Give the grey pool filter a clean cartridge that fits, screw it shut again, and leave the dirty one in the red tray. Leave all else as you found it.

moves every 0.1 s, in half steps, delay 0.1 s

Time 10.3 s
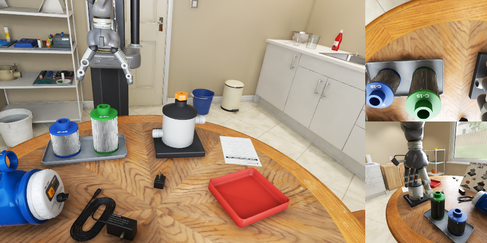C527 R431572472500600500598500519152t500408676i530590678m500590678r470590678e406455555

hold
R500496500
R500484500e500484500
R500468500e500466500
R500454500e500458500
R500450500e499458504
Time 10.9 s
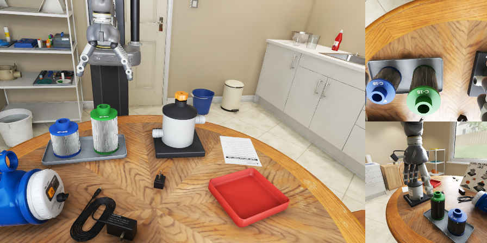C527 R431567472500600500598500519152t500408676i530590678m500590678r470590678e406452555

R500452500e499460504
R500460500e500460500
R500462500e500460498
R500462500e500460500
R500462500e500460500
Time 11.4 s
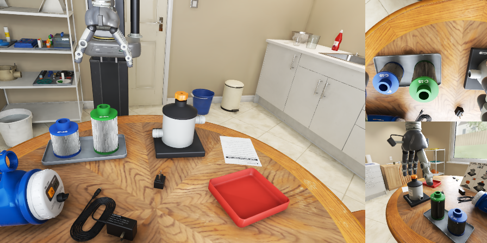C527 R432554472500600500598500519152t500408676i530590678m500590678r470590678e406440556

R500462500e500460498
R500470500e501462496
R500484500e501476496
hold
hold
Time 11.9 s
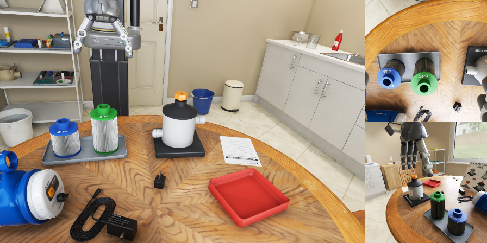C527 R432547472500600500598500519152t500408676i530590678m500590678r470590678e406430555

hold
hold
hold
B504500504
B513500513
R500502498 B525501526
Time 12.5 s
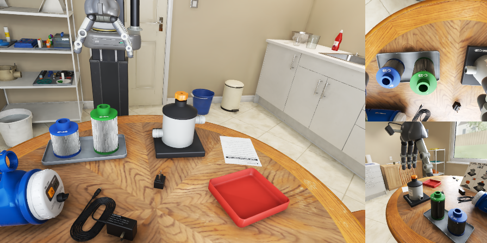C527 R433546472500600500598500520152t500408676i530590678m500590678r470590678e406431555

B537501537
R504502499 B546502545
B553503554
B558503559
B562503561
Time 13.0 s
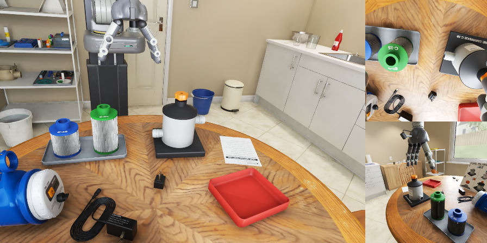C527 R462547457500600500593500536152t500408676i530590678m500590678r470590678e419430536

B563504563
B561504562
B557503557
B551503550
B543502543
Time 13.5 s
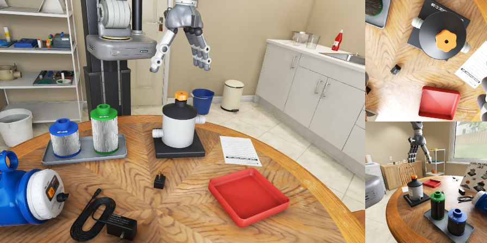C527 R504547444500600500582500557152t500408676i530590678m500590678r470590678e445431511

B533501532
B522501521
R496496501 B510501510
R496498499
hold
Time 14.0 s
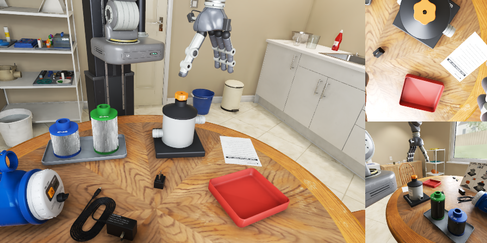C527 R521547442500600500577500564152t500408676i530590678m500590678r470590678e458431502

hold
hold
R490506511500526500500t500506500i500494500m500494500r500494500 B500500500
R480512521500552500500t500512500i500488500m500488500r500488500
R480514525500560500500i500489500m500489500r500489500
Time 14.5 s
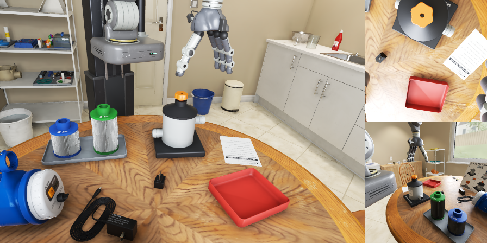C527 R519548443500600500585500552152t500411677i530586679m500586679r470586679e458430502

R480516523500562500500t500509499i500490499m500490499r500490499
R478516523500560500500t500508499i500489499m500489499r500489499
R478514523500560500500t500507500i500489500m500489500r500489500
R478514525500560500500t500507500i500488500m500488500r500488500
R480516525500560500500t500507500i500487500m500487500r500487500
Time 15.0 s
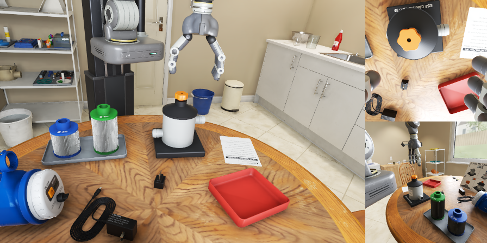C527 R514552450500600500600500495120t500425676i530568678m500568678r470568678e455428507

R478516523500560500500t500507500i500488500m500488500r500488500
R478516523500560500500t500508499i500488500m500488500r500488500
R480516523500560500500t500509499i500488500m500488500r500488500
R480514523502560500500t500510500i500488500m500488500r500488500
R480512521500560500500t500511500i500488500m500488500r500488500
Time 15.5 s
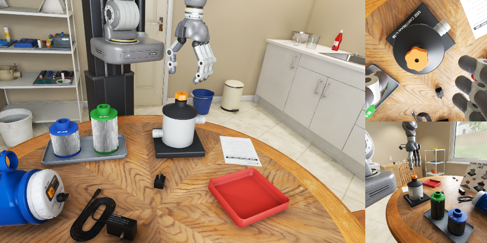C527 R508557456500600500580500440091t500436676i530550678m500550678r470550678e453427511

R483512517500556500500t500512500i500495500m500495500r500495500
R490506511500534500500t500511500i500495500m500495500r500495500
Rt500511500
Rt500512500
Rt500507499i500495499m500495499r500495499
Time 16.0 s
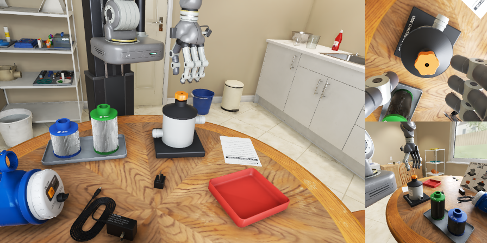C527 R505559459500600500556500417066t500451676i530540678m500540678r470540678e451427514

Rt500503500i500499500m500499500r500499500
Rt500505500i500498500m500498500r500498500
Rt500502500i500502500m500502500r500502500
Ri500501500m500501500r500501500
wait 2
R500518500
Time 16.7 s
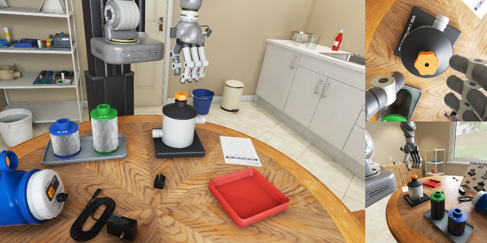C527 R505559459500600500557500418058t500458676i530539678m500539678r470539678e451427513

R498536498
R499552496
R499558496
R498556498
R498550500
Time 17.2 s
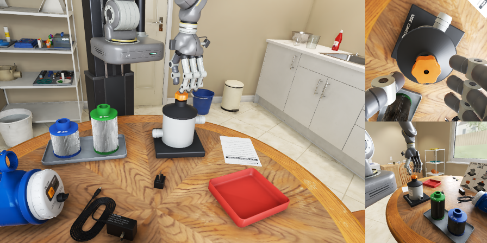C527 R505569459500600500557500418058t500458676i530539678m500539678r470539678e457429508

R498538500
R500524500
R500512500
hold
hold
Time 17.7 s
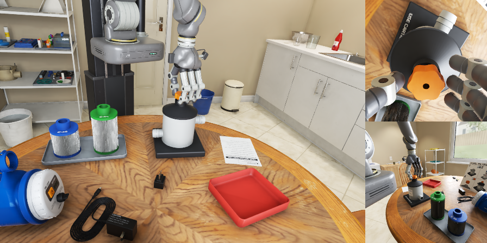C527 R505579459500600500557500418058t500458676i530539678m500539678r470539678e463432503

R526498502t500504500i500497500m500497500r500497500
R542498501i500498500m500498500r500498500
R498500477t500513497i500494499m500494499r500494499
R442500456t500523494i500489498m500489498r500489498
R431498476t500527493i500489498m500489498r500489498
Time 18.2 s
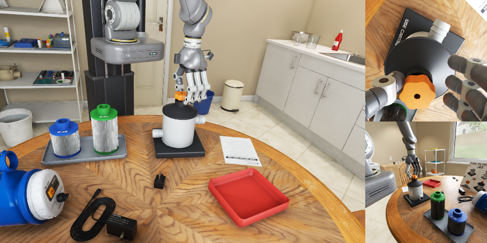C527 R508579458499600500557501418056t500458676i530537678m500537678r470537678e464432502

R460498520i500491498m500491498r500491498
R519498556t500489503i500506502m500507502r500507502
R560500565t500480506i500502501
R568504529t500478506i500500501m500505502
R544504477t500489502i500501500m500495499
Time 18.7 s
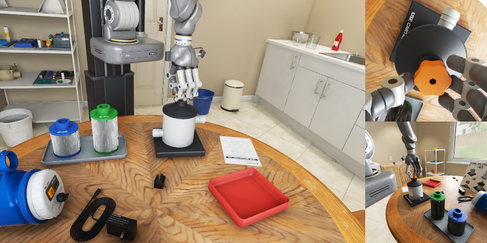C527 R505578462501600499556499417050t500469674i530536678m500542679r470533678e461430505

R484502447t500498500i500499500m500497500
R432500444t500503499r500499500
R430496480t500507499
R461498528t500508499
R517500558t500503500
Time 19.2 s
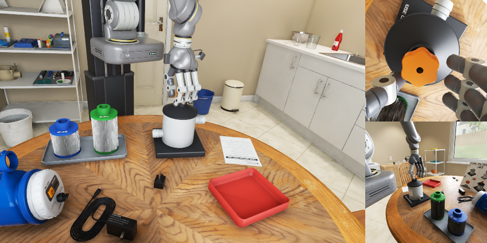C527 R500578454500600500557500418053t500460676i530536678m500536678r470536678e461431501

R561500559t500501500
R565502521i500496499
R541502474m500491498
R485500445m500497499
R434500443
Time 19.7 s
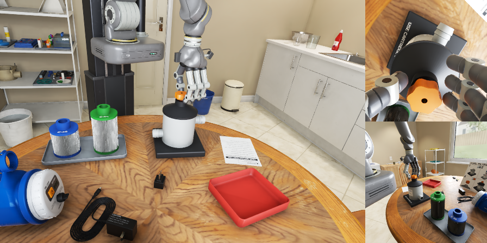C527 R510578460499600499557500418050t500463676i530535678m500536678r470536678e465432503

R431498478m500501500
R461500528t500507499
R519498558t500503499
R563498559t500501500
R564502519
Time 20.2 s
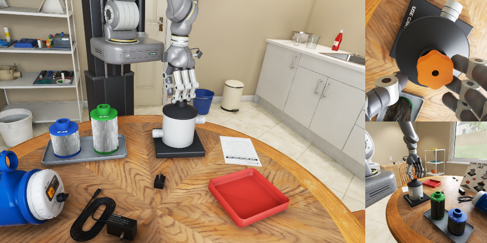C527 R501578460501600499556499417055t500463676i530539678m500541679r470536678e460430504

R539502472i500499500m500491499
R484500447m500497500
R434500445m500499500
R431498478
R461500526t500506499
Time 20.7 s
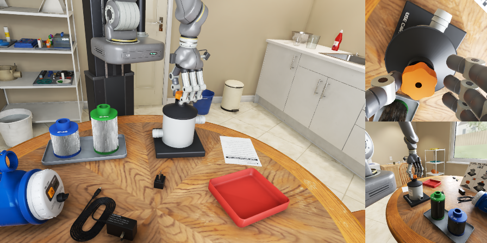C527 R503578455499600500557500418054t500457677i530535678m500535678r470536678e462432501

R519498558t500502499
R563498559t500501500
R565502521
R539502474m500492499
R484500447
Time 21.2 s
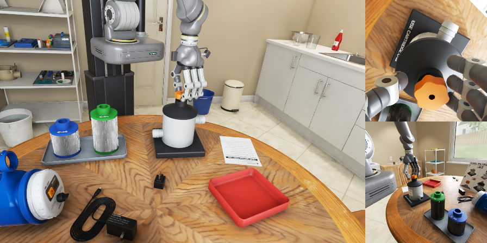C527 R508578463500600499557500418052t500462676i530536678m500537678r470537679e463431504

R436500445m500499500
R431498476t500505499
R459500526t500506499m500501500
R519498558t500502499
R563498559t500501500
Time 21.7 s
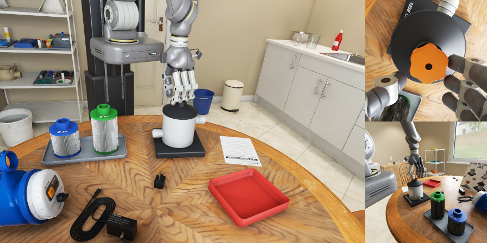C527 R498578457500600500557500418050t500462676i530538679m500535678r470536678e459430503

R565502521m500494499
R541502474m500491499
R484500447m500497500
R434500445
R431498476m500501500
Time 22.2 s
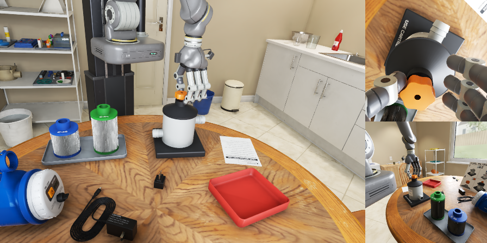C527 R508578458499600500557501418054t500457677i530536678m500535678r470536678e464432502

R459500526t500506499
R519500558t500502500
R565498559t500501500
R565500521
R539502474m500492499
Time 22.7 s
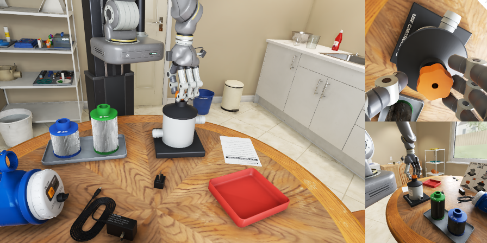C527 R505577462500600499556499417057t500462676i530537678m500542679r470536678e461430505

R484502447m500497500
R436500445m500499500
R433498479t500505499
R459498526t500506499
R517498556
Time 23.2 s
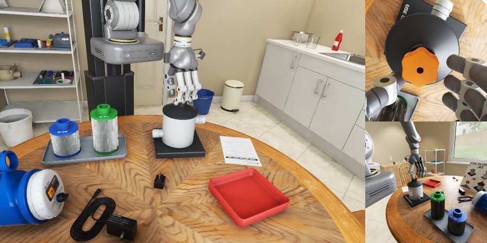C527 R500578454500600500557500418052t500460676i530536678m500535678r470536678e460431501

R559500558t500501500
R539502519i500495499
R498502475i500499500m500491499
R484500471m500494499
hold
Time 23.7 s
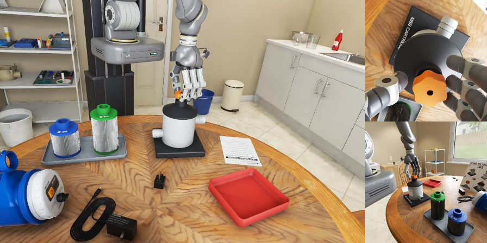C527 R505578460500600499557500418051t500463676i530535678m500537678r470536678e461431504

Rm500499500
Rm500501501
R504500499
R526500500m500501500
R542500501
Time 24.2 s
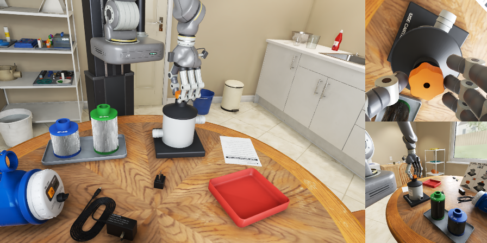C527 R505578459500600500557500418049t500462676i530536678m500535678r470536678e461431503

R500500476
R443500454
R431498478t500506499
R457500525t500507499
R519500558t500503500
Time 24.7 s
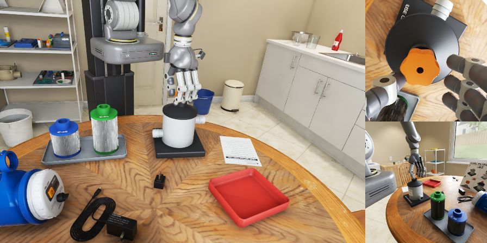C527 R500578454500600500557500418052t500460676i530536678m500535678r470536678e460431501

R563500559t500501500
R564502519t500499500i500496499
R539502474t500499500m500491499
R484500447m500497500
R436500445m500499500
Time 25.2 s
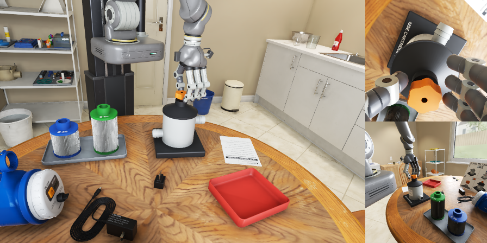C527 R510578460500600499557500418050t500463676i530536678m500536678r470536678e464432503

R431498476t500505499
R459500526t500507499m500501500
R519498558t500503500
R563498559t500501500
R565502521
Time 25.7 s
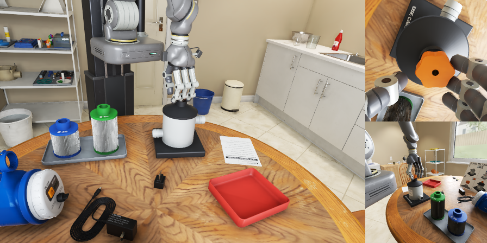C527 R501577460501600499556499417055t500463676i530539678m500541679r470536678e459430504

R539502474m500491499
R482500446m500497499
R434500445m500499500
R431498476
R461500526t500506499
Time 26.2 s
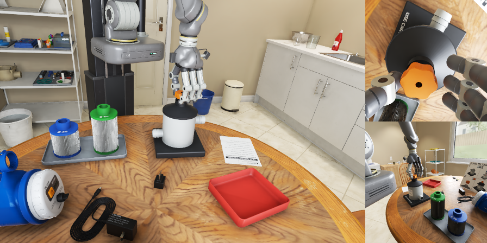C527 R503577455500600500557500418054t500458676i530536678m500535678r470536678e461432501

R521498558t500502500
R563500559i500497500
R565502521
R539500474m500492499
R482500446m500497500
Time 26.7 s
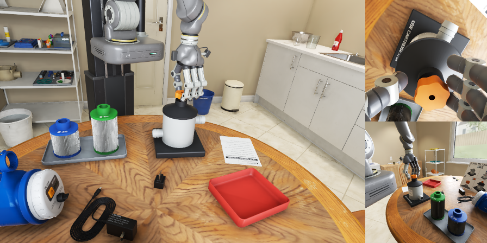C527 R509577463500600499557500418052t500462676i530536678m500537678r470537679e462431504

R434500445m500499500
R431498476t500505499
R461500526t500506499m500501500
R519500558t500502500
R563500559t500501500
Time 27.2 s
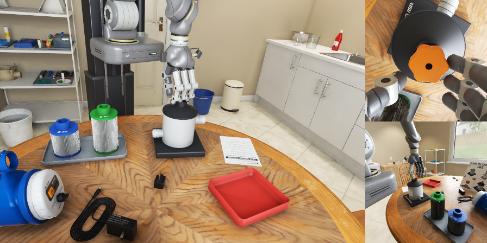C527 R499577457500600500557500418050t500462676i530538679m500535678r470536678e458430503

R565502521i500496499
R539500474m500491499
R484500447m500497500
R440500446m500499500
R459498479
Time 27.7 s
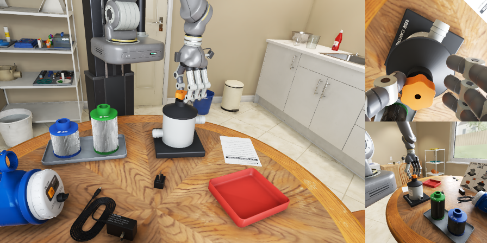C527 R508577458499600500557501418054t500458677i530535678m500535678r470536678e463432502

R502500525t500507499
R517500533t500503500
Rt500501500
R496500499
hold
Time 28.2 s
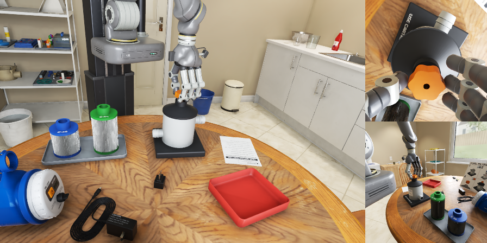C527 R505577459500600500557500418049t500463676i530535678m500535678r470536678e461431503

Rt500505500i500496500m500495500r500495500
Ri500490500m500494500r500494500
Rt500505500i500495500m500499500r500494500
Rt500500499i500495501r500494500
Rt500502499i500501500m500498499r500499499
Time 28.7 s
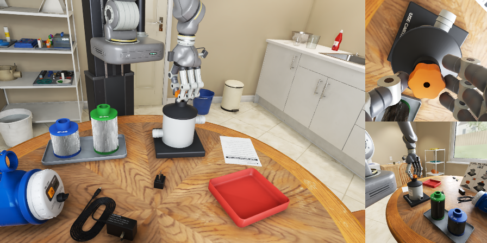C527 R504577459500600500557500418045t500466676i530528678m500534679r470531678e461431503

Rt500512497i500495499m500491498r500495499
Rt500524492i500489496m500485496r500490496
Rt500531488i500485495m500481495r500486496
R502500498500498500500t500529489m500480495
R502498498500490500500m500476494r500493498
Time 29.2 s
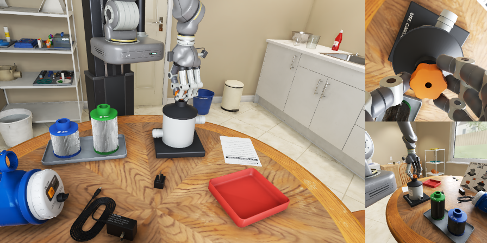C527 R504577459500600500557500418042t500470675i530521676m500535678r470520675e461431503

R500498500500480500500t500526490i500493498m500477494r500498499
R500498500500468500500t500524491r500500501
R500498498502456500500t500522492i500494499m500478495r500502501
R500496498502434500500t500518494i500496499m500479495r500504501
R500496498500414500500t500519494i500495499r500502501
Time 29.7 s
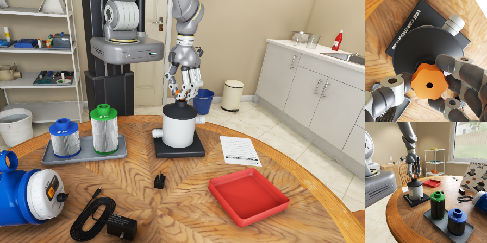C527 R504577459500600500575500434042t500471675i530521676m500536678r470515674e460431502

R500496498500406500500t500518494i500496499r500502501
R500494498502404502500
R500494500502404502500
R500494500500404500500t500516495m500480495r500501500
R500492500500404500500i500496499
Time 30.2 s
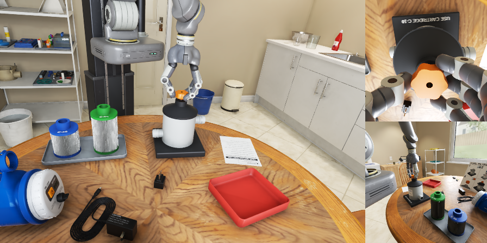C527 R504577458500600500599500517042t500471675i530521676m500536679r470518675e457431499

R500494500500404502500t500515495i500497499
R500500500500404502500r500501500
R498500500500408500500m500481496
R498500500500424500500
R498500502502446500500
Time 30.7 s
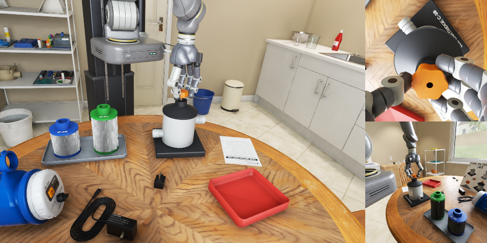C527 R504576458500600500546500589042t500471675i530521676m500536679r470519675e453431497

R498500502502472502500
hold
R496500501500500500500
hold
hold
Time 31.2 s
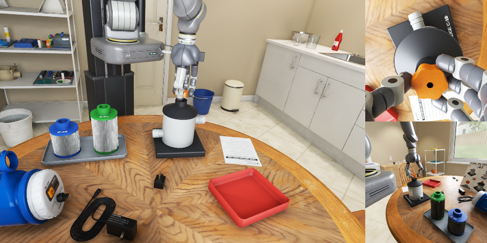C527 R505576458500600500521500598042t500471675i530521677m500536679r470519675e453431495

R496484501
R494468497
R498462475t500515496i500495499m500479495r500499500
R503474446500504500500t500509498i500498500m500481496r500501501
R506504414500516500500r500502501
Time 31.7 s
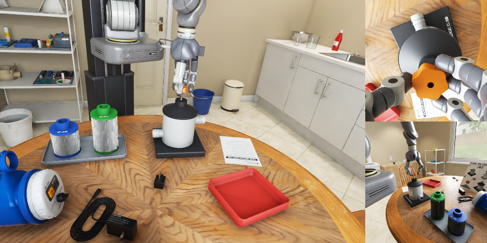C527 R504570456500600500522500598041t500472675i530520676m500536679r470519675e451430498

R505532393500530500500t500509498i500499500m500482496
R506552390500538500500
R505568393500538500500
R505588410498538500500t500512497
R503602430498538500500i500498500m500481496r500499500
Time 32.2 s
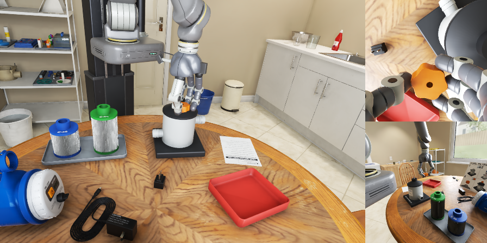C527 R506580428500600501546499589042t500470676i530520677m500535679r470520676e456441478

R504608452498538500500m500482496
R503608470496538499500t500511497m500483496
R500602486496538499500t500510497i500499499m500486497
R499590494498538500500t500509497i500500499r500501500
R500578498498536500500t500508498
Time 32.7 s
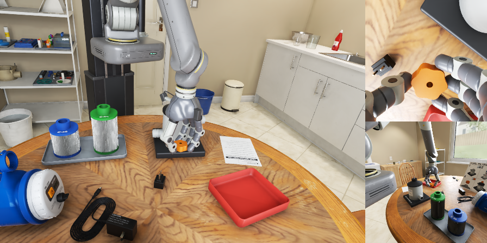C527 R506609416500600501575500566042t500471676i530520677m500536679r470520676e468460460

R502568500498534500500m500485497
R502554502498522500500t500509498m500483496
R500542502
R500528500t500510497i500499500
R500518500t500509497i500500501m500484496r500501500e511512498
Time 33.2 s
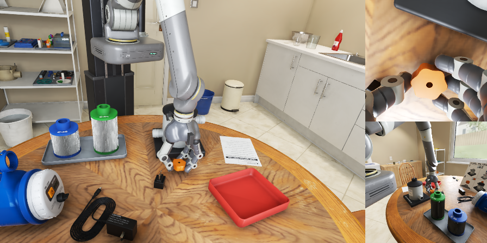C527 R506626415499600501589500546042t500470676i530520676m500535679r470521676e475472454

R500508500t500507499i500501501r500502501
Rt500507498m500488497
Rt500510497i500500499m500485496r500500501
Rt500511497m500485497r500499500
Rt500509498i500499500m500488498
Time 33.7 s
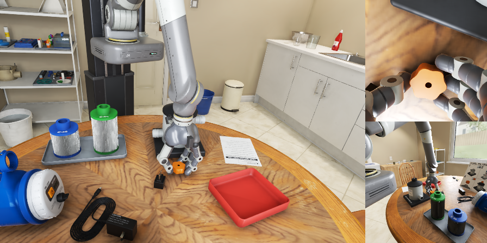C527 R506628415500600500588500547042t500470676i530520676m500535679r470522677e476473454

Rt500503500m500496500r500500499
R500502502t500499500i500501501m500501500r500502500
R500500502t500497500i500503500m500502500r500503500
R500498502t500496500i500504500m500503500r500505501
R498490502t500496500i500505500m500504500r500505500
R498478500t500490500i500516501m500509500r500514501
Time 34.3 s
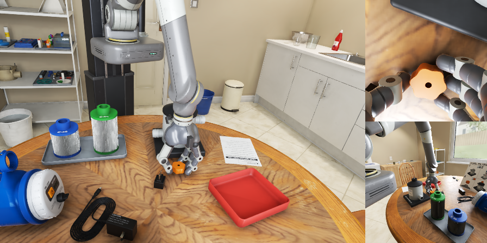C527 R506628416500600500588500547047t500467676i530522677m500537679r470524677e476473454

R500458500t500492500m500505500r500513501
R500438500i500512501m500501500r500511501
R500416500t500498499m500497499
R500400502500500500500
R500388510
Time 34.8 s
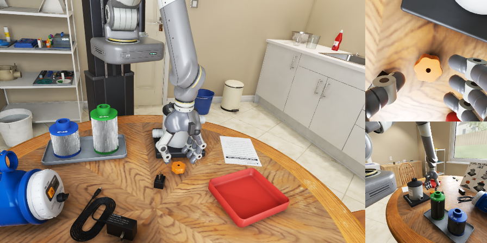C527 R506614415500600500588500547060t500458676i530538678m500542679r470538678e472463459

R501384520m500499500
R497388540
R496396560
R497412581
R496430597
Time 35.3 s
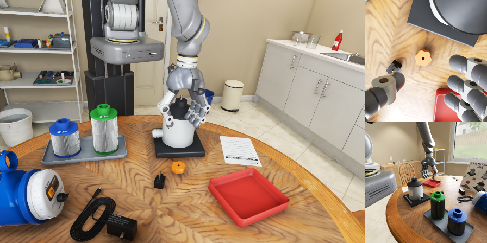C527 R506583424500600499588500547058t500458676i530539678m500540678r470539678e463443478

R495452603
R496468601
R496480586
R497488570
R497494552
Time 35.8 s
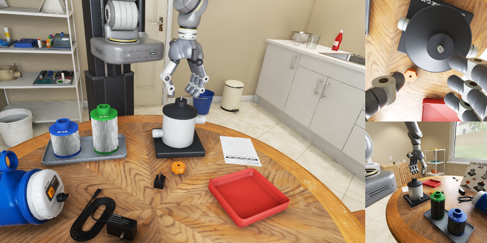C527 R505570450500600499588500547058t500458676i530539678m500540678r470539678e455431499

R498496536
R499498518
hold
hold
hold
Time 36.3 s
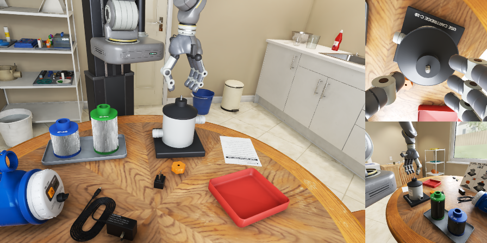C527 R504569459500600500588500547058t500458676i530539678m500540678r470539678e453429505

R502522502
R503544505
R502554500
R500550500
R500540502
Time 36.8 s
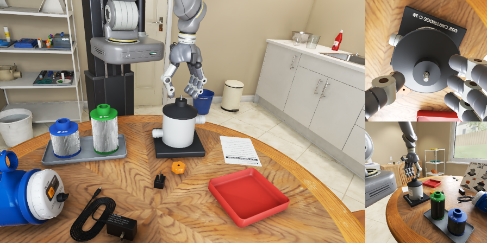C527 R505577459499600500588500547058t500458676i530539678m500540678r470539678e457431499

R500528500
R500514500
hold
hold
hold
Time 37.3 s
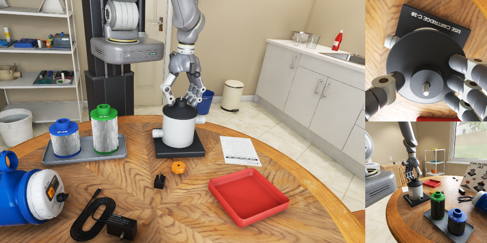C527 R505584459500600500588500547058t500458676i530539678m500540678r470539678e461434495

Rt500504500i500496500m500496500r500495500
Rt500512500i500489500m500488500r500488500
Rt500504500i500498500m500497500r500498500
Rt500506499i500497499m500497499r500497499
Rt500512497i500493498m500494498r500494498
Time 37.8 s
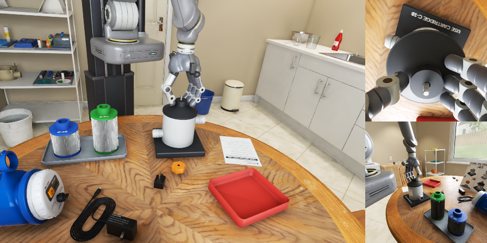C527 R505584459500600500588500547044t500465676i530532678m500533678r470532678e461434495

Rt500519495i500488498m500489498r500488498
Rt500498501i500499501m500501501r500498501
Rt500500501i500503501m500499500r500502501
Rt500507498i500501500m500494499r500501500
Rt500516495i500494498m500491498r500495498
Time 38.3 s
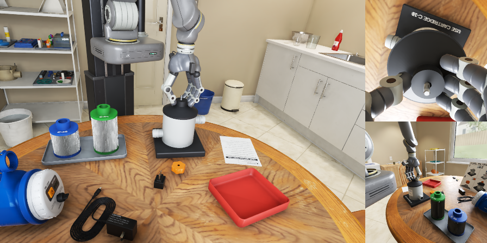C527 R505584459500600500588500547042t500468675i530528678m500533678r470527678e461434495

R500498500t500518494i500492498m500490498r500493498
R500488500t500518494i500493498m500488497r500493498
R502476502t500516495i500496499
R504460503t500513496i500498500m500487497r500498500
R504446501t500511497i500501501m500489498r500501501
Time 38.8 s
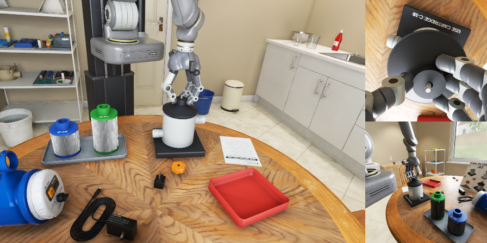C527 R504581459500600500589500547038t500472675i530521675m500534678r470521675e459433496

R504438501t500509498i500502501m500490498r500502501
R504436501t500507498i500503501m500491498r500503501
R502444500t500504499i500503501m500491498r500503501
R500456500t500502500i500503501m500492498r500503501
R500476500t500501500i500503501r500503501
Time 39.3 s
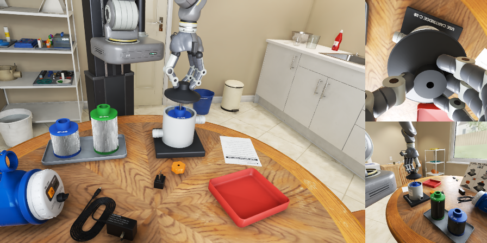C527 R505566459500600500588500547039t500473675i530523676m500535679r470523677e452428507

R500492500
R500498498m500493499
Ri500501500r500501500
Rt500504499m500492499
hold
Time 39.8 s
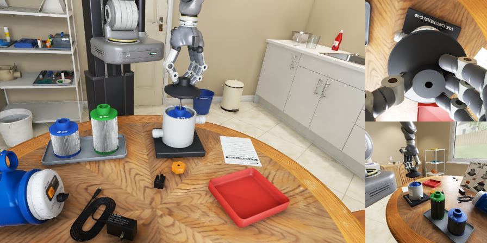C527 R505563459500600500588500547040t500471676i530525677m500534679r470525677e451427508

R500488500
R498466498
R486452484500502500500
R470450463
R455480442
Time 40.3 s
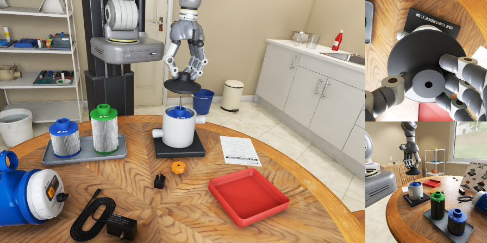C527 R504556457500600500589500546040t500471676i530526677m500534679r470526677e448426512

R443526426
R438564419500502500500
R440580421
R441586425
R443588428498502500500
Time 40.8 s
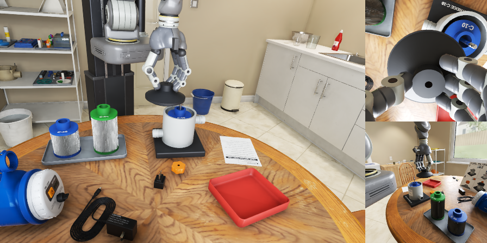C527 R488565438500600501589500545040t500471676i530526677m500534679r470526677e449429500

R441588427
R443588428
R446586432498502502500
R450584437
R458580446
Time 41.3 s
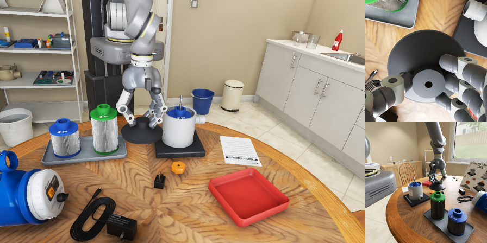C527 R472590418500600501590500544039t500471676i530526677m500534679r470526677e451442474

R464578458
R475572468498502500500e501550447
R484564477e505546456
R490554486e504538466
R495546495e504532474
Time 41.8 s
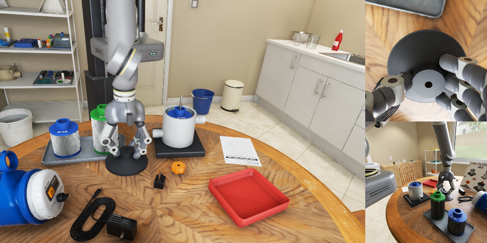C527 R463610407499600501590500543039t500471676i530526677m500534679r470526677e450457456

R500534498e505524483
R502524500e504516488
R502514502e503508494
Re500502498
hold
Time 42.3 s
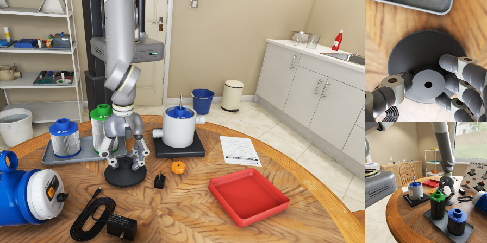C527 R463619406500600500590500543039t500471676i530526677m500533679r470526677e451463452

hold
Rt500503500m500494499
R500500500t500501500m500498500
R500498500t500499500i500501500m500501500r500501500
R500496500t500498500i500503500m500502500r500503500
R500490500t500497500i500504500m500503500r500504500
R502478502t500496500i500505500m500504500r500505500
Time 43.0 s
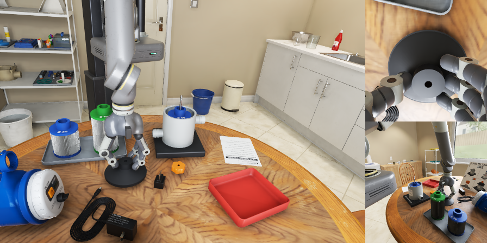C527 R463618406500600500590500543043t500469676i530528677m500535679r470527677e450463452

R505458507500506500500t500490499i500510500m500508499r500511500
R512442514500516500500i500509500m500504499
R527434535500536500500t500493500m500501500
R544434556500556500500i500504500m500499500
R557436572500564500500m500499500
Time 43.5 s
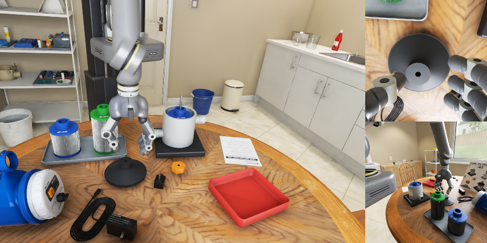C527 R467604412500600500597500523058t500459676i530538677m500540678r470538678e452453461

R566438582502566500500
R567438586502566500500r500501501
R567438586502564500500i500500501
R567440586502564500500e528460598
R565442584502566500500e517466594
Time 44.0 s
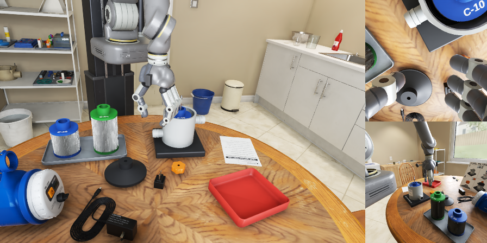C527 R486587435500600499592499461058t500459676i530540678m500540678r470540678e463438486

R564444579502566500500
R555448572502564500500
R547456560502566500500
R539466549502566500500
R529476535502566500500
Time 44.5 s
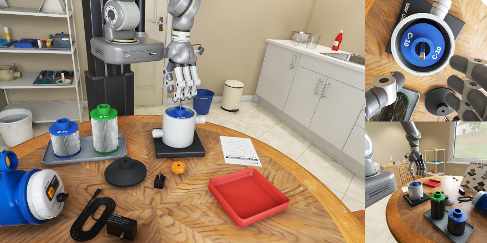C527 R501573455500600500550499414058t500459676i530539678m500540678r470540678e463430508

R518484523502560500500
R510492512500536500500
R504498503500512500500
hold
hold
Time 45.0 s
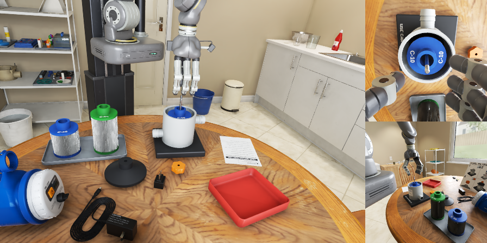C527 R505570459500600500517500401058t500459676i530539678m500540678r470540678e462429513

R500520498t500503500i500497500m500497500r500497500
R500544500t500505499i500497499r500497499
R500564498t500502500i500498500m500497500r500497500
R500572498t500506499i500496499m500497499r500496499
R500566500t500499500i500499500m500499500r500499500
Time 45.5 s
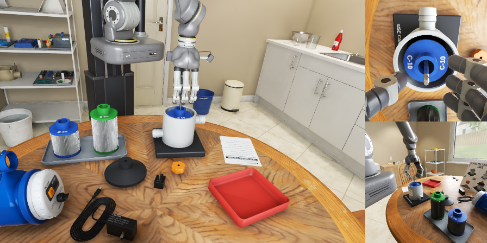C527 R505581459500600500517500401052t500462676i530537678m500537678r470537678e469432509

R500554500t500499500
R498540502i500501500
R498528502
R500514500
hold
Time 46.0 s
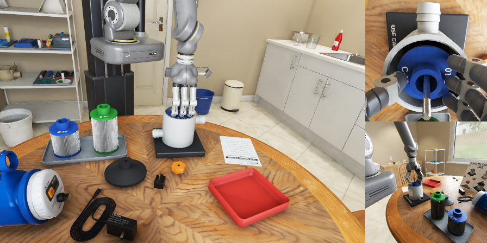C527 R505593459500600500517500401052t500462675i530536678m500537678r470536678e478438501

R500500500
hold
Rt500504501i500497501m500496500r500496501
Rt500504500i500496500m500495500r500495500
Rt500505500i500496500m500495500r500495500
Rt500505500i500495500m500495500r500494500
Rt500505500i500495500m500495500
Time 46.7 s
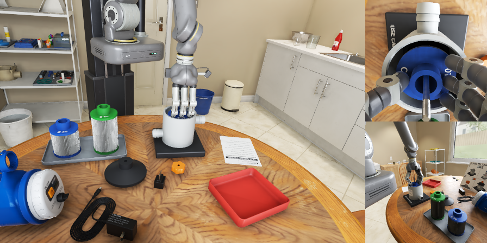C527 R505593459500600500517500401044t500465676i530533678m500532678r470532678e478438501

Rt500500501m500499500
Rt500504499i500500499m500498499r500499499
Rt500508497i500499499m500495498r500498498
R500498500t500512496i500497499m500493498r500496498
R500486500r500497499
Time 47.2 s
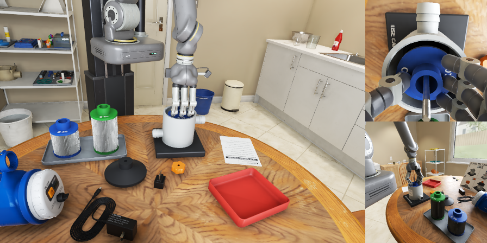C527 R505593459500600500517500401040t500468675i530528677m500532678r470526677e478438501

R500470500i500497500m500491498r500497500
R500452500t500508498i500497500m500489498
R498434500m500488498r500498500
R500418500r500498500
R500408500t500508498m500487497
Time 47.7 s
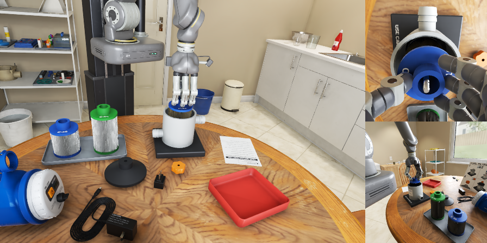C527 R505580459500600500517500401039t500471675i530524677m500533679r470523677e471434507

R500402500
R500400500
R500408498
R500420498
R502436498t500507499
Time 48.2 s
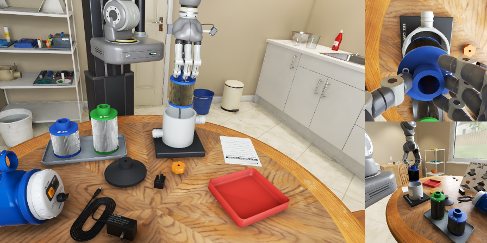C527 R505554459501600500517499401039t500471675i530524677m500533679r470522677e452426517

R502452500
R500472500
Rt500507498m500489497
Rt500506499m500490498r500501501
Rt500504499i500501500
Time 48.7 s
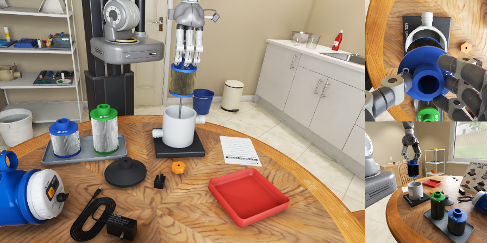C527 R505546459500600500517500401039t500471676i530524677m500533679r470522677e446425520

R500496498m500491498r500502500
R505480493t500503499i500502500r500501500
R513468484m500492498r500501500
R530478464m500490497
R548498441t500505498
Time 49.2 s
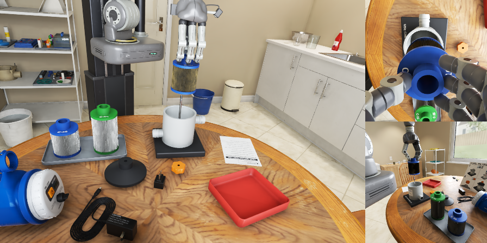C527 R507541456500600500517500401040t500469676i530525677m500532679r470523677e446425520

R561524425t500507498i500499500m500489498r500499500
R566542418t500509498i500498500r500498500
R567550414t500510498i500497500m500489498e606546445
R567554414
R567556416t500507498i500499500m500489497
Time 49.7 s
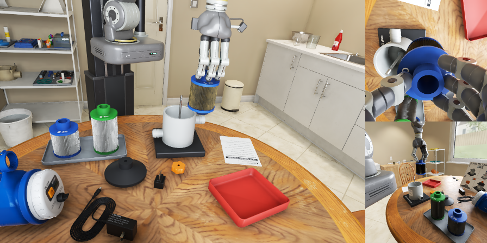C527 R524550434499600501517501401039t500470676i530523677m500532679r470522677e471434507

R567556416t500505499i500501500m500490497r500501500
R567554414t500503499i500502500m500491497r500502500
R567556414t500502500i500503501m500492498
R567556416t500502500i500503501r500502501
R567554416t500503499
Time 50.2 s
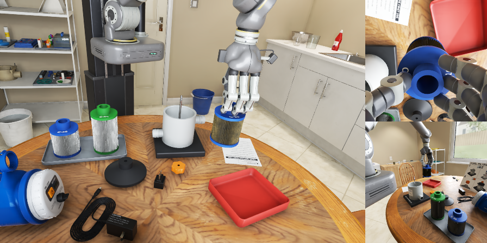C527 R543566411499600501517501401040t500469676i530525677m500532679r470523677e493454487

R562552421t500504499i500501500r500501500
R554552430
R543550446
R531546460m500492498
R518536477t500505499i500499500r500499500
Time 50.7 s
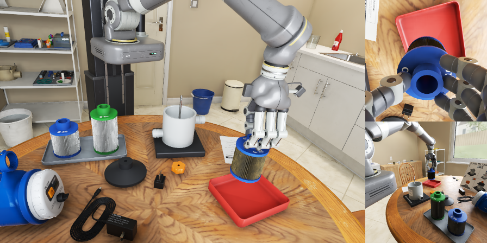C527 R557581392499600501517501401040t500469676i530526678m500532679r470524677e503482470

R508528487t500506498m500491498
R503514496
hold
Rt500505499m500492498
hold
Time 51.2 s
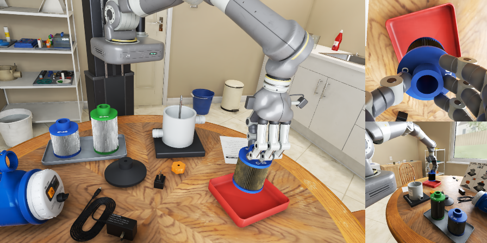C527 R559586390500600500517500401039t500469676i530525678m500532679r470523677e504489466

R500502500
R498518500
R496536501
R496548501
R496550501
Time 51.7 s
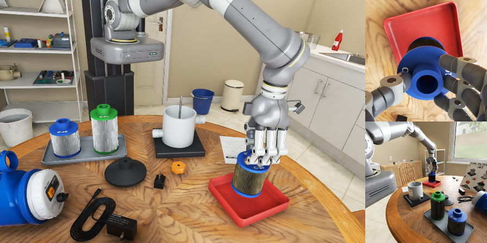C527 R559592390500600500517500401039t500469676i530525678m500532679r470523677e504491466

R498542500r500501500
R500534500t500504499
R500522500
R498514500
R498506500
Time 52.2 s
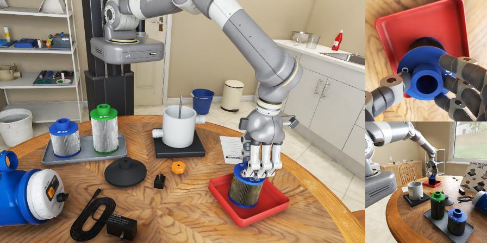C527 R558602390500600500517500401039t500469676i530525678m500531678r470524677e505496465

Rt500506499r500499500
Rt500507498i500499500m500491498
hold
R498506500t500505499m500494499
Rt500501500i500501500m500498500
R498504500t500499500m500501500r500501500
R500502500t500497500i500503500m500502500r500503500
R500498500t500496500i500504500m500503500r500505500
R498490500t500495500i500505500m500504500r500506500
R498476500t500491500i500512501m500509500r500513501
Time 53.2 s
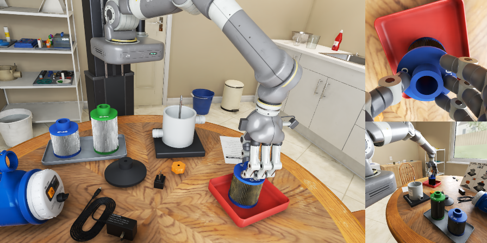C527 R558602390500600500517500401044t500466676i530527678m500533678r470526677e505496465

R493456503t500493500m500506500
R483440505i500508500m500503499r500509500
R451438514r500504500
R417448523
R394462529
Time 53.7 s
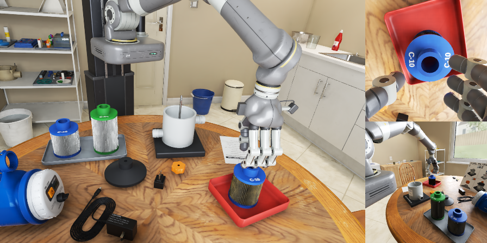C527 R553590391500600500517500401058t500459676i530539678m500540678r470539678e502483468

R381478531
R377490532
R375492534e454434523
R377492534
R377494532
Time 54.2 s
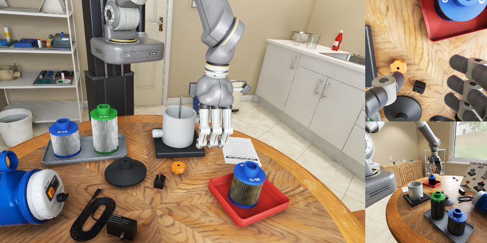C527 R521584400501600499517499401058t500458676i530539678m500540678r470539678e488459476

R377494532
R377494532
R379494533
R377494532
R377492532
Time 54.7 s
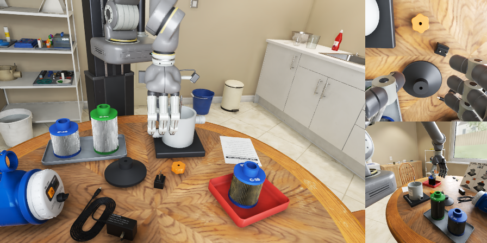C527 R487582410501600499517499401058t500458676i530539678m500540678r470539678e472445480

R377492532
R377494532
R377494532
R377494532
R377494534
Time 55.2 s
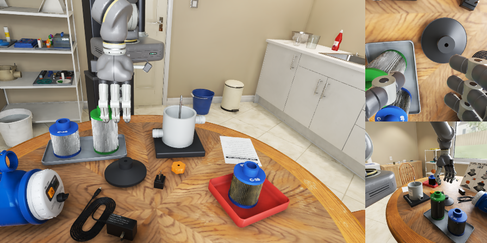C527 R452580419501600499517499401058t500458676i530539678m500540678r470539678e455437484

R379494535
R381496533
R386504530
R396514528
R419528521
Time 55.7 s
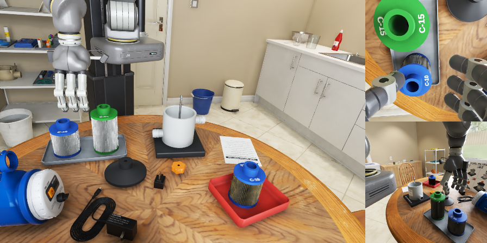C527 R419580429501600500517500401058t500458676i530539678m500540678r470539678e441433487

R443538515
R468538509
R487532504
R496516501
hold
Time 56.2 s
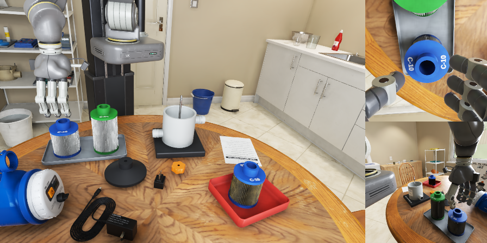C527 R405589432500600500517500401058t500458676i530539678m500540678r470539678e434437479

R500500500
hold
R500502500
R502518498
R502538498
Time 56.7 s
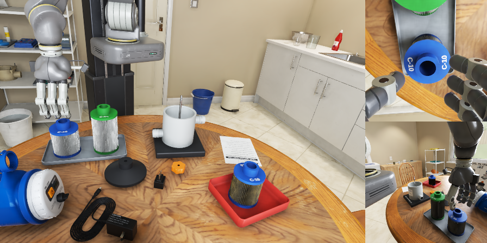C527 R404589433500600500517500401058t500458676i530539678m500540678r470539678e434438478

R500546498
R500544498
R500534500
R500524500
R500512500
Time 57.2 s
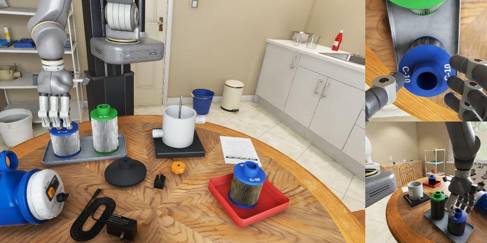C527 R405600432500600500517500401058t500458676i530539678m500540678r470539678e431444470

hold
hold
hold
hold
Rt500509499i500492500m500492500r500492500
Rt500513499i500488500m500489500r500488500
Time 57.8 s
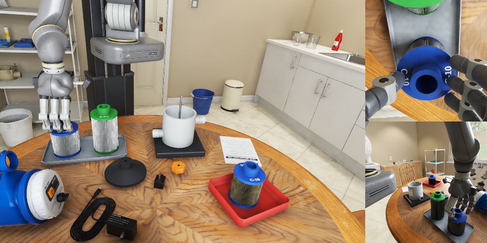C527 R405602432500600500517500401058t500458676i530539678m500539678r470539678e431445469

Rm500489500
Rt500503500i500499500m500499500r500499500
Rt500505498i500500499m500498499r500499499
Rt500509497i500498499m500496499r500498499
R500496500t500510497i500496499m500494499r500496499
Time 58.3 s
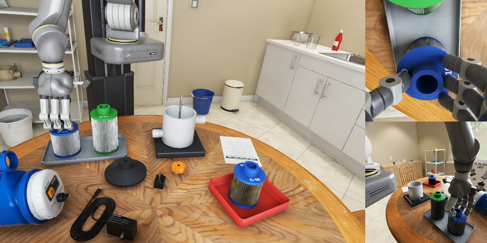C527 R405602432500600500517500401040t500468675i530530677m500532678r470529678e431444469

R500488500t500509498i500495499m500492499r500495499
R500476500m500491498
R500466500t500507499i500497500m500489498r500497500
R500464500t500507499i500498500r500498500
R500466500t500508498i500498500m500488497r500498500
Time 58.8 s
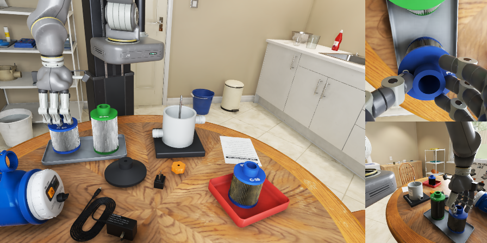C527 R405596432500600500517500401038t500472675i530524677m500533678r470524677e432442472

R500474500i500498500m500487497r500498500
Rt500507498
Rm500490498
Rt500505499i500501500m500491498r500501500
Rt500504499
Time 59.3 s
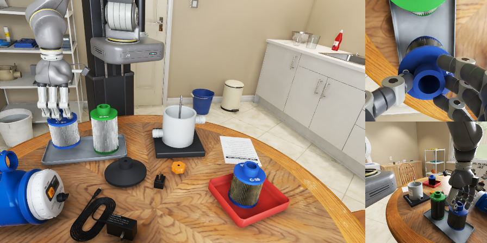C527 R405592432500600500517500401038t500472675i530522677m500533679r470522677e434439476

R500486502t500503500i500502501m500492499r500502501
R500466500i500502501
R502442500m500491498
R502422500t500503499m500493498r500501500
R510404504500500500500t500502499i500501500r500501500
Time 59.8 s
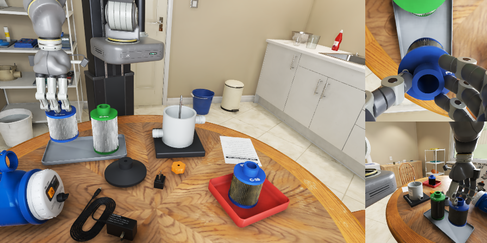C527 R405582432500600500517500401039t500470676i530525677m500532679r470524678e435436482

R525392508i500502500m500494498r500502500
R546390514500500500500t500502499m500495499
R568400519t500504499i500501500m500493499r500501500
R585420524t500507498i500498499m500492498r500498499
R601438527t500509498i500497500m500491498
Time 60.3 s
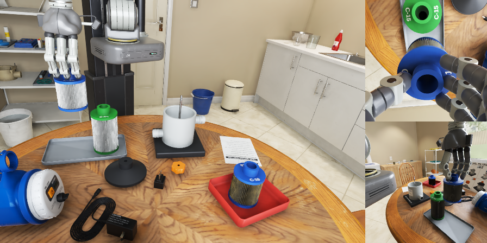C527 R417554436500600498517498401039t500469676i530526678m500531679r470526678e435426511

R613456531r500497500
R618470534r500498500
R620480534t500506498m500492498r500499500
R620484534500500498500t500504499i500501500m500493498r500501500
R622486534t500503499i500502500r500502500
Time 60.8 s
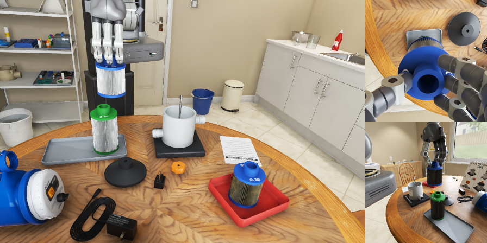C527 R448544444499600498517498401038t500471676i530523677m500532679r470523677e432424528

R622488534t500502499m500494498
R622488534t500501500m500494499r500502501
R622488534500500498500t500503499m500492498r500501500
R618488534t500506499i500499500m500491498r500499500
R610490532t500507498
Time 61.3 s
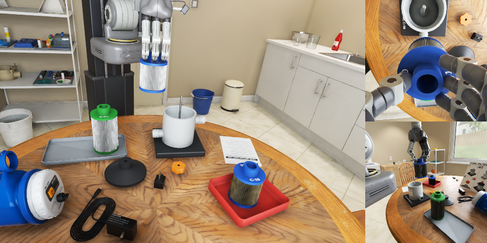C527 R482541453499600498517498401039t500469676i530525678m500532678r470525678e434424528

R597498528m500492498
R579508523m500493499
R556516515498498498500t500505499
R531524507
R513520504t500504499i500501500m500493498r500501500
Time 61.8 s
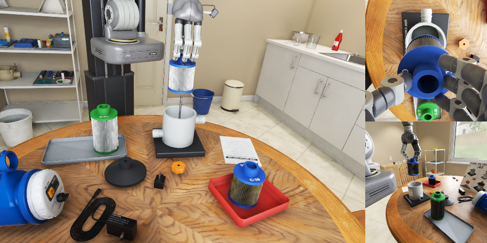C527 R504543460499600497517497402039t500470676i530524677m500532679r470524677e442425522

Rt500503499
R500500500m500494498
Rt500502499i500501500r500501500
Rt500504499m500492498
R500508498t500506499i500499500r500499500
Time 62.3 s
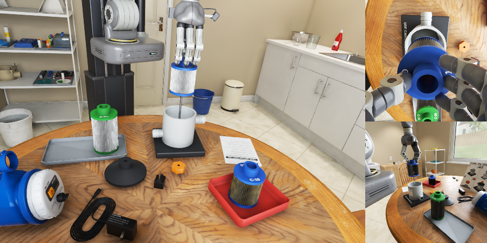C527 R505545460500600497518497402039t500469676i530525678m500532678r470525677e443425520

R498522498t500508498i500498500m500491498r500498500
R499542496502500500500
R500560498m500492498
R500572498t500505499
R500580500500500502500t500504499i500501500m500493498r500501500
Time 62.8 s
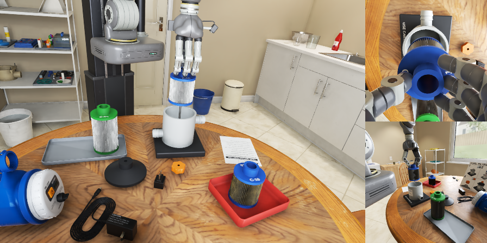C527 R505556459500600498518498402038t500470676i530524677m500532678r470523677e448426515

R500582500t500503499i500502500
R502582500t500502499m500494498r500502500
R500576502m500494499
R498568502t500504499m500493499
R500558500t500508499i500498500m500492499r500499500
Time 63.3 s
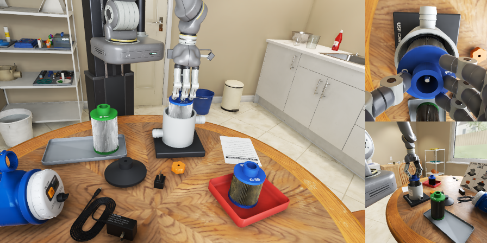C527 R505579459498600499517499402039t500469676i530526678m500531678r470525677e460431503

R500550500t500510498m500491498r500497500
R500542500500500498500t500509498
R498534500t500506499m500492498r500499500
R498526500t500504499i500501500m500492498r500501500
R500516502t500502499m500493498r500502500
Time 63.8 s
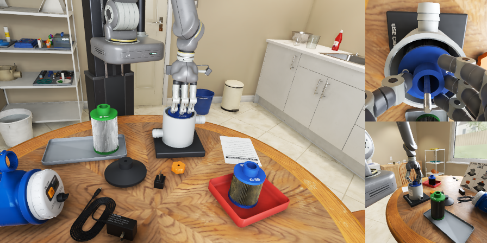C527 R504591459499600499517499402038t500471676i530524677m500532679r470523677e468436494

R500508502i500502500r500502500
R500504500t500502499m500494498r500502500
Rm500495499
Rt500504499m500493499r500500501
Rt500507499i500498500m500492499r500498500
Rt500503499i500499500m500496499r500499500
R500500500t500499500i500501500m500500499r500500499
Rt500498500i500503500m500502500r500503500
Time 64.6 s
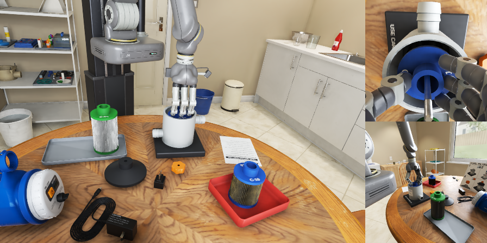C527 R505593459499600499517499402039t500470676i530525678m500532678r470524678e470437493

R500498500t500497500i500504500m500503500r500504500
R500492500t500496500i500505500m500504500r500505500
R500486500t500492500i500510500m500507500r500510500
R500470500t500491500i500511500r500511500
R500450500m500503500
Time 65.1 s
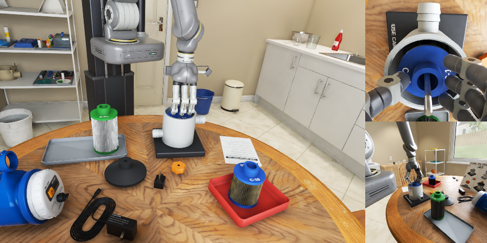C527 R505590459499600499517499402051t500464676i530533678m500538678r470532678e469437494

R498430500
R496412497r500502500
R482432477
R455484442
R439530417
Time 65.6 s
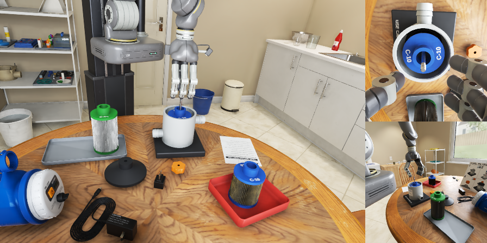C527 R501573456500600498518498402058t500458676i530539678m500540678r470539678e457429504

R436552410
R435558416
R434560418
R435560416500500500500
R435560416
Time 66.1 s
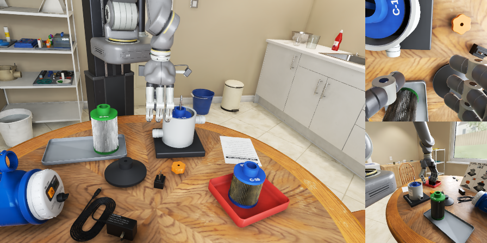C527 R483588432499600500518500402058t500458676i530539678m500540678r470539678e458437486

R438558421
R443552428
R450546437
R460538449
R470528461
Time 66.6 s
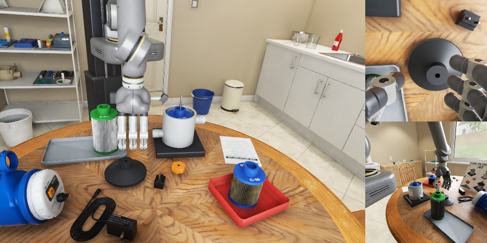C527 R467602412499600500518501402058t500458676i530539678m500540678r470539678e454449465

R478520472
R486512484500502498500
R495504493
hold
hold
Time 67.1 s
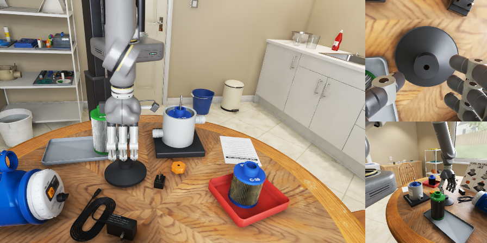C527 R463606406500600501517501401058t500458676i530539678m500540678r470539678e451454459

hold
R502520500
R504538501
R504546501
R500546500
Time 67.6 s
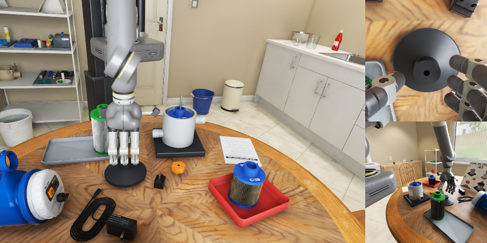C527 R464612407500600501517501401058t500458676i530539678m500540678r470539678e452457457

R500536500
R500524500
R500512500
hold
hold
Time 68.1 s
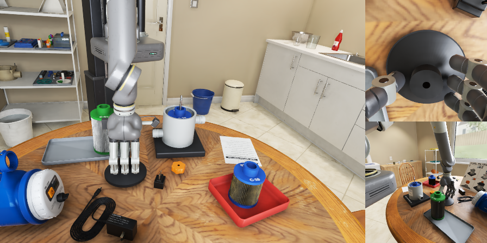C527 R464619406500600500517500401058t500458676i530539678m500540678r470539678e453463452

Rt500504500i500496501m500496500r500496501
Rt500512500i500489501m500488500r500489501
Rt500504500i500498500m500497500r500498500
Rt500507498i500497499m500497499r500497499
Rt500512496i500494498m500494498r500494498
Rt500520495i500488498m500488498r500488498
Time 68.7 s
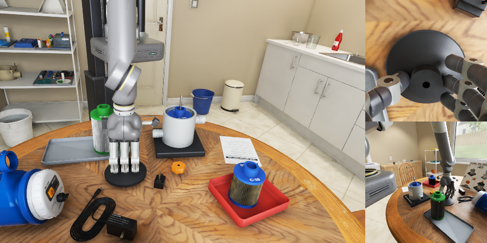C527 R464619407500600500517500401045t500465676i530534678m500534678r470533678e453463452

Rt500518495m500488498
Ri500493499m500486498r500493499
R500498500t500514496i500495499m500482496r500495499
R500492500t500512497i500497500m500483497r500497500
R500484500t500510498i500499500m500485497r500499500
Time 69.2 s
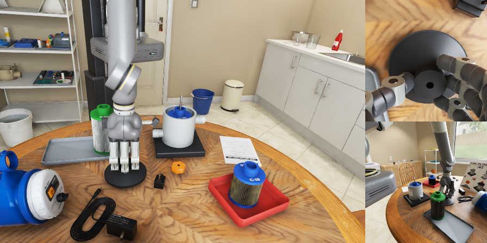C527 R464619407500600500517500401039t500473674i530522676m500535679r470521676e453463452

R500472500t500507499i500502501m500486498r500502501
R500464500t500503499i500504501m500487497r500504501
R500462500t500502500i500505501m500489498r500505501
R500468500t500501500i500504501m500490498r500504501
R500482500t500501500i500504501m500491498r500503501
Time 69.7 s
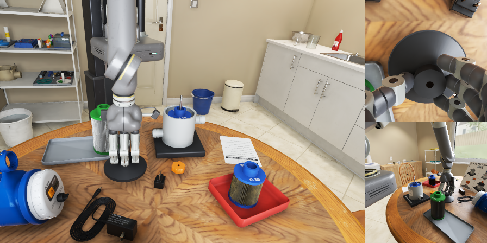C527 R464611407500600500517500401040t500472675i530523677m500535679r470523677e452457456

hold
Rt500502499r500502500
Rm500492498r500501500
R500494500t500504499i500499500m500491498
R500476500t500507498m500491498r500498500
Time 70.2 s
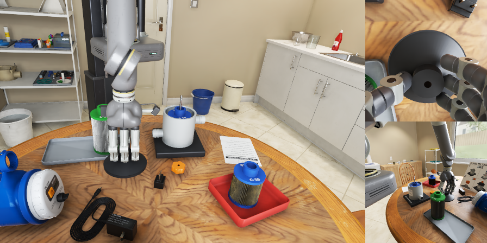C527 R464609407500600500517500401041t500469676i530527678m500533679r470526678e452456458

R502454502t500509497i500498499m500490497
R508428511m500490498
R515410521t500508498
R525400532
R537396547
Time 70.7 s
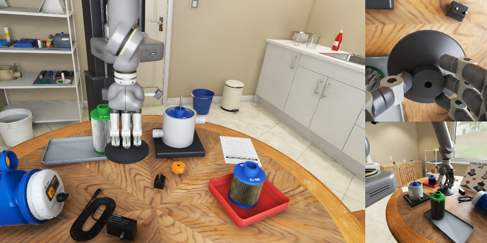C527 R465594409500600500517500401040t500470675i530525677m500533679r470525678e451447468

R548402563
R557412574t500506499
R565424584m500490498
R569436588t500505499
R572444593i500501501m500491498
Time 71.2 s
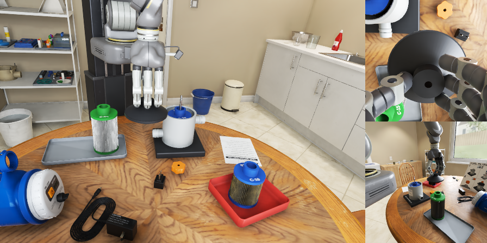C527 R479569427501600499517499401040t500470676i530525677m500533679r470525678e451432493

R572450593t500504499r500501500
R570458591
R565468584m500492498
R555492572t500503499r500501500
R542512555
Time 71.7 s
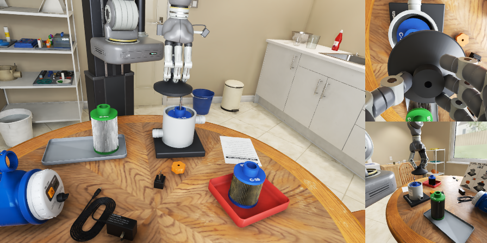C527 R498556451500600499517499401041t500470676i530526678m500533679r470525678e448426511

R525526532
R512528514t500505499m500491498
R504516503t500506499r500499500
R500504500i500499500m500490498
hold
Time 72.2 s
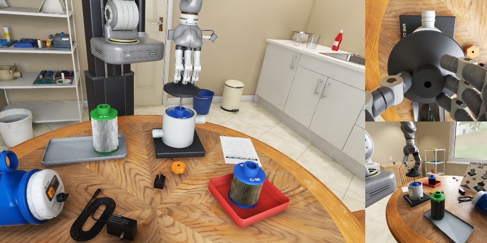C527 R505561459500600500517500401041t500469676i530526678m500533679r470526678e451427511

Rm500491498
R500502498t500505499i500501500m500492498
R500514498t500504499r500501500
R500528498m500493498
R500542498t500503499i500501500
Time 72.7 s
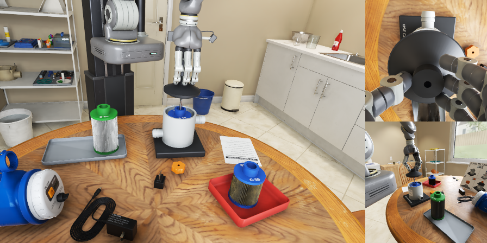C527 R505563459500600500517500401041t500469676i530526678m500533679r470525678e452427510

R498548500
R498552500t500504499m500492498
R500550500t500506498i500499499m500491498
R500542500t500508498r500499500
R500532500500498498500
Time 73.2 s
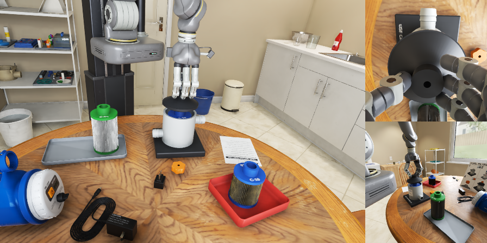C527 R505576459500600501517501401041t500469676i530526678m500532679r470526678e459431501

R500520502500488498500t500508498i500499500m500490498r500498499
R498512502500480500500
R498508500500478500500
R500506500500476500500t500507498m500490498
R500506500500476500500t500506498m500491498r500501500
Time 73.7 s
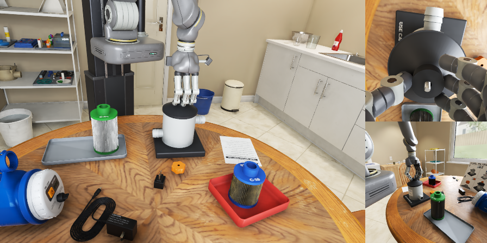C527 R505582459500600501529501404040t500470676i530525677m500533679r470524677e461433497

R500506500498478500500
R498504500498486500500t500505499
Rt500506499m500490498
Rt500507498r500499500
hold
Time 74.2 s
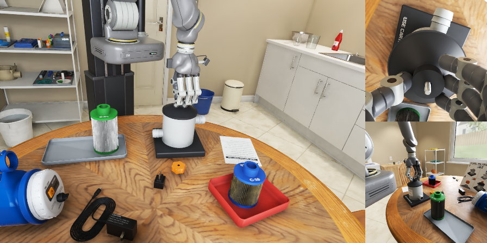C527 R505583459500600500544500410040t500469676i530525677m500533679r470525677e461433496

R500502500t500506499m500492498
Rt500502500m500497500r500501500
R500500500t500499500i500501500m500501500
R500498500t500498500i500503500m500502500r500503500
R500496500t500496500i500504500m500503500r500504500
R500490500t500495500i500505500m500504500r500505500
R500480500t500491500i500511501m500508500r500511501
R500460500i500510501m500504499r500511501
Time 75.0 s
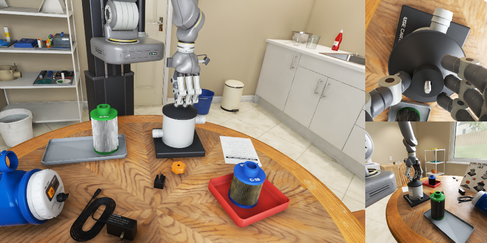C527 R505582459500600500544500410047t500466676i530528677m500536679r470528677e461433497

R501444494502498500500i500508501
R501446472502492500500
R503460442500490500500i500502500
R506500414500490500500
R506540400500488500500
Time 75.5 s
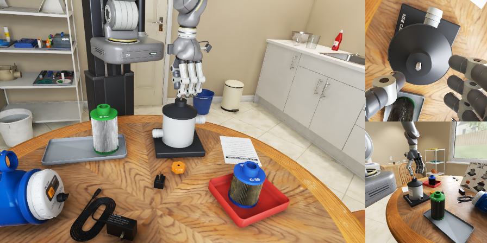C527 R505570453501600500548500412058t500459676i530538678m500540678r470539678e455430501

R507564398500488502500
R504574401500488500500
R504584414498488500500
R502592425496488499500
R503594444496488499500
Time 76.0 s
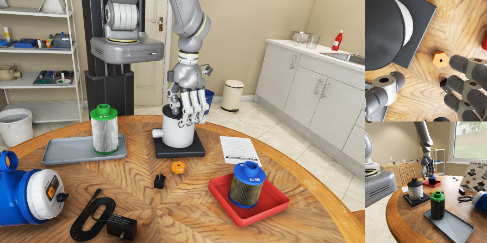C527 R506587426500600502558502418058t500459676i530539678m500540678r470539678e465444476

R503592460498488498500
R502582476498488498500
R502568488496490499500e512544463
R501550496496488499500r500501500e506532475
R500534500498488500500
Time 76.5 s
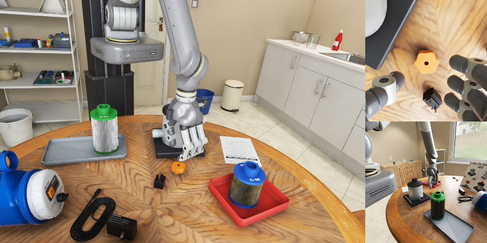C527 R507610416499600501566501425058t500459676i530539678m500540678r470539678e470461460

R500516500
hold
hold
hold
R498520502
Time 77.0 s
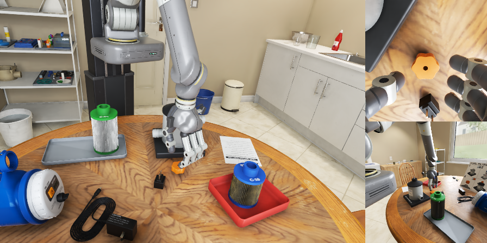C527 R507615416499600500570500429058t500459676i530539678m500540678r470539678e471464458

R497542504
R500548502
R500544500
R500536500
R500526502
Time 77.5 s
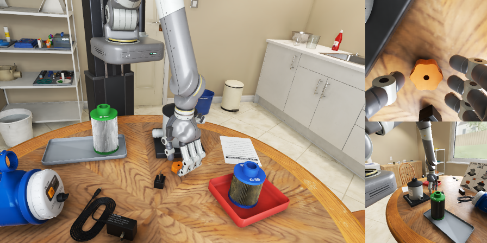C527 R507624416499600500570501429058t500459676i530539678m500540678r470539678e474470454

R500512502
R500502500
hold
hold
Rt500509500i500492500m500492500r500492500
Rt500512500i500488500m500488500r500488500
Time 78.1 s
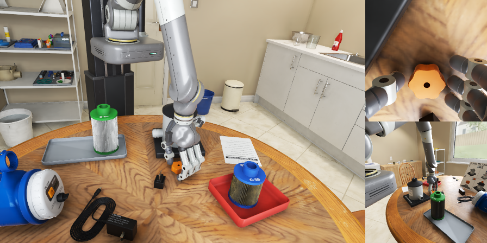C527 R507628416500600500570500429058t500459676i530539678m500540678r470539678e475473453

Rm500488500r500489500
Rt500504499i500499500m500499500r500499500
Rt500506498i500500499m500497499r500501500
Rt500510496i500499499m500494498r500499499
R500494500
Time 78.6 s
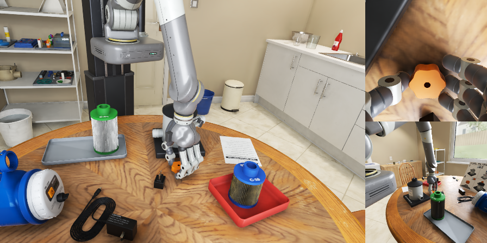C527 R507628416500600500570500429045t500467676i530530678m500535679r470531678e475473453

R500478500t500511497i500496499m500489497r500495499
R500464500t500509498
R500456500
R500464500i500498500m500487497
hold
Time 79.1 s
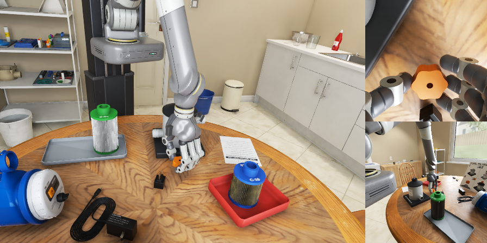C527 R507621416500600500570500429043t500470675i530526676m500536679r470526677e473468456

Rm500486497r500499500
hold
hold
R500478502500498500500
R499454504500496500500
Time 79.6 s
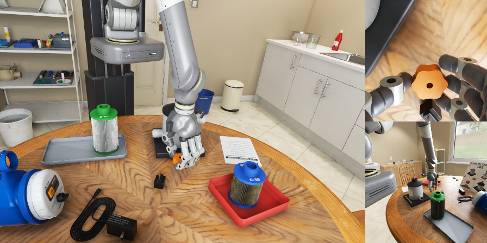C527 R507619416500600500570500429043t500470675i530525677m500536679r470525677e472466457

R498434510500496500500
R499420518500496500500
R499406532500496500500
R496398546502496500500
R496400562502496500500
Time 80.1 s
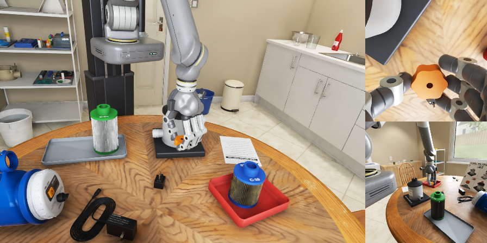C527 R506600421500600499573499431043t500470675i530525677m500536679r470525677e466452467

R494406574502496500500
R494414584502496500500
R494422588502496502500
R496434588502496502500
R494448584502496500500
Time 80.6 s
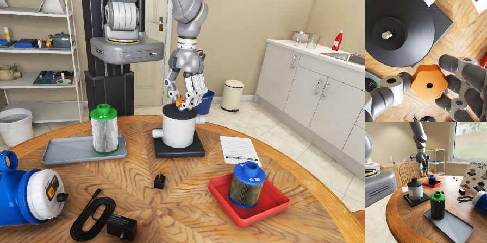C527 R505574441500600499575499434043t500470675i530525677m500536679r470525677e456434491

R496472572502496500500
R497496558502496502500
R498516536504496503500
R500524514504496501500
R499516504
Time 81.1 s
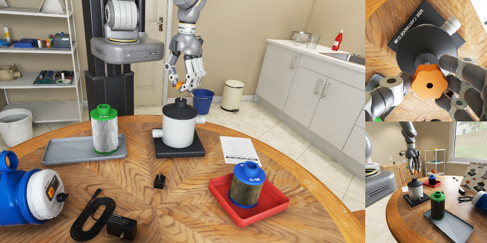C527 R504569459500600499578500437043t500470675i530525677m500536679r470525677e452429504

hold
hold
hold
R500500498
hold
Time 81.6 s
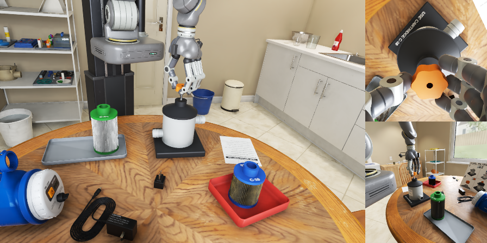C527 R504571460500600500579500438043t500470675i530525677m500536679r470525677e453429503

hold
R500500498
hold
hold
hold
R500506502496500497500
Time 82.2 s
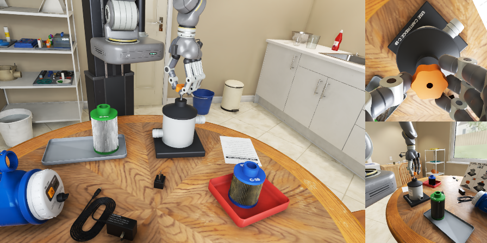C527 R504571459500600500579500438043t500470675i530525677m500536679r470525677e453429502

R500514502494500497500
R500518502496500497500
R500520500
R498520500
R500516500500502500500t500507499i500499500m500485496
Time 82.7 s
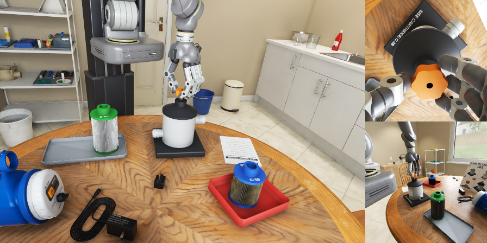C527 R504575459502600498578497438043t500470675i530525677m500536679r470525677e454430501

R500508500500516500500
R500502502498530500500
R500502502500536500500
R500502502500534500500
R500502502500520500500
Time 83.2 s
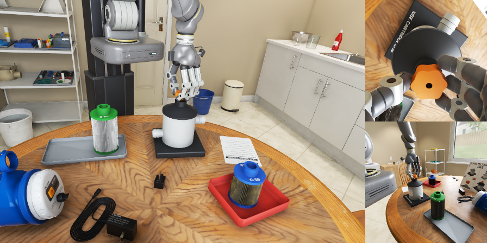C527 R504577459501600497563497422043t500469675i530524677m500535678r470525677e456430500

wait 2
Rt500506499m500489498
Rt500502500m500496500
Rt500499500i500501500m500501500r500501500
Rt500498500i500502500m500502500r500502500
Rt500496500i500504500m500503500r500504500
R500500500t500496500i500505500m500503500r500505500
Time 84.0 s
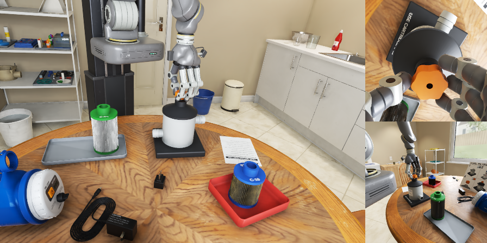C527 R504577460501600497558497419047t500468676i530525677m500538678r470526677e456430501

Rm500503500
Rt500497500i500506501m500501500r500505501
Ri500506501m500498500r500505501
Rt500498500m500495500
R499500494i500503501
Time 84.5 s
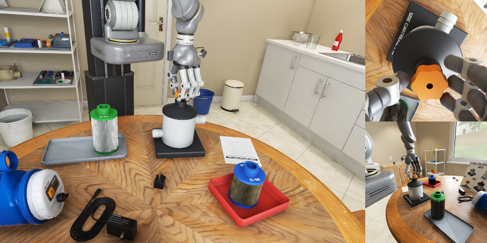C527 R504577460501600497558497419053t500463676i530533677m500539678r470533678e456430501

R490498472504502501500r500502500
R489496456506504503500
R526498490
R563498537500502500500
R545498558
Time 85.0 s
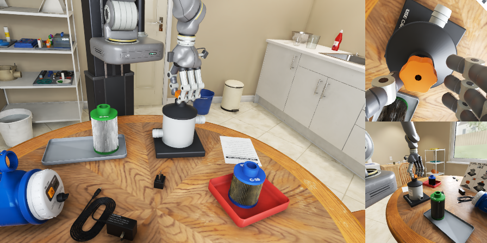C527 R506577457500600501557501418056t500456676i530535678m500536678r470535678e457432497

R492500547t500507499
R439500502t500503500
R421500461t500501500
R460502447m500494499r500497500
R511502455m500492498
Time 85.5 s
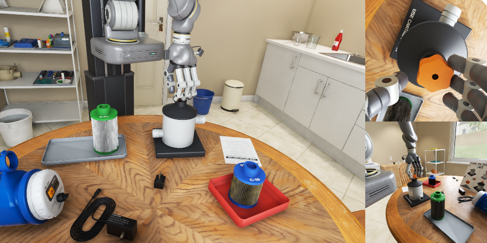C527 R500576458501600499557499418053t500463676i530538679m500539679r470536678e455430501

R556502495m500498499
R574500543
R545498558
R490502547t500507499
R439500502t500503500
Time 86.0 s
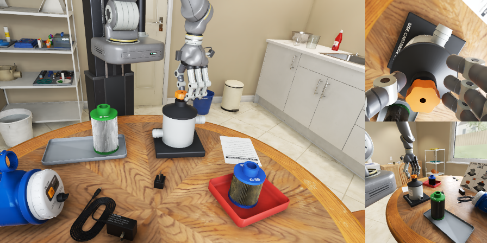C527 R510577463499600500557500418051t500461676i530535678m500535678r470535678e459432500

R421498461t500501500
R458502445m500494500
R510502453m500492500
R555502497m500498500
R574500543
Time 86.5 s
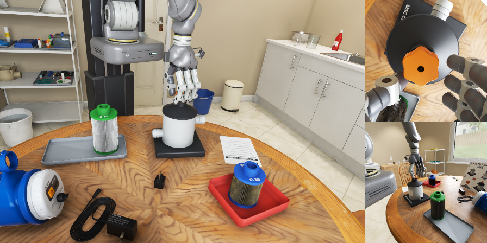C527 R502577454500600500557500418051t500461676i530536678m500535678r470536678e456431498

R544498556
R491502545t500506499
R439500502t500502500
R423498461t500501500
R458502446
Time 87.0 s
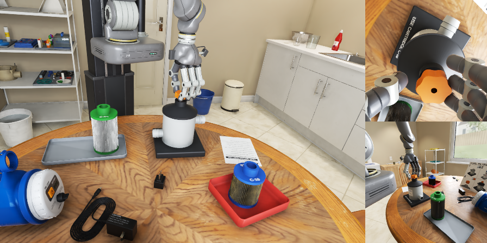C527 R503576461500600499557499418058t500462676i530535678m500543679r470537678e457430502

R511502455m500492499
R556500495m500498500e522512477
R572500540
R544498556
R492500547t500507499
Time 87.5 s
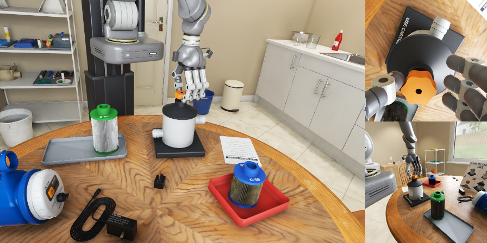C527 R510577460500600500557500418053t500459676i530535678m500535678r470536678e459432497

R441500502t500502500
R421500461t500501500
R456502444
R512502453m500492499
R555502497m500498500
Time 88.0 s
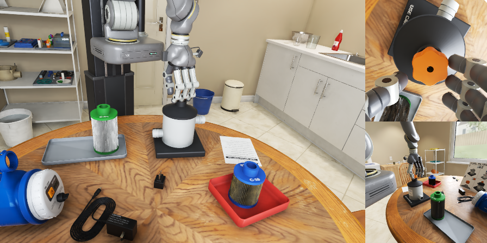C527 R500577455500600500557500418051t500462676i530536678m500536678r470536678e455430499

R572500542
R544498556
R491500545t500506499
R441500502t500502499
R423500461
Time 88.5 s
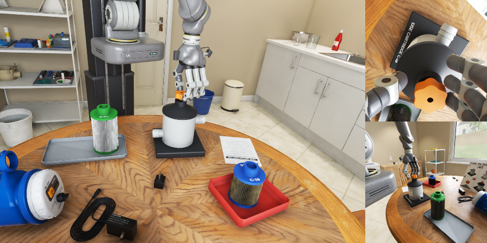C527 R507577463500600499557499418051t500462676i530535678m500536679r470540679e458431501

R458502446m500494499
R510502453m500492499
R556500495m500498499
R574500541
R543498558t500505500
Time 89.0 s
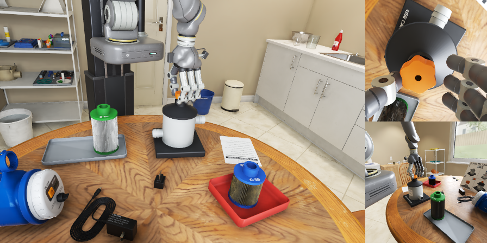C527 R506577457500600501557501418055t500456676i530535678m500535678r470536678e458432497

R488500547t500507500
R439500502t500502500
R424500459
R458502445
R510502453m500492500
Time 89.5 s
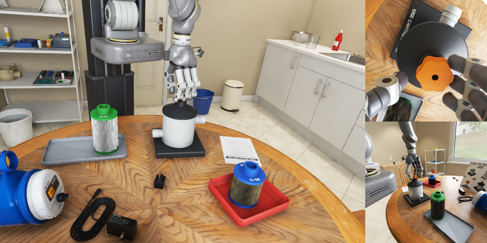C527 R500577458500600499557499418053t500463676i530538679m500539678r470536678e455430501

R555500497m500498500
R574500543
R543498558
R491500545t500507499
R439500502t500503500
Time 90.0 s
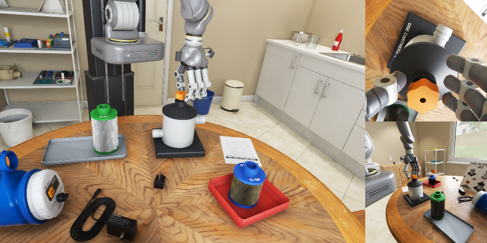C527 R510577463499600500557500418051t500461676i530535678m500535678r470536678e460432499

R425500465t500501500
R470502471
R525502494m500491499
R532502503m500495499
hold
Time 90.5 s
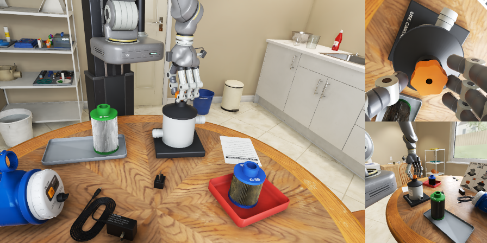C527 R504577459500600500557500418050t500463676i530536678m500536678r470536678e457431500

Rm500500501
R498498500m500501501
hold
hold
hold
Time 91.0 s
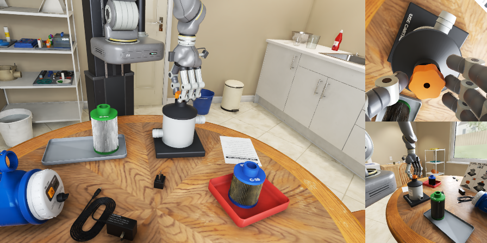C527 R505577459500600500557500418049t500463676i530535678m500535678r470536678e458431499

hold
hold
R490500476
R486500459
R524500492
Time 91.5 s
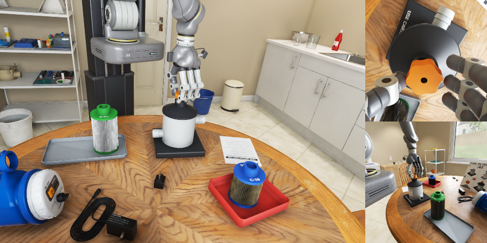C527 R503577456500600500557500418050t500462676i530535678m500535678r470536678e457431499

R561500538
R543500558t500506499
R490502547500500500500t500507499
R439500502t500502500
R423500461
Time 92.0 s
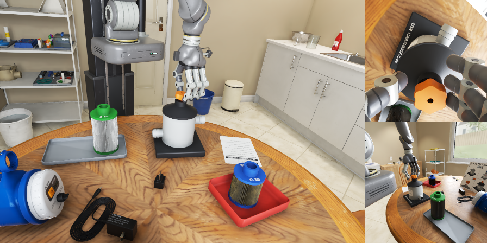C527 R507577464500600499557500418051t500463676i530535678m500536679r470540679e459431501

R458502446m500494499
R511502455m500492498
R555502497m500498499
R571500536
R531498531
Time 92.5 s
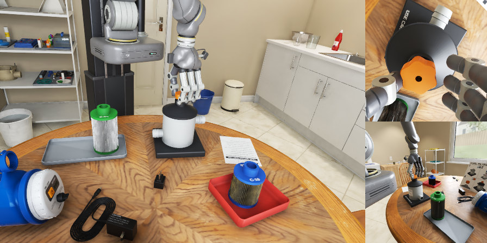C527 R506578457500600501557501418055t500457677i530535678m500535678r470536678e458432497

R477502506t500506499
R464500496
Rt500501500
hold
hold
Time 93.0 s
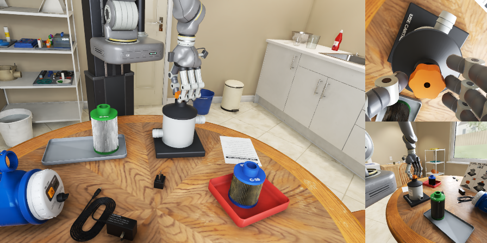C527 R505578459500600500557500418050t500462676i530535678m500535678r470536678e458431499

hold
hold
R500500500
R498500500
hold
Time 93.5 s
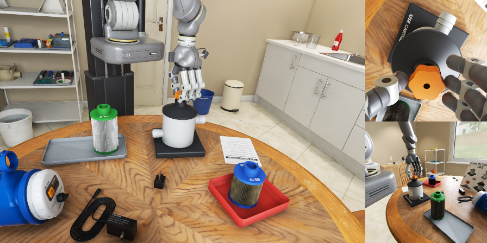C527 R505578459500600500557500418050t500462676i530535678m500535678r470536678e458431499

hold
hold
Rt500505500i500495500m500492500r500495500
Rm500490500
Rt500506500i500494500m500501500r500495500
Rt500501500i500494500r500495500
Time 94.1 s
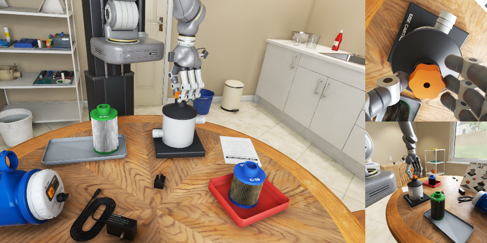C527 R505577459500600500557500418045t500465676i530532678m500533678r470532678e458431499

Ri500495500r500495500
Rt500506498i500498499m500495499r500498499
Rt500518495i500493498m500489498r500494498
Rt500528490i500488496m500483496r500489496
R500498500500504500500t500530488i500487496m500482496r500488496
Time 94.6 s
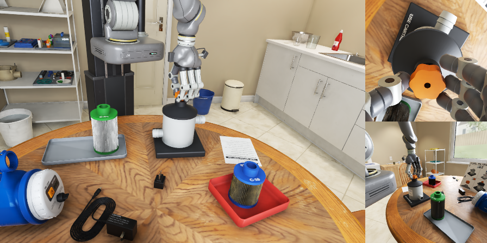C527 R504578459500600500557500418044t500468676i530525677m500535678r470526677e458431499

R500498500500510500500t500529488i500490497m500479495r500490497
R500498498500522500500t500527490i500495499m500476495r500495499
R502498498500536500500t500524491i500497499m500477494r500498500
R502498498500554500500t500522492i500498500m500478495r500501501
R502498498500576500500t500520493i500499500m500480496
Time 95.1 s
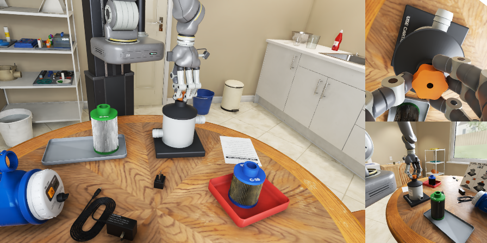C527 R504578460500600500542500409042t500472675i530517675m500537678r470516674e458431500

R502498498502588500500t500518494i500500501r500502501
R503498496502592500500t500517495
R501498496500592500500t500516495i500501500m500480496r500502501
R501498496500592500500t500515495m500482496r500503501
R501500496502582500500t500514495i500502500m500484497
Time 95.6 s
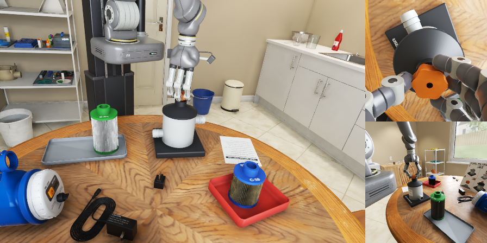C527 R505578460500600499464499407043t500471676i530517676m500536679r470518675e461431503

R499500496502564500500t500513496i500503501e502502500
R498498498500540500500
Ri500502500
Rt500514496i500500499
Ri500499500
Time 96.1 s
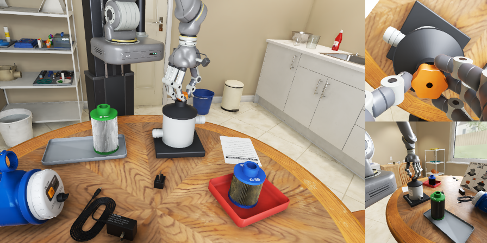C527 R506578460500600500424500435043t500470676i530519676m500536679r470520676e463431504

hold
R496500497t500515495i500499500m500483496r500499500
R494500497
R494498497500504500500
R496498497500508500500t500514496m500484497
R498500500500522500500
R498500498500546500500
R498498498500570500500
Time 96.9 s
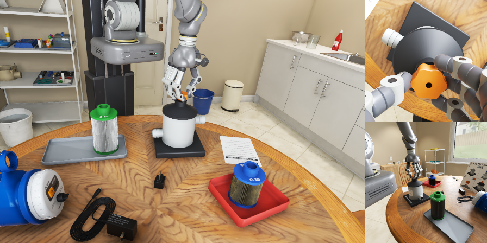C527 R505578459500600500419500441043t500470676i530519676m500536679r470519676e463431504

R498498498500592500500i500501500m500485497r500501500
R496500497500592498500t500514496
R496500497500572498500
R496498499500546500500
R498500500500520500500
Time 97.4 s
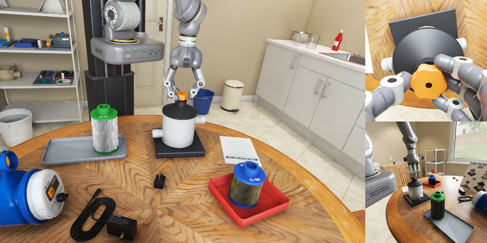C527 R506578459500600500401500511043t500470676i530519676m500536679r470520676e465432507

R498500500500506500500
hold
hold
R494498501t500507498m500492499
R492500501500496500500t500499500m500499500
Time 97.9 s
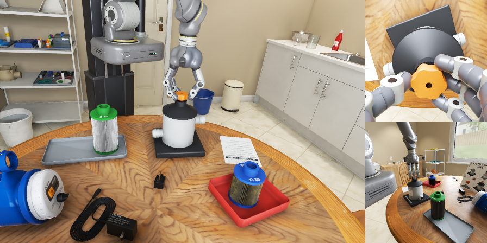C527 R506578459500600500402500519043t500470676i530519676m500536679r470520676e466432507

R494500501500472500500t500499500i500502500m500502500r500502500
R496500501500446500500t500498500i500503500m500504500r500503500
R496500501500434500500t500498500i500505500m500505500r500505500
R498500502500432500500t500494500i500512501m500507500r500512501
R500500502500432500500t500495499i500513501m500503499r500512501
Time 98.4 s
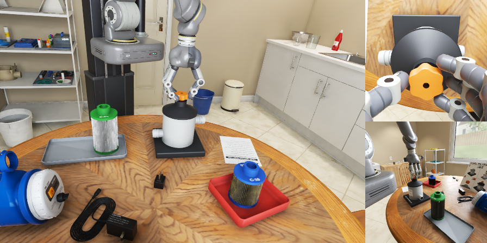C527 R505578459500600500402500479051t500464677i530523676m500539679r470524676e464431506

R500500502500432500500t500495499i500511501m500499499r500510501
R500498500500434500500t500499499i500506501m500495499
R500498500500434500500i500503501r500503501
R500500500502434500500t500501500m500497500
R498500500502440500500
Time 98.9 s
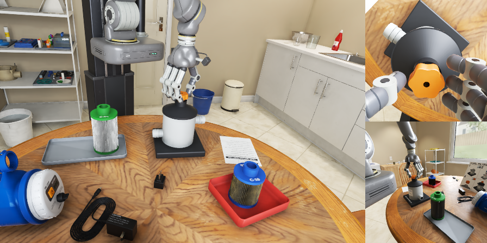C527 R505577459500600500436500423054t500460676i530536678m500538678r470536678e462431504

R500500500500462500500
R500500500
hold
hold
Rt500508500i500492500m500492500r500492500
Rt500503500i500499500m500499500r500499500
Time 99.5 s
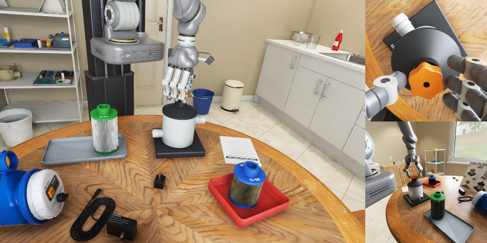C527 R505578459500600500455500411053t500461676i530536678m500537678r470536678e461431503

Rt500512497i500494499m500494499r500494499
Rt500501500i500495500m500501500r500495500
Rt500499500i500496500r500496500
Ri500496501r500496501
Rt500505499i500499500m500497500r500498500
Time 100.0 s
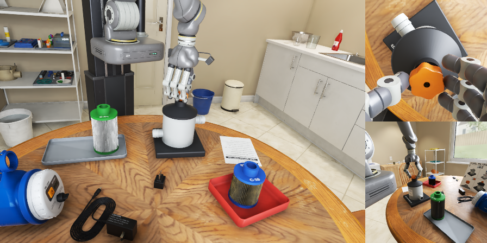C527 R505578459500600500455500411046t500465675i530528678m500534678r470529678e461431503

Rt500517495i500493498m500491498r500493498
Rt500528491i500488496m500485497r500488496
Rt500529490i500487496m500484496r500487496
R498498498500502500500t500529489i500489497m500481495r500490497
R498498498500506500500m500478494r500494498
R500500498500522500500t500525491i500495499r500498500
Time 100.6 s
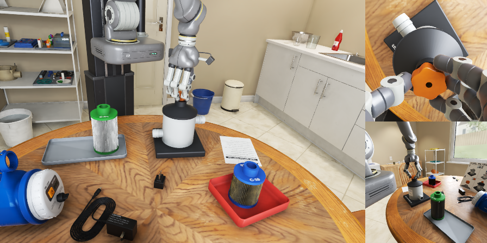C527 R505578460500600500454500411041t500471675i530517675m500535678r470515674e461431503

R500498498500544500500t500522492i500497499m500479495r500499500
R500498498500570498500t500520493m500480495r500500501
R501500496500592498500t500519494i500498500m500481496r500501501
R499500496500590500500t500517495
R499500496500572500500t500516495i500499500m500482496r500501500
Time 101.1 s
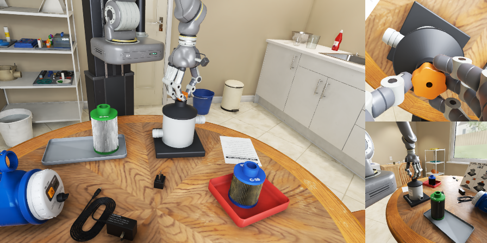C527 R505578459500600500416500445041t500471675i530518675m500535678r470515675e463431505

R498500498500546500500t500516495m500483496r500502500
R498500498500520500500t500514496i500501500
Rm500484496
Rt500513496m500484497r500502501
hold
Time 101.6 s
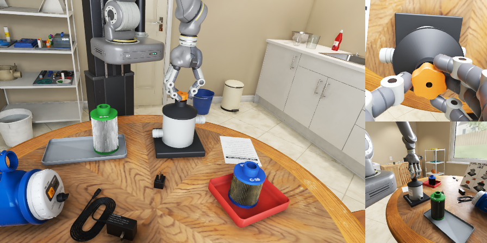C527 R506578459499600500402499480041t500471675i530518676m500535678r470518676e465432506

R496500499
R494500499
R494500499500502498500
R496500499500506498500
R498500498502520500500
R498500498502540500500
R498500498500562500500
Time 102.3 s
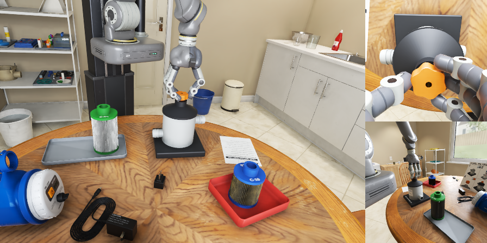C527 R506577459500600500401500487041t500470675i530519676m500535679r470519676e465432506

R496500497500580500500
R496500497500580500500e505500505
R496500497500564500500
R496500499500542500500
hold
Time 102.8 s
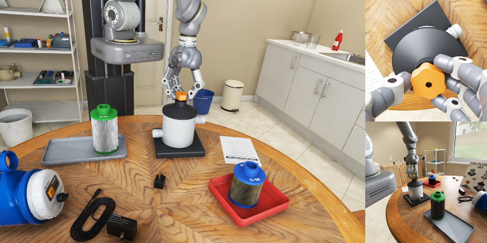C527 R506578458500600500413500549041t500470675i530519676m500535679r470519676e467432508

R496500499500504500500
hold
hold
R496500501t500507498m500492498
R493500503500496500500t500499500m500499500
R493500503500472500500t500499500i500502500m500502500r500502500
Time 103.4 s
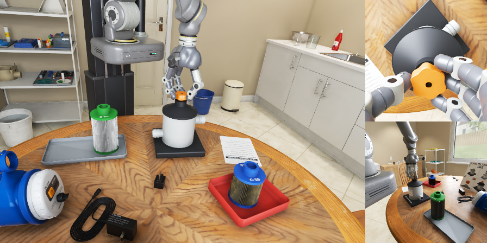C527 R506578458500600500417500556042t500470675i530519676m500535679r470519676e467432508

R493500503500444500500t500498500i500503500m500503500r500503500
R497500504500434500500t500498500i500505500m500505500r500505500
R498500502500432500500t500494500i500513501m500507500r500513501
R498500502500432500500t500494500i500513502m500503500r500513502
R500500502500432500500t500494500i500511502m500499500r500511502
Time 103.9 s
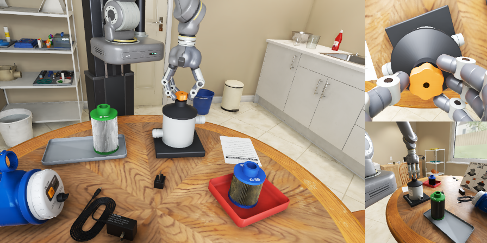C527 R505577459500600500401500512052t500464676i530524676m500539679r470524676e465431507

R502500500500432500500t500499500i500506501m500496500r500506501
R500500500500432500500r500503500
R500500500500434500500i500502500r500502500
R500500500500440500500
R500500500500462500500
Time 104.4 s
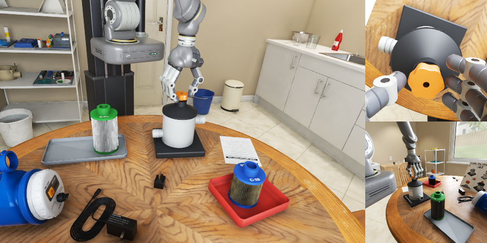C527 R505578459500600500414500449054t500461676i530535678m500538679r470536678e463431505

hold
hold
Rt500504500i500496500m500495499r500496500
Rt500511500i500490500m500488499r500490500
Rt500508499i500497500m500495499r500496500
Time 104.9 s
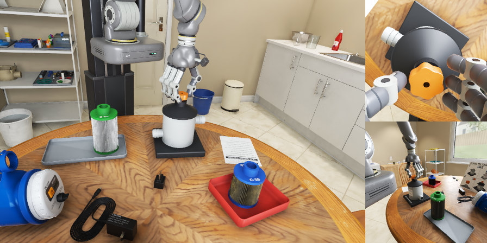C527 R505578459500600500424500435052t500461676i530536678m500536678r470536678e463431504

Rt500517495i500493498m500491498r500492498
Rt500526490i500490497m500486496r500489496
Rt500528489i500488496m500483495r500488496
Rt500529489i500488497m500479494r500489497
R496498497500502500500t500527490m500477494r500493499
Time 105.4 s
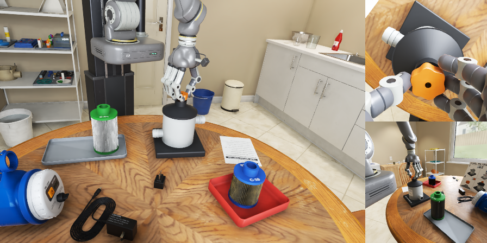C527 R505578459500600500424500435041t500470675i530522675m500534678r470521675e463431504

R498498498502508500500t500527490m500475494
R498498498502520498500t500526491
R498498498500534498500t500524491i500497500r500499500
R498498498500550498500t500522492i500498500m500476494r500501500
R498498498500558500500t500520493i500499500m500477494
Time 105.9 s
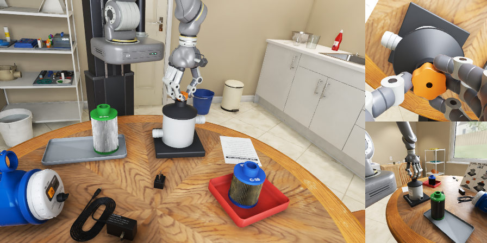C527 R506578459500600500415499447041t500471675i530518675m500535678r470516674e464431505

R496498497500552500500t500518494m500478495r500502501
R496498497500538498500t500517494i500500501
R496498497500520498500m500479495
Rt500516495i500501501m500480496r500502501
Rt500515495i500501500
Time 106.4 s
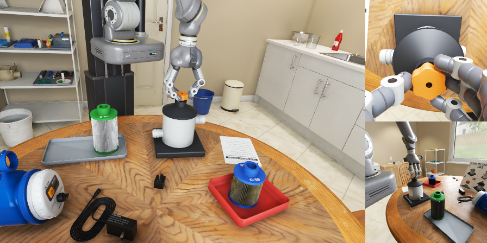C527 R506578459500600500401500484041t500471675i530519676m500535678r470517675e465432506

Rm500481496
Rt500514496m500482496r500502500
R496498499t500513496i500502500m500483496
R494498499
R496500499500504500500i500501500
R498500500500510500500t500515495m500483496
R498498500500522498500t500517495i500499500m500482496r500499500
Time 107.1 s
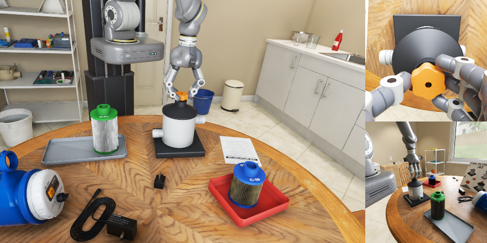C527 R505578459499600500401499486042t500470676i530521676m500534679r470520676e465431506

R498500498500536498500t500518494i500497499m500481495r500497499
R498500498500550500500
R498498498500558500500i500498500r500498500
R498498498500552500500
R498500500500540500500
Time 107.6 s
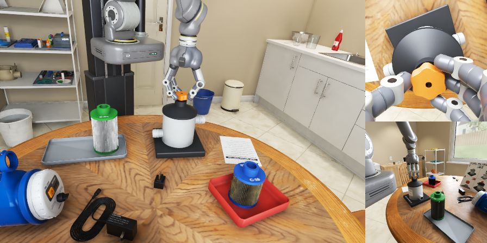C527 R506578459500600500403500526041t500470676i530519675m500534679r470518675e466432507

R498500500500522500500t500515495i500501500r500501500
Rt500515496i500501500m500481496
Rt500514496r500502500
Rt500513496i500501500m500482496
Rt500510497m500486497
R498498500t500503499m500495499r500499500
Rt500499500m500501500r500499500
R498496500t500498500i500502500m500502500r500501500
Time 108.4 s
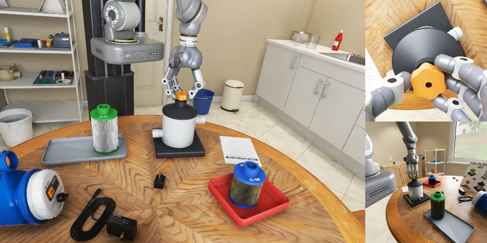C527 R506577459499600500407499538042t500470676i530520676m500535679r470519676e467432508

Rt500497500i500503500m500503500r500504500
R500490502t500496500i500505500m500504500r500505500
R500478502t500488500i500517502m500511500r500518502
R500460500t500480500i500526502m500517499r500526502
R500444498t500483500i500523502m500514499r500524502
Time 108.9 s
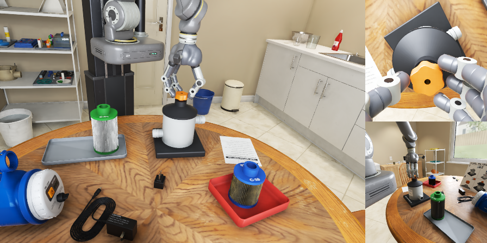C527 R505575459499600500408500538053t500464676i530526676m500540679r470525676e465431509

R500428498t500489500i500515501m500506499r500515501
R500418500m500499500r500507500
R500422500i500503500m500498500
R500436500
R500454500r500501500
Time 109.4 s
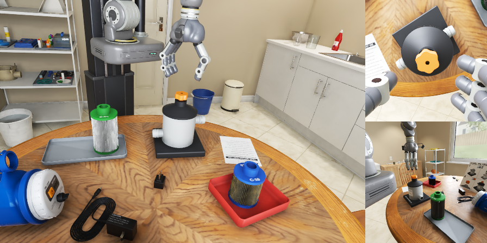C527 R505555459500600499408500539080t500448676i530550678m500551678r470550678e452426517

R500468500
R502484500
hold
R500500500
hold
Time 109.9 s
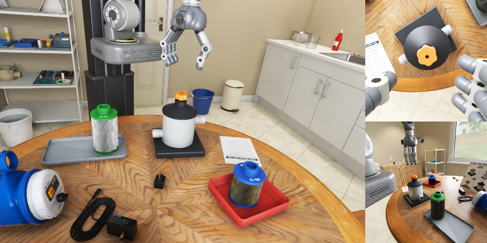C527 R505547459500600500408500539080t500447676i530550678m500551678r470550678e447425519

hold
hold
hold
hold
hold
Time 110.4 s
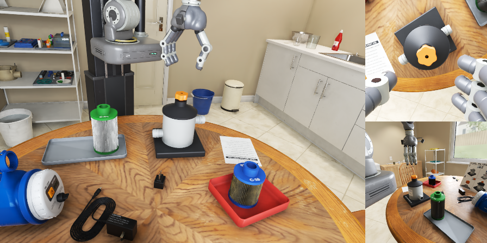C527 R505547459499600500408500539080t500447676i530550678m500551678r470550678e447425519

hold
hold
hold
hold
hold
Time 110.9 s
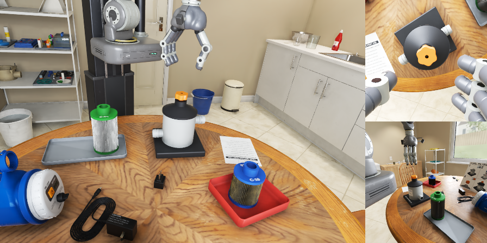C527 R505547459499600500408500539080t500447676i530550678m500551678r470550678e447425519

done
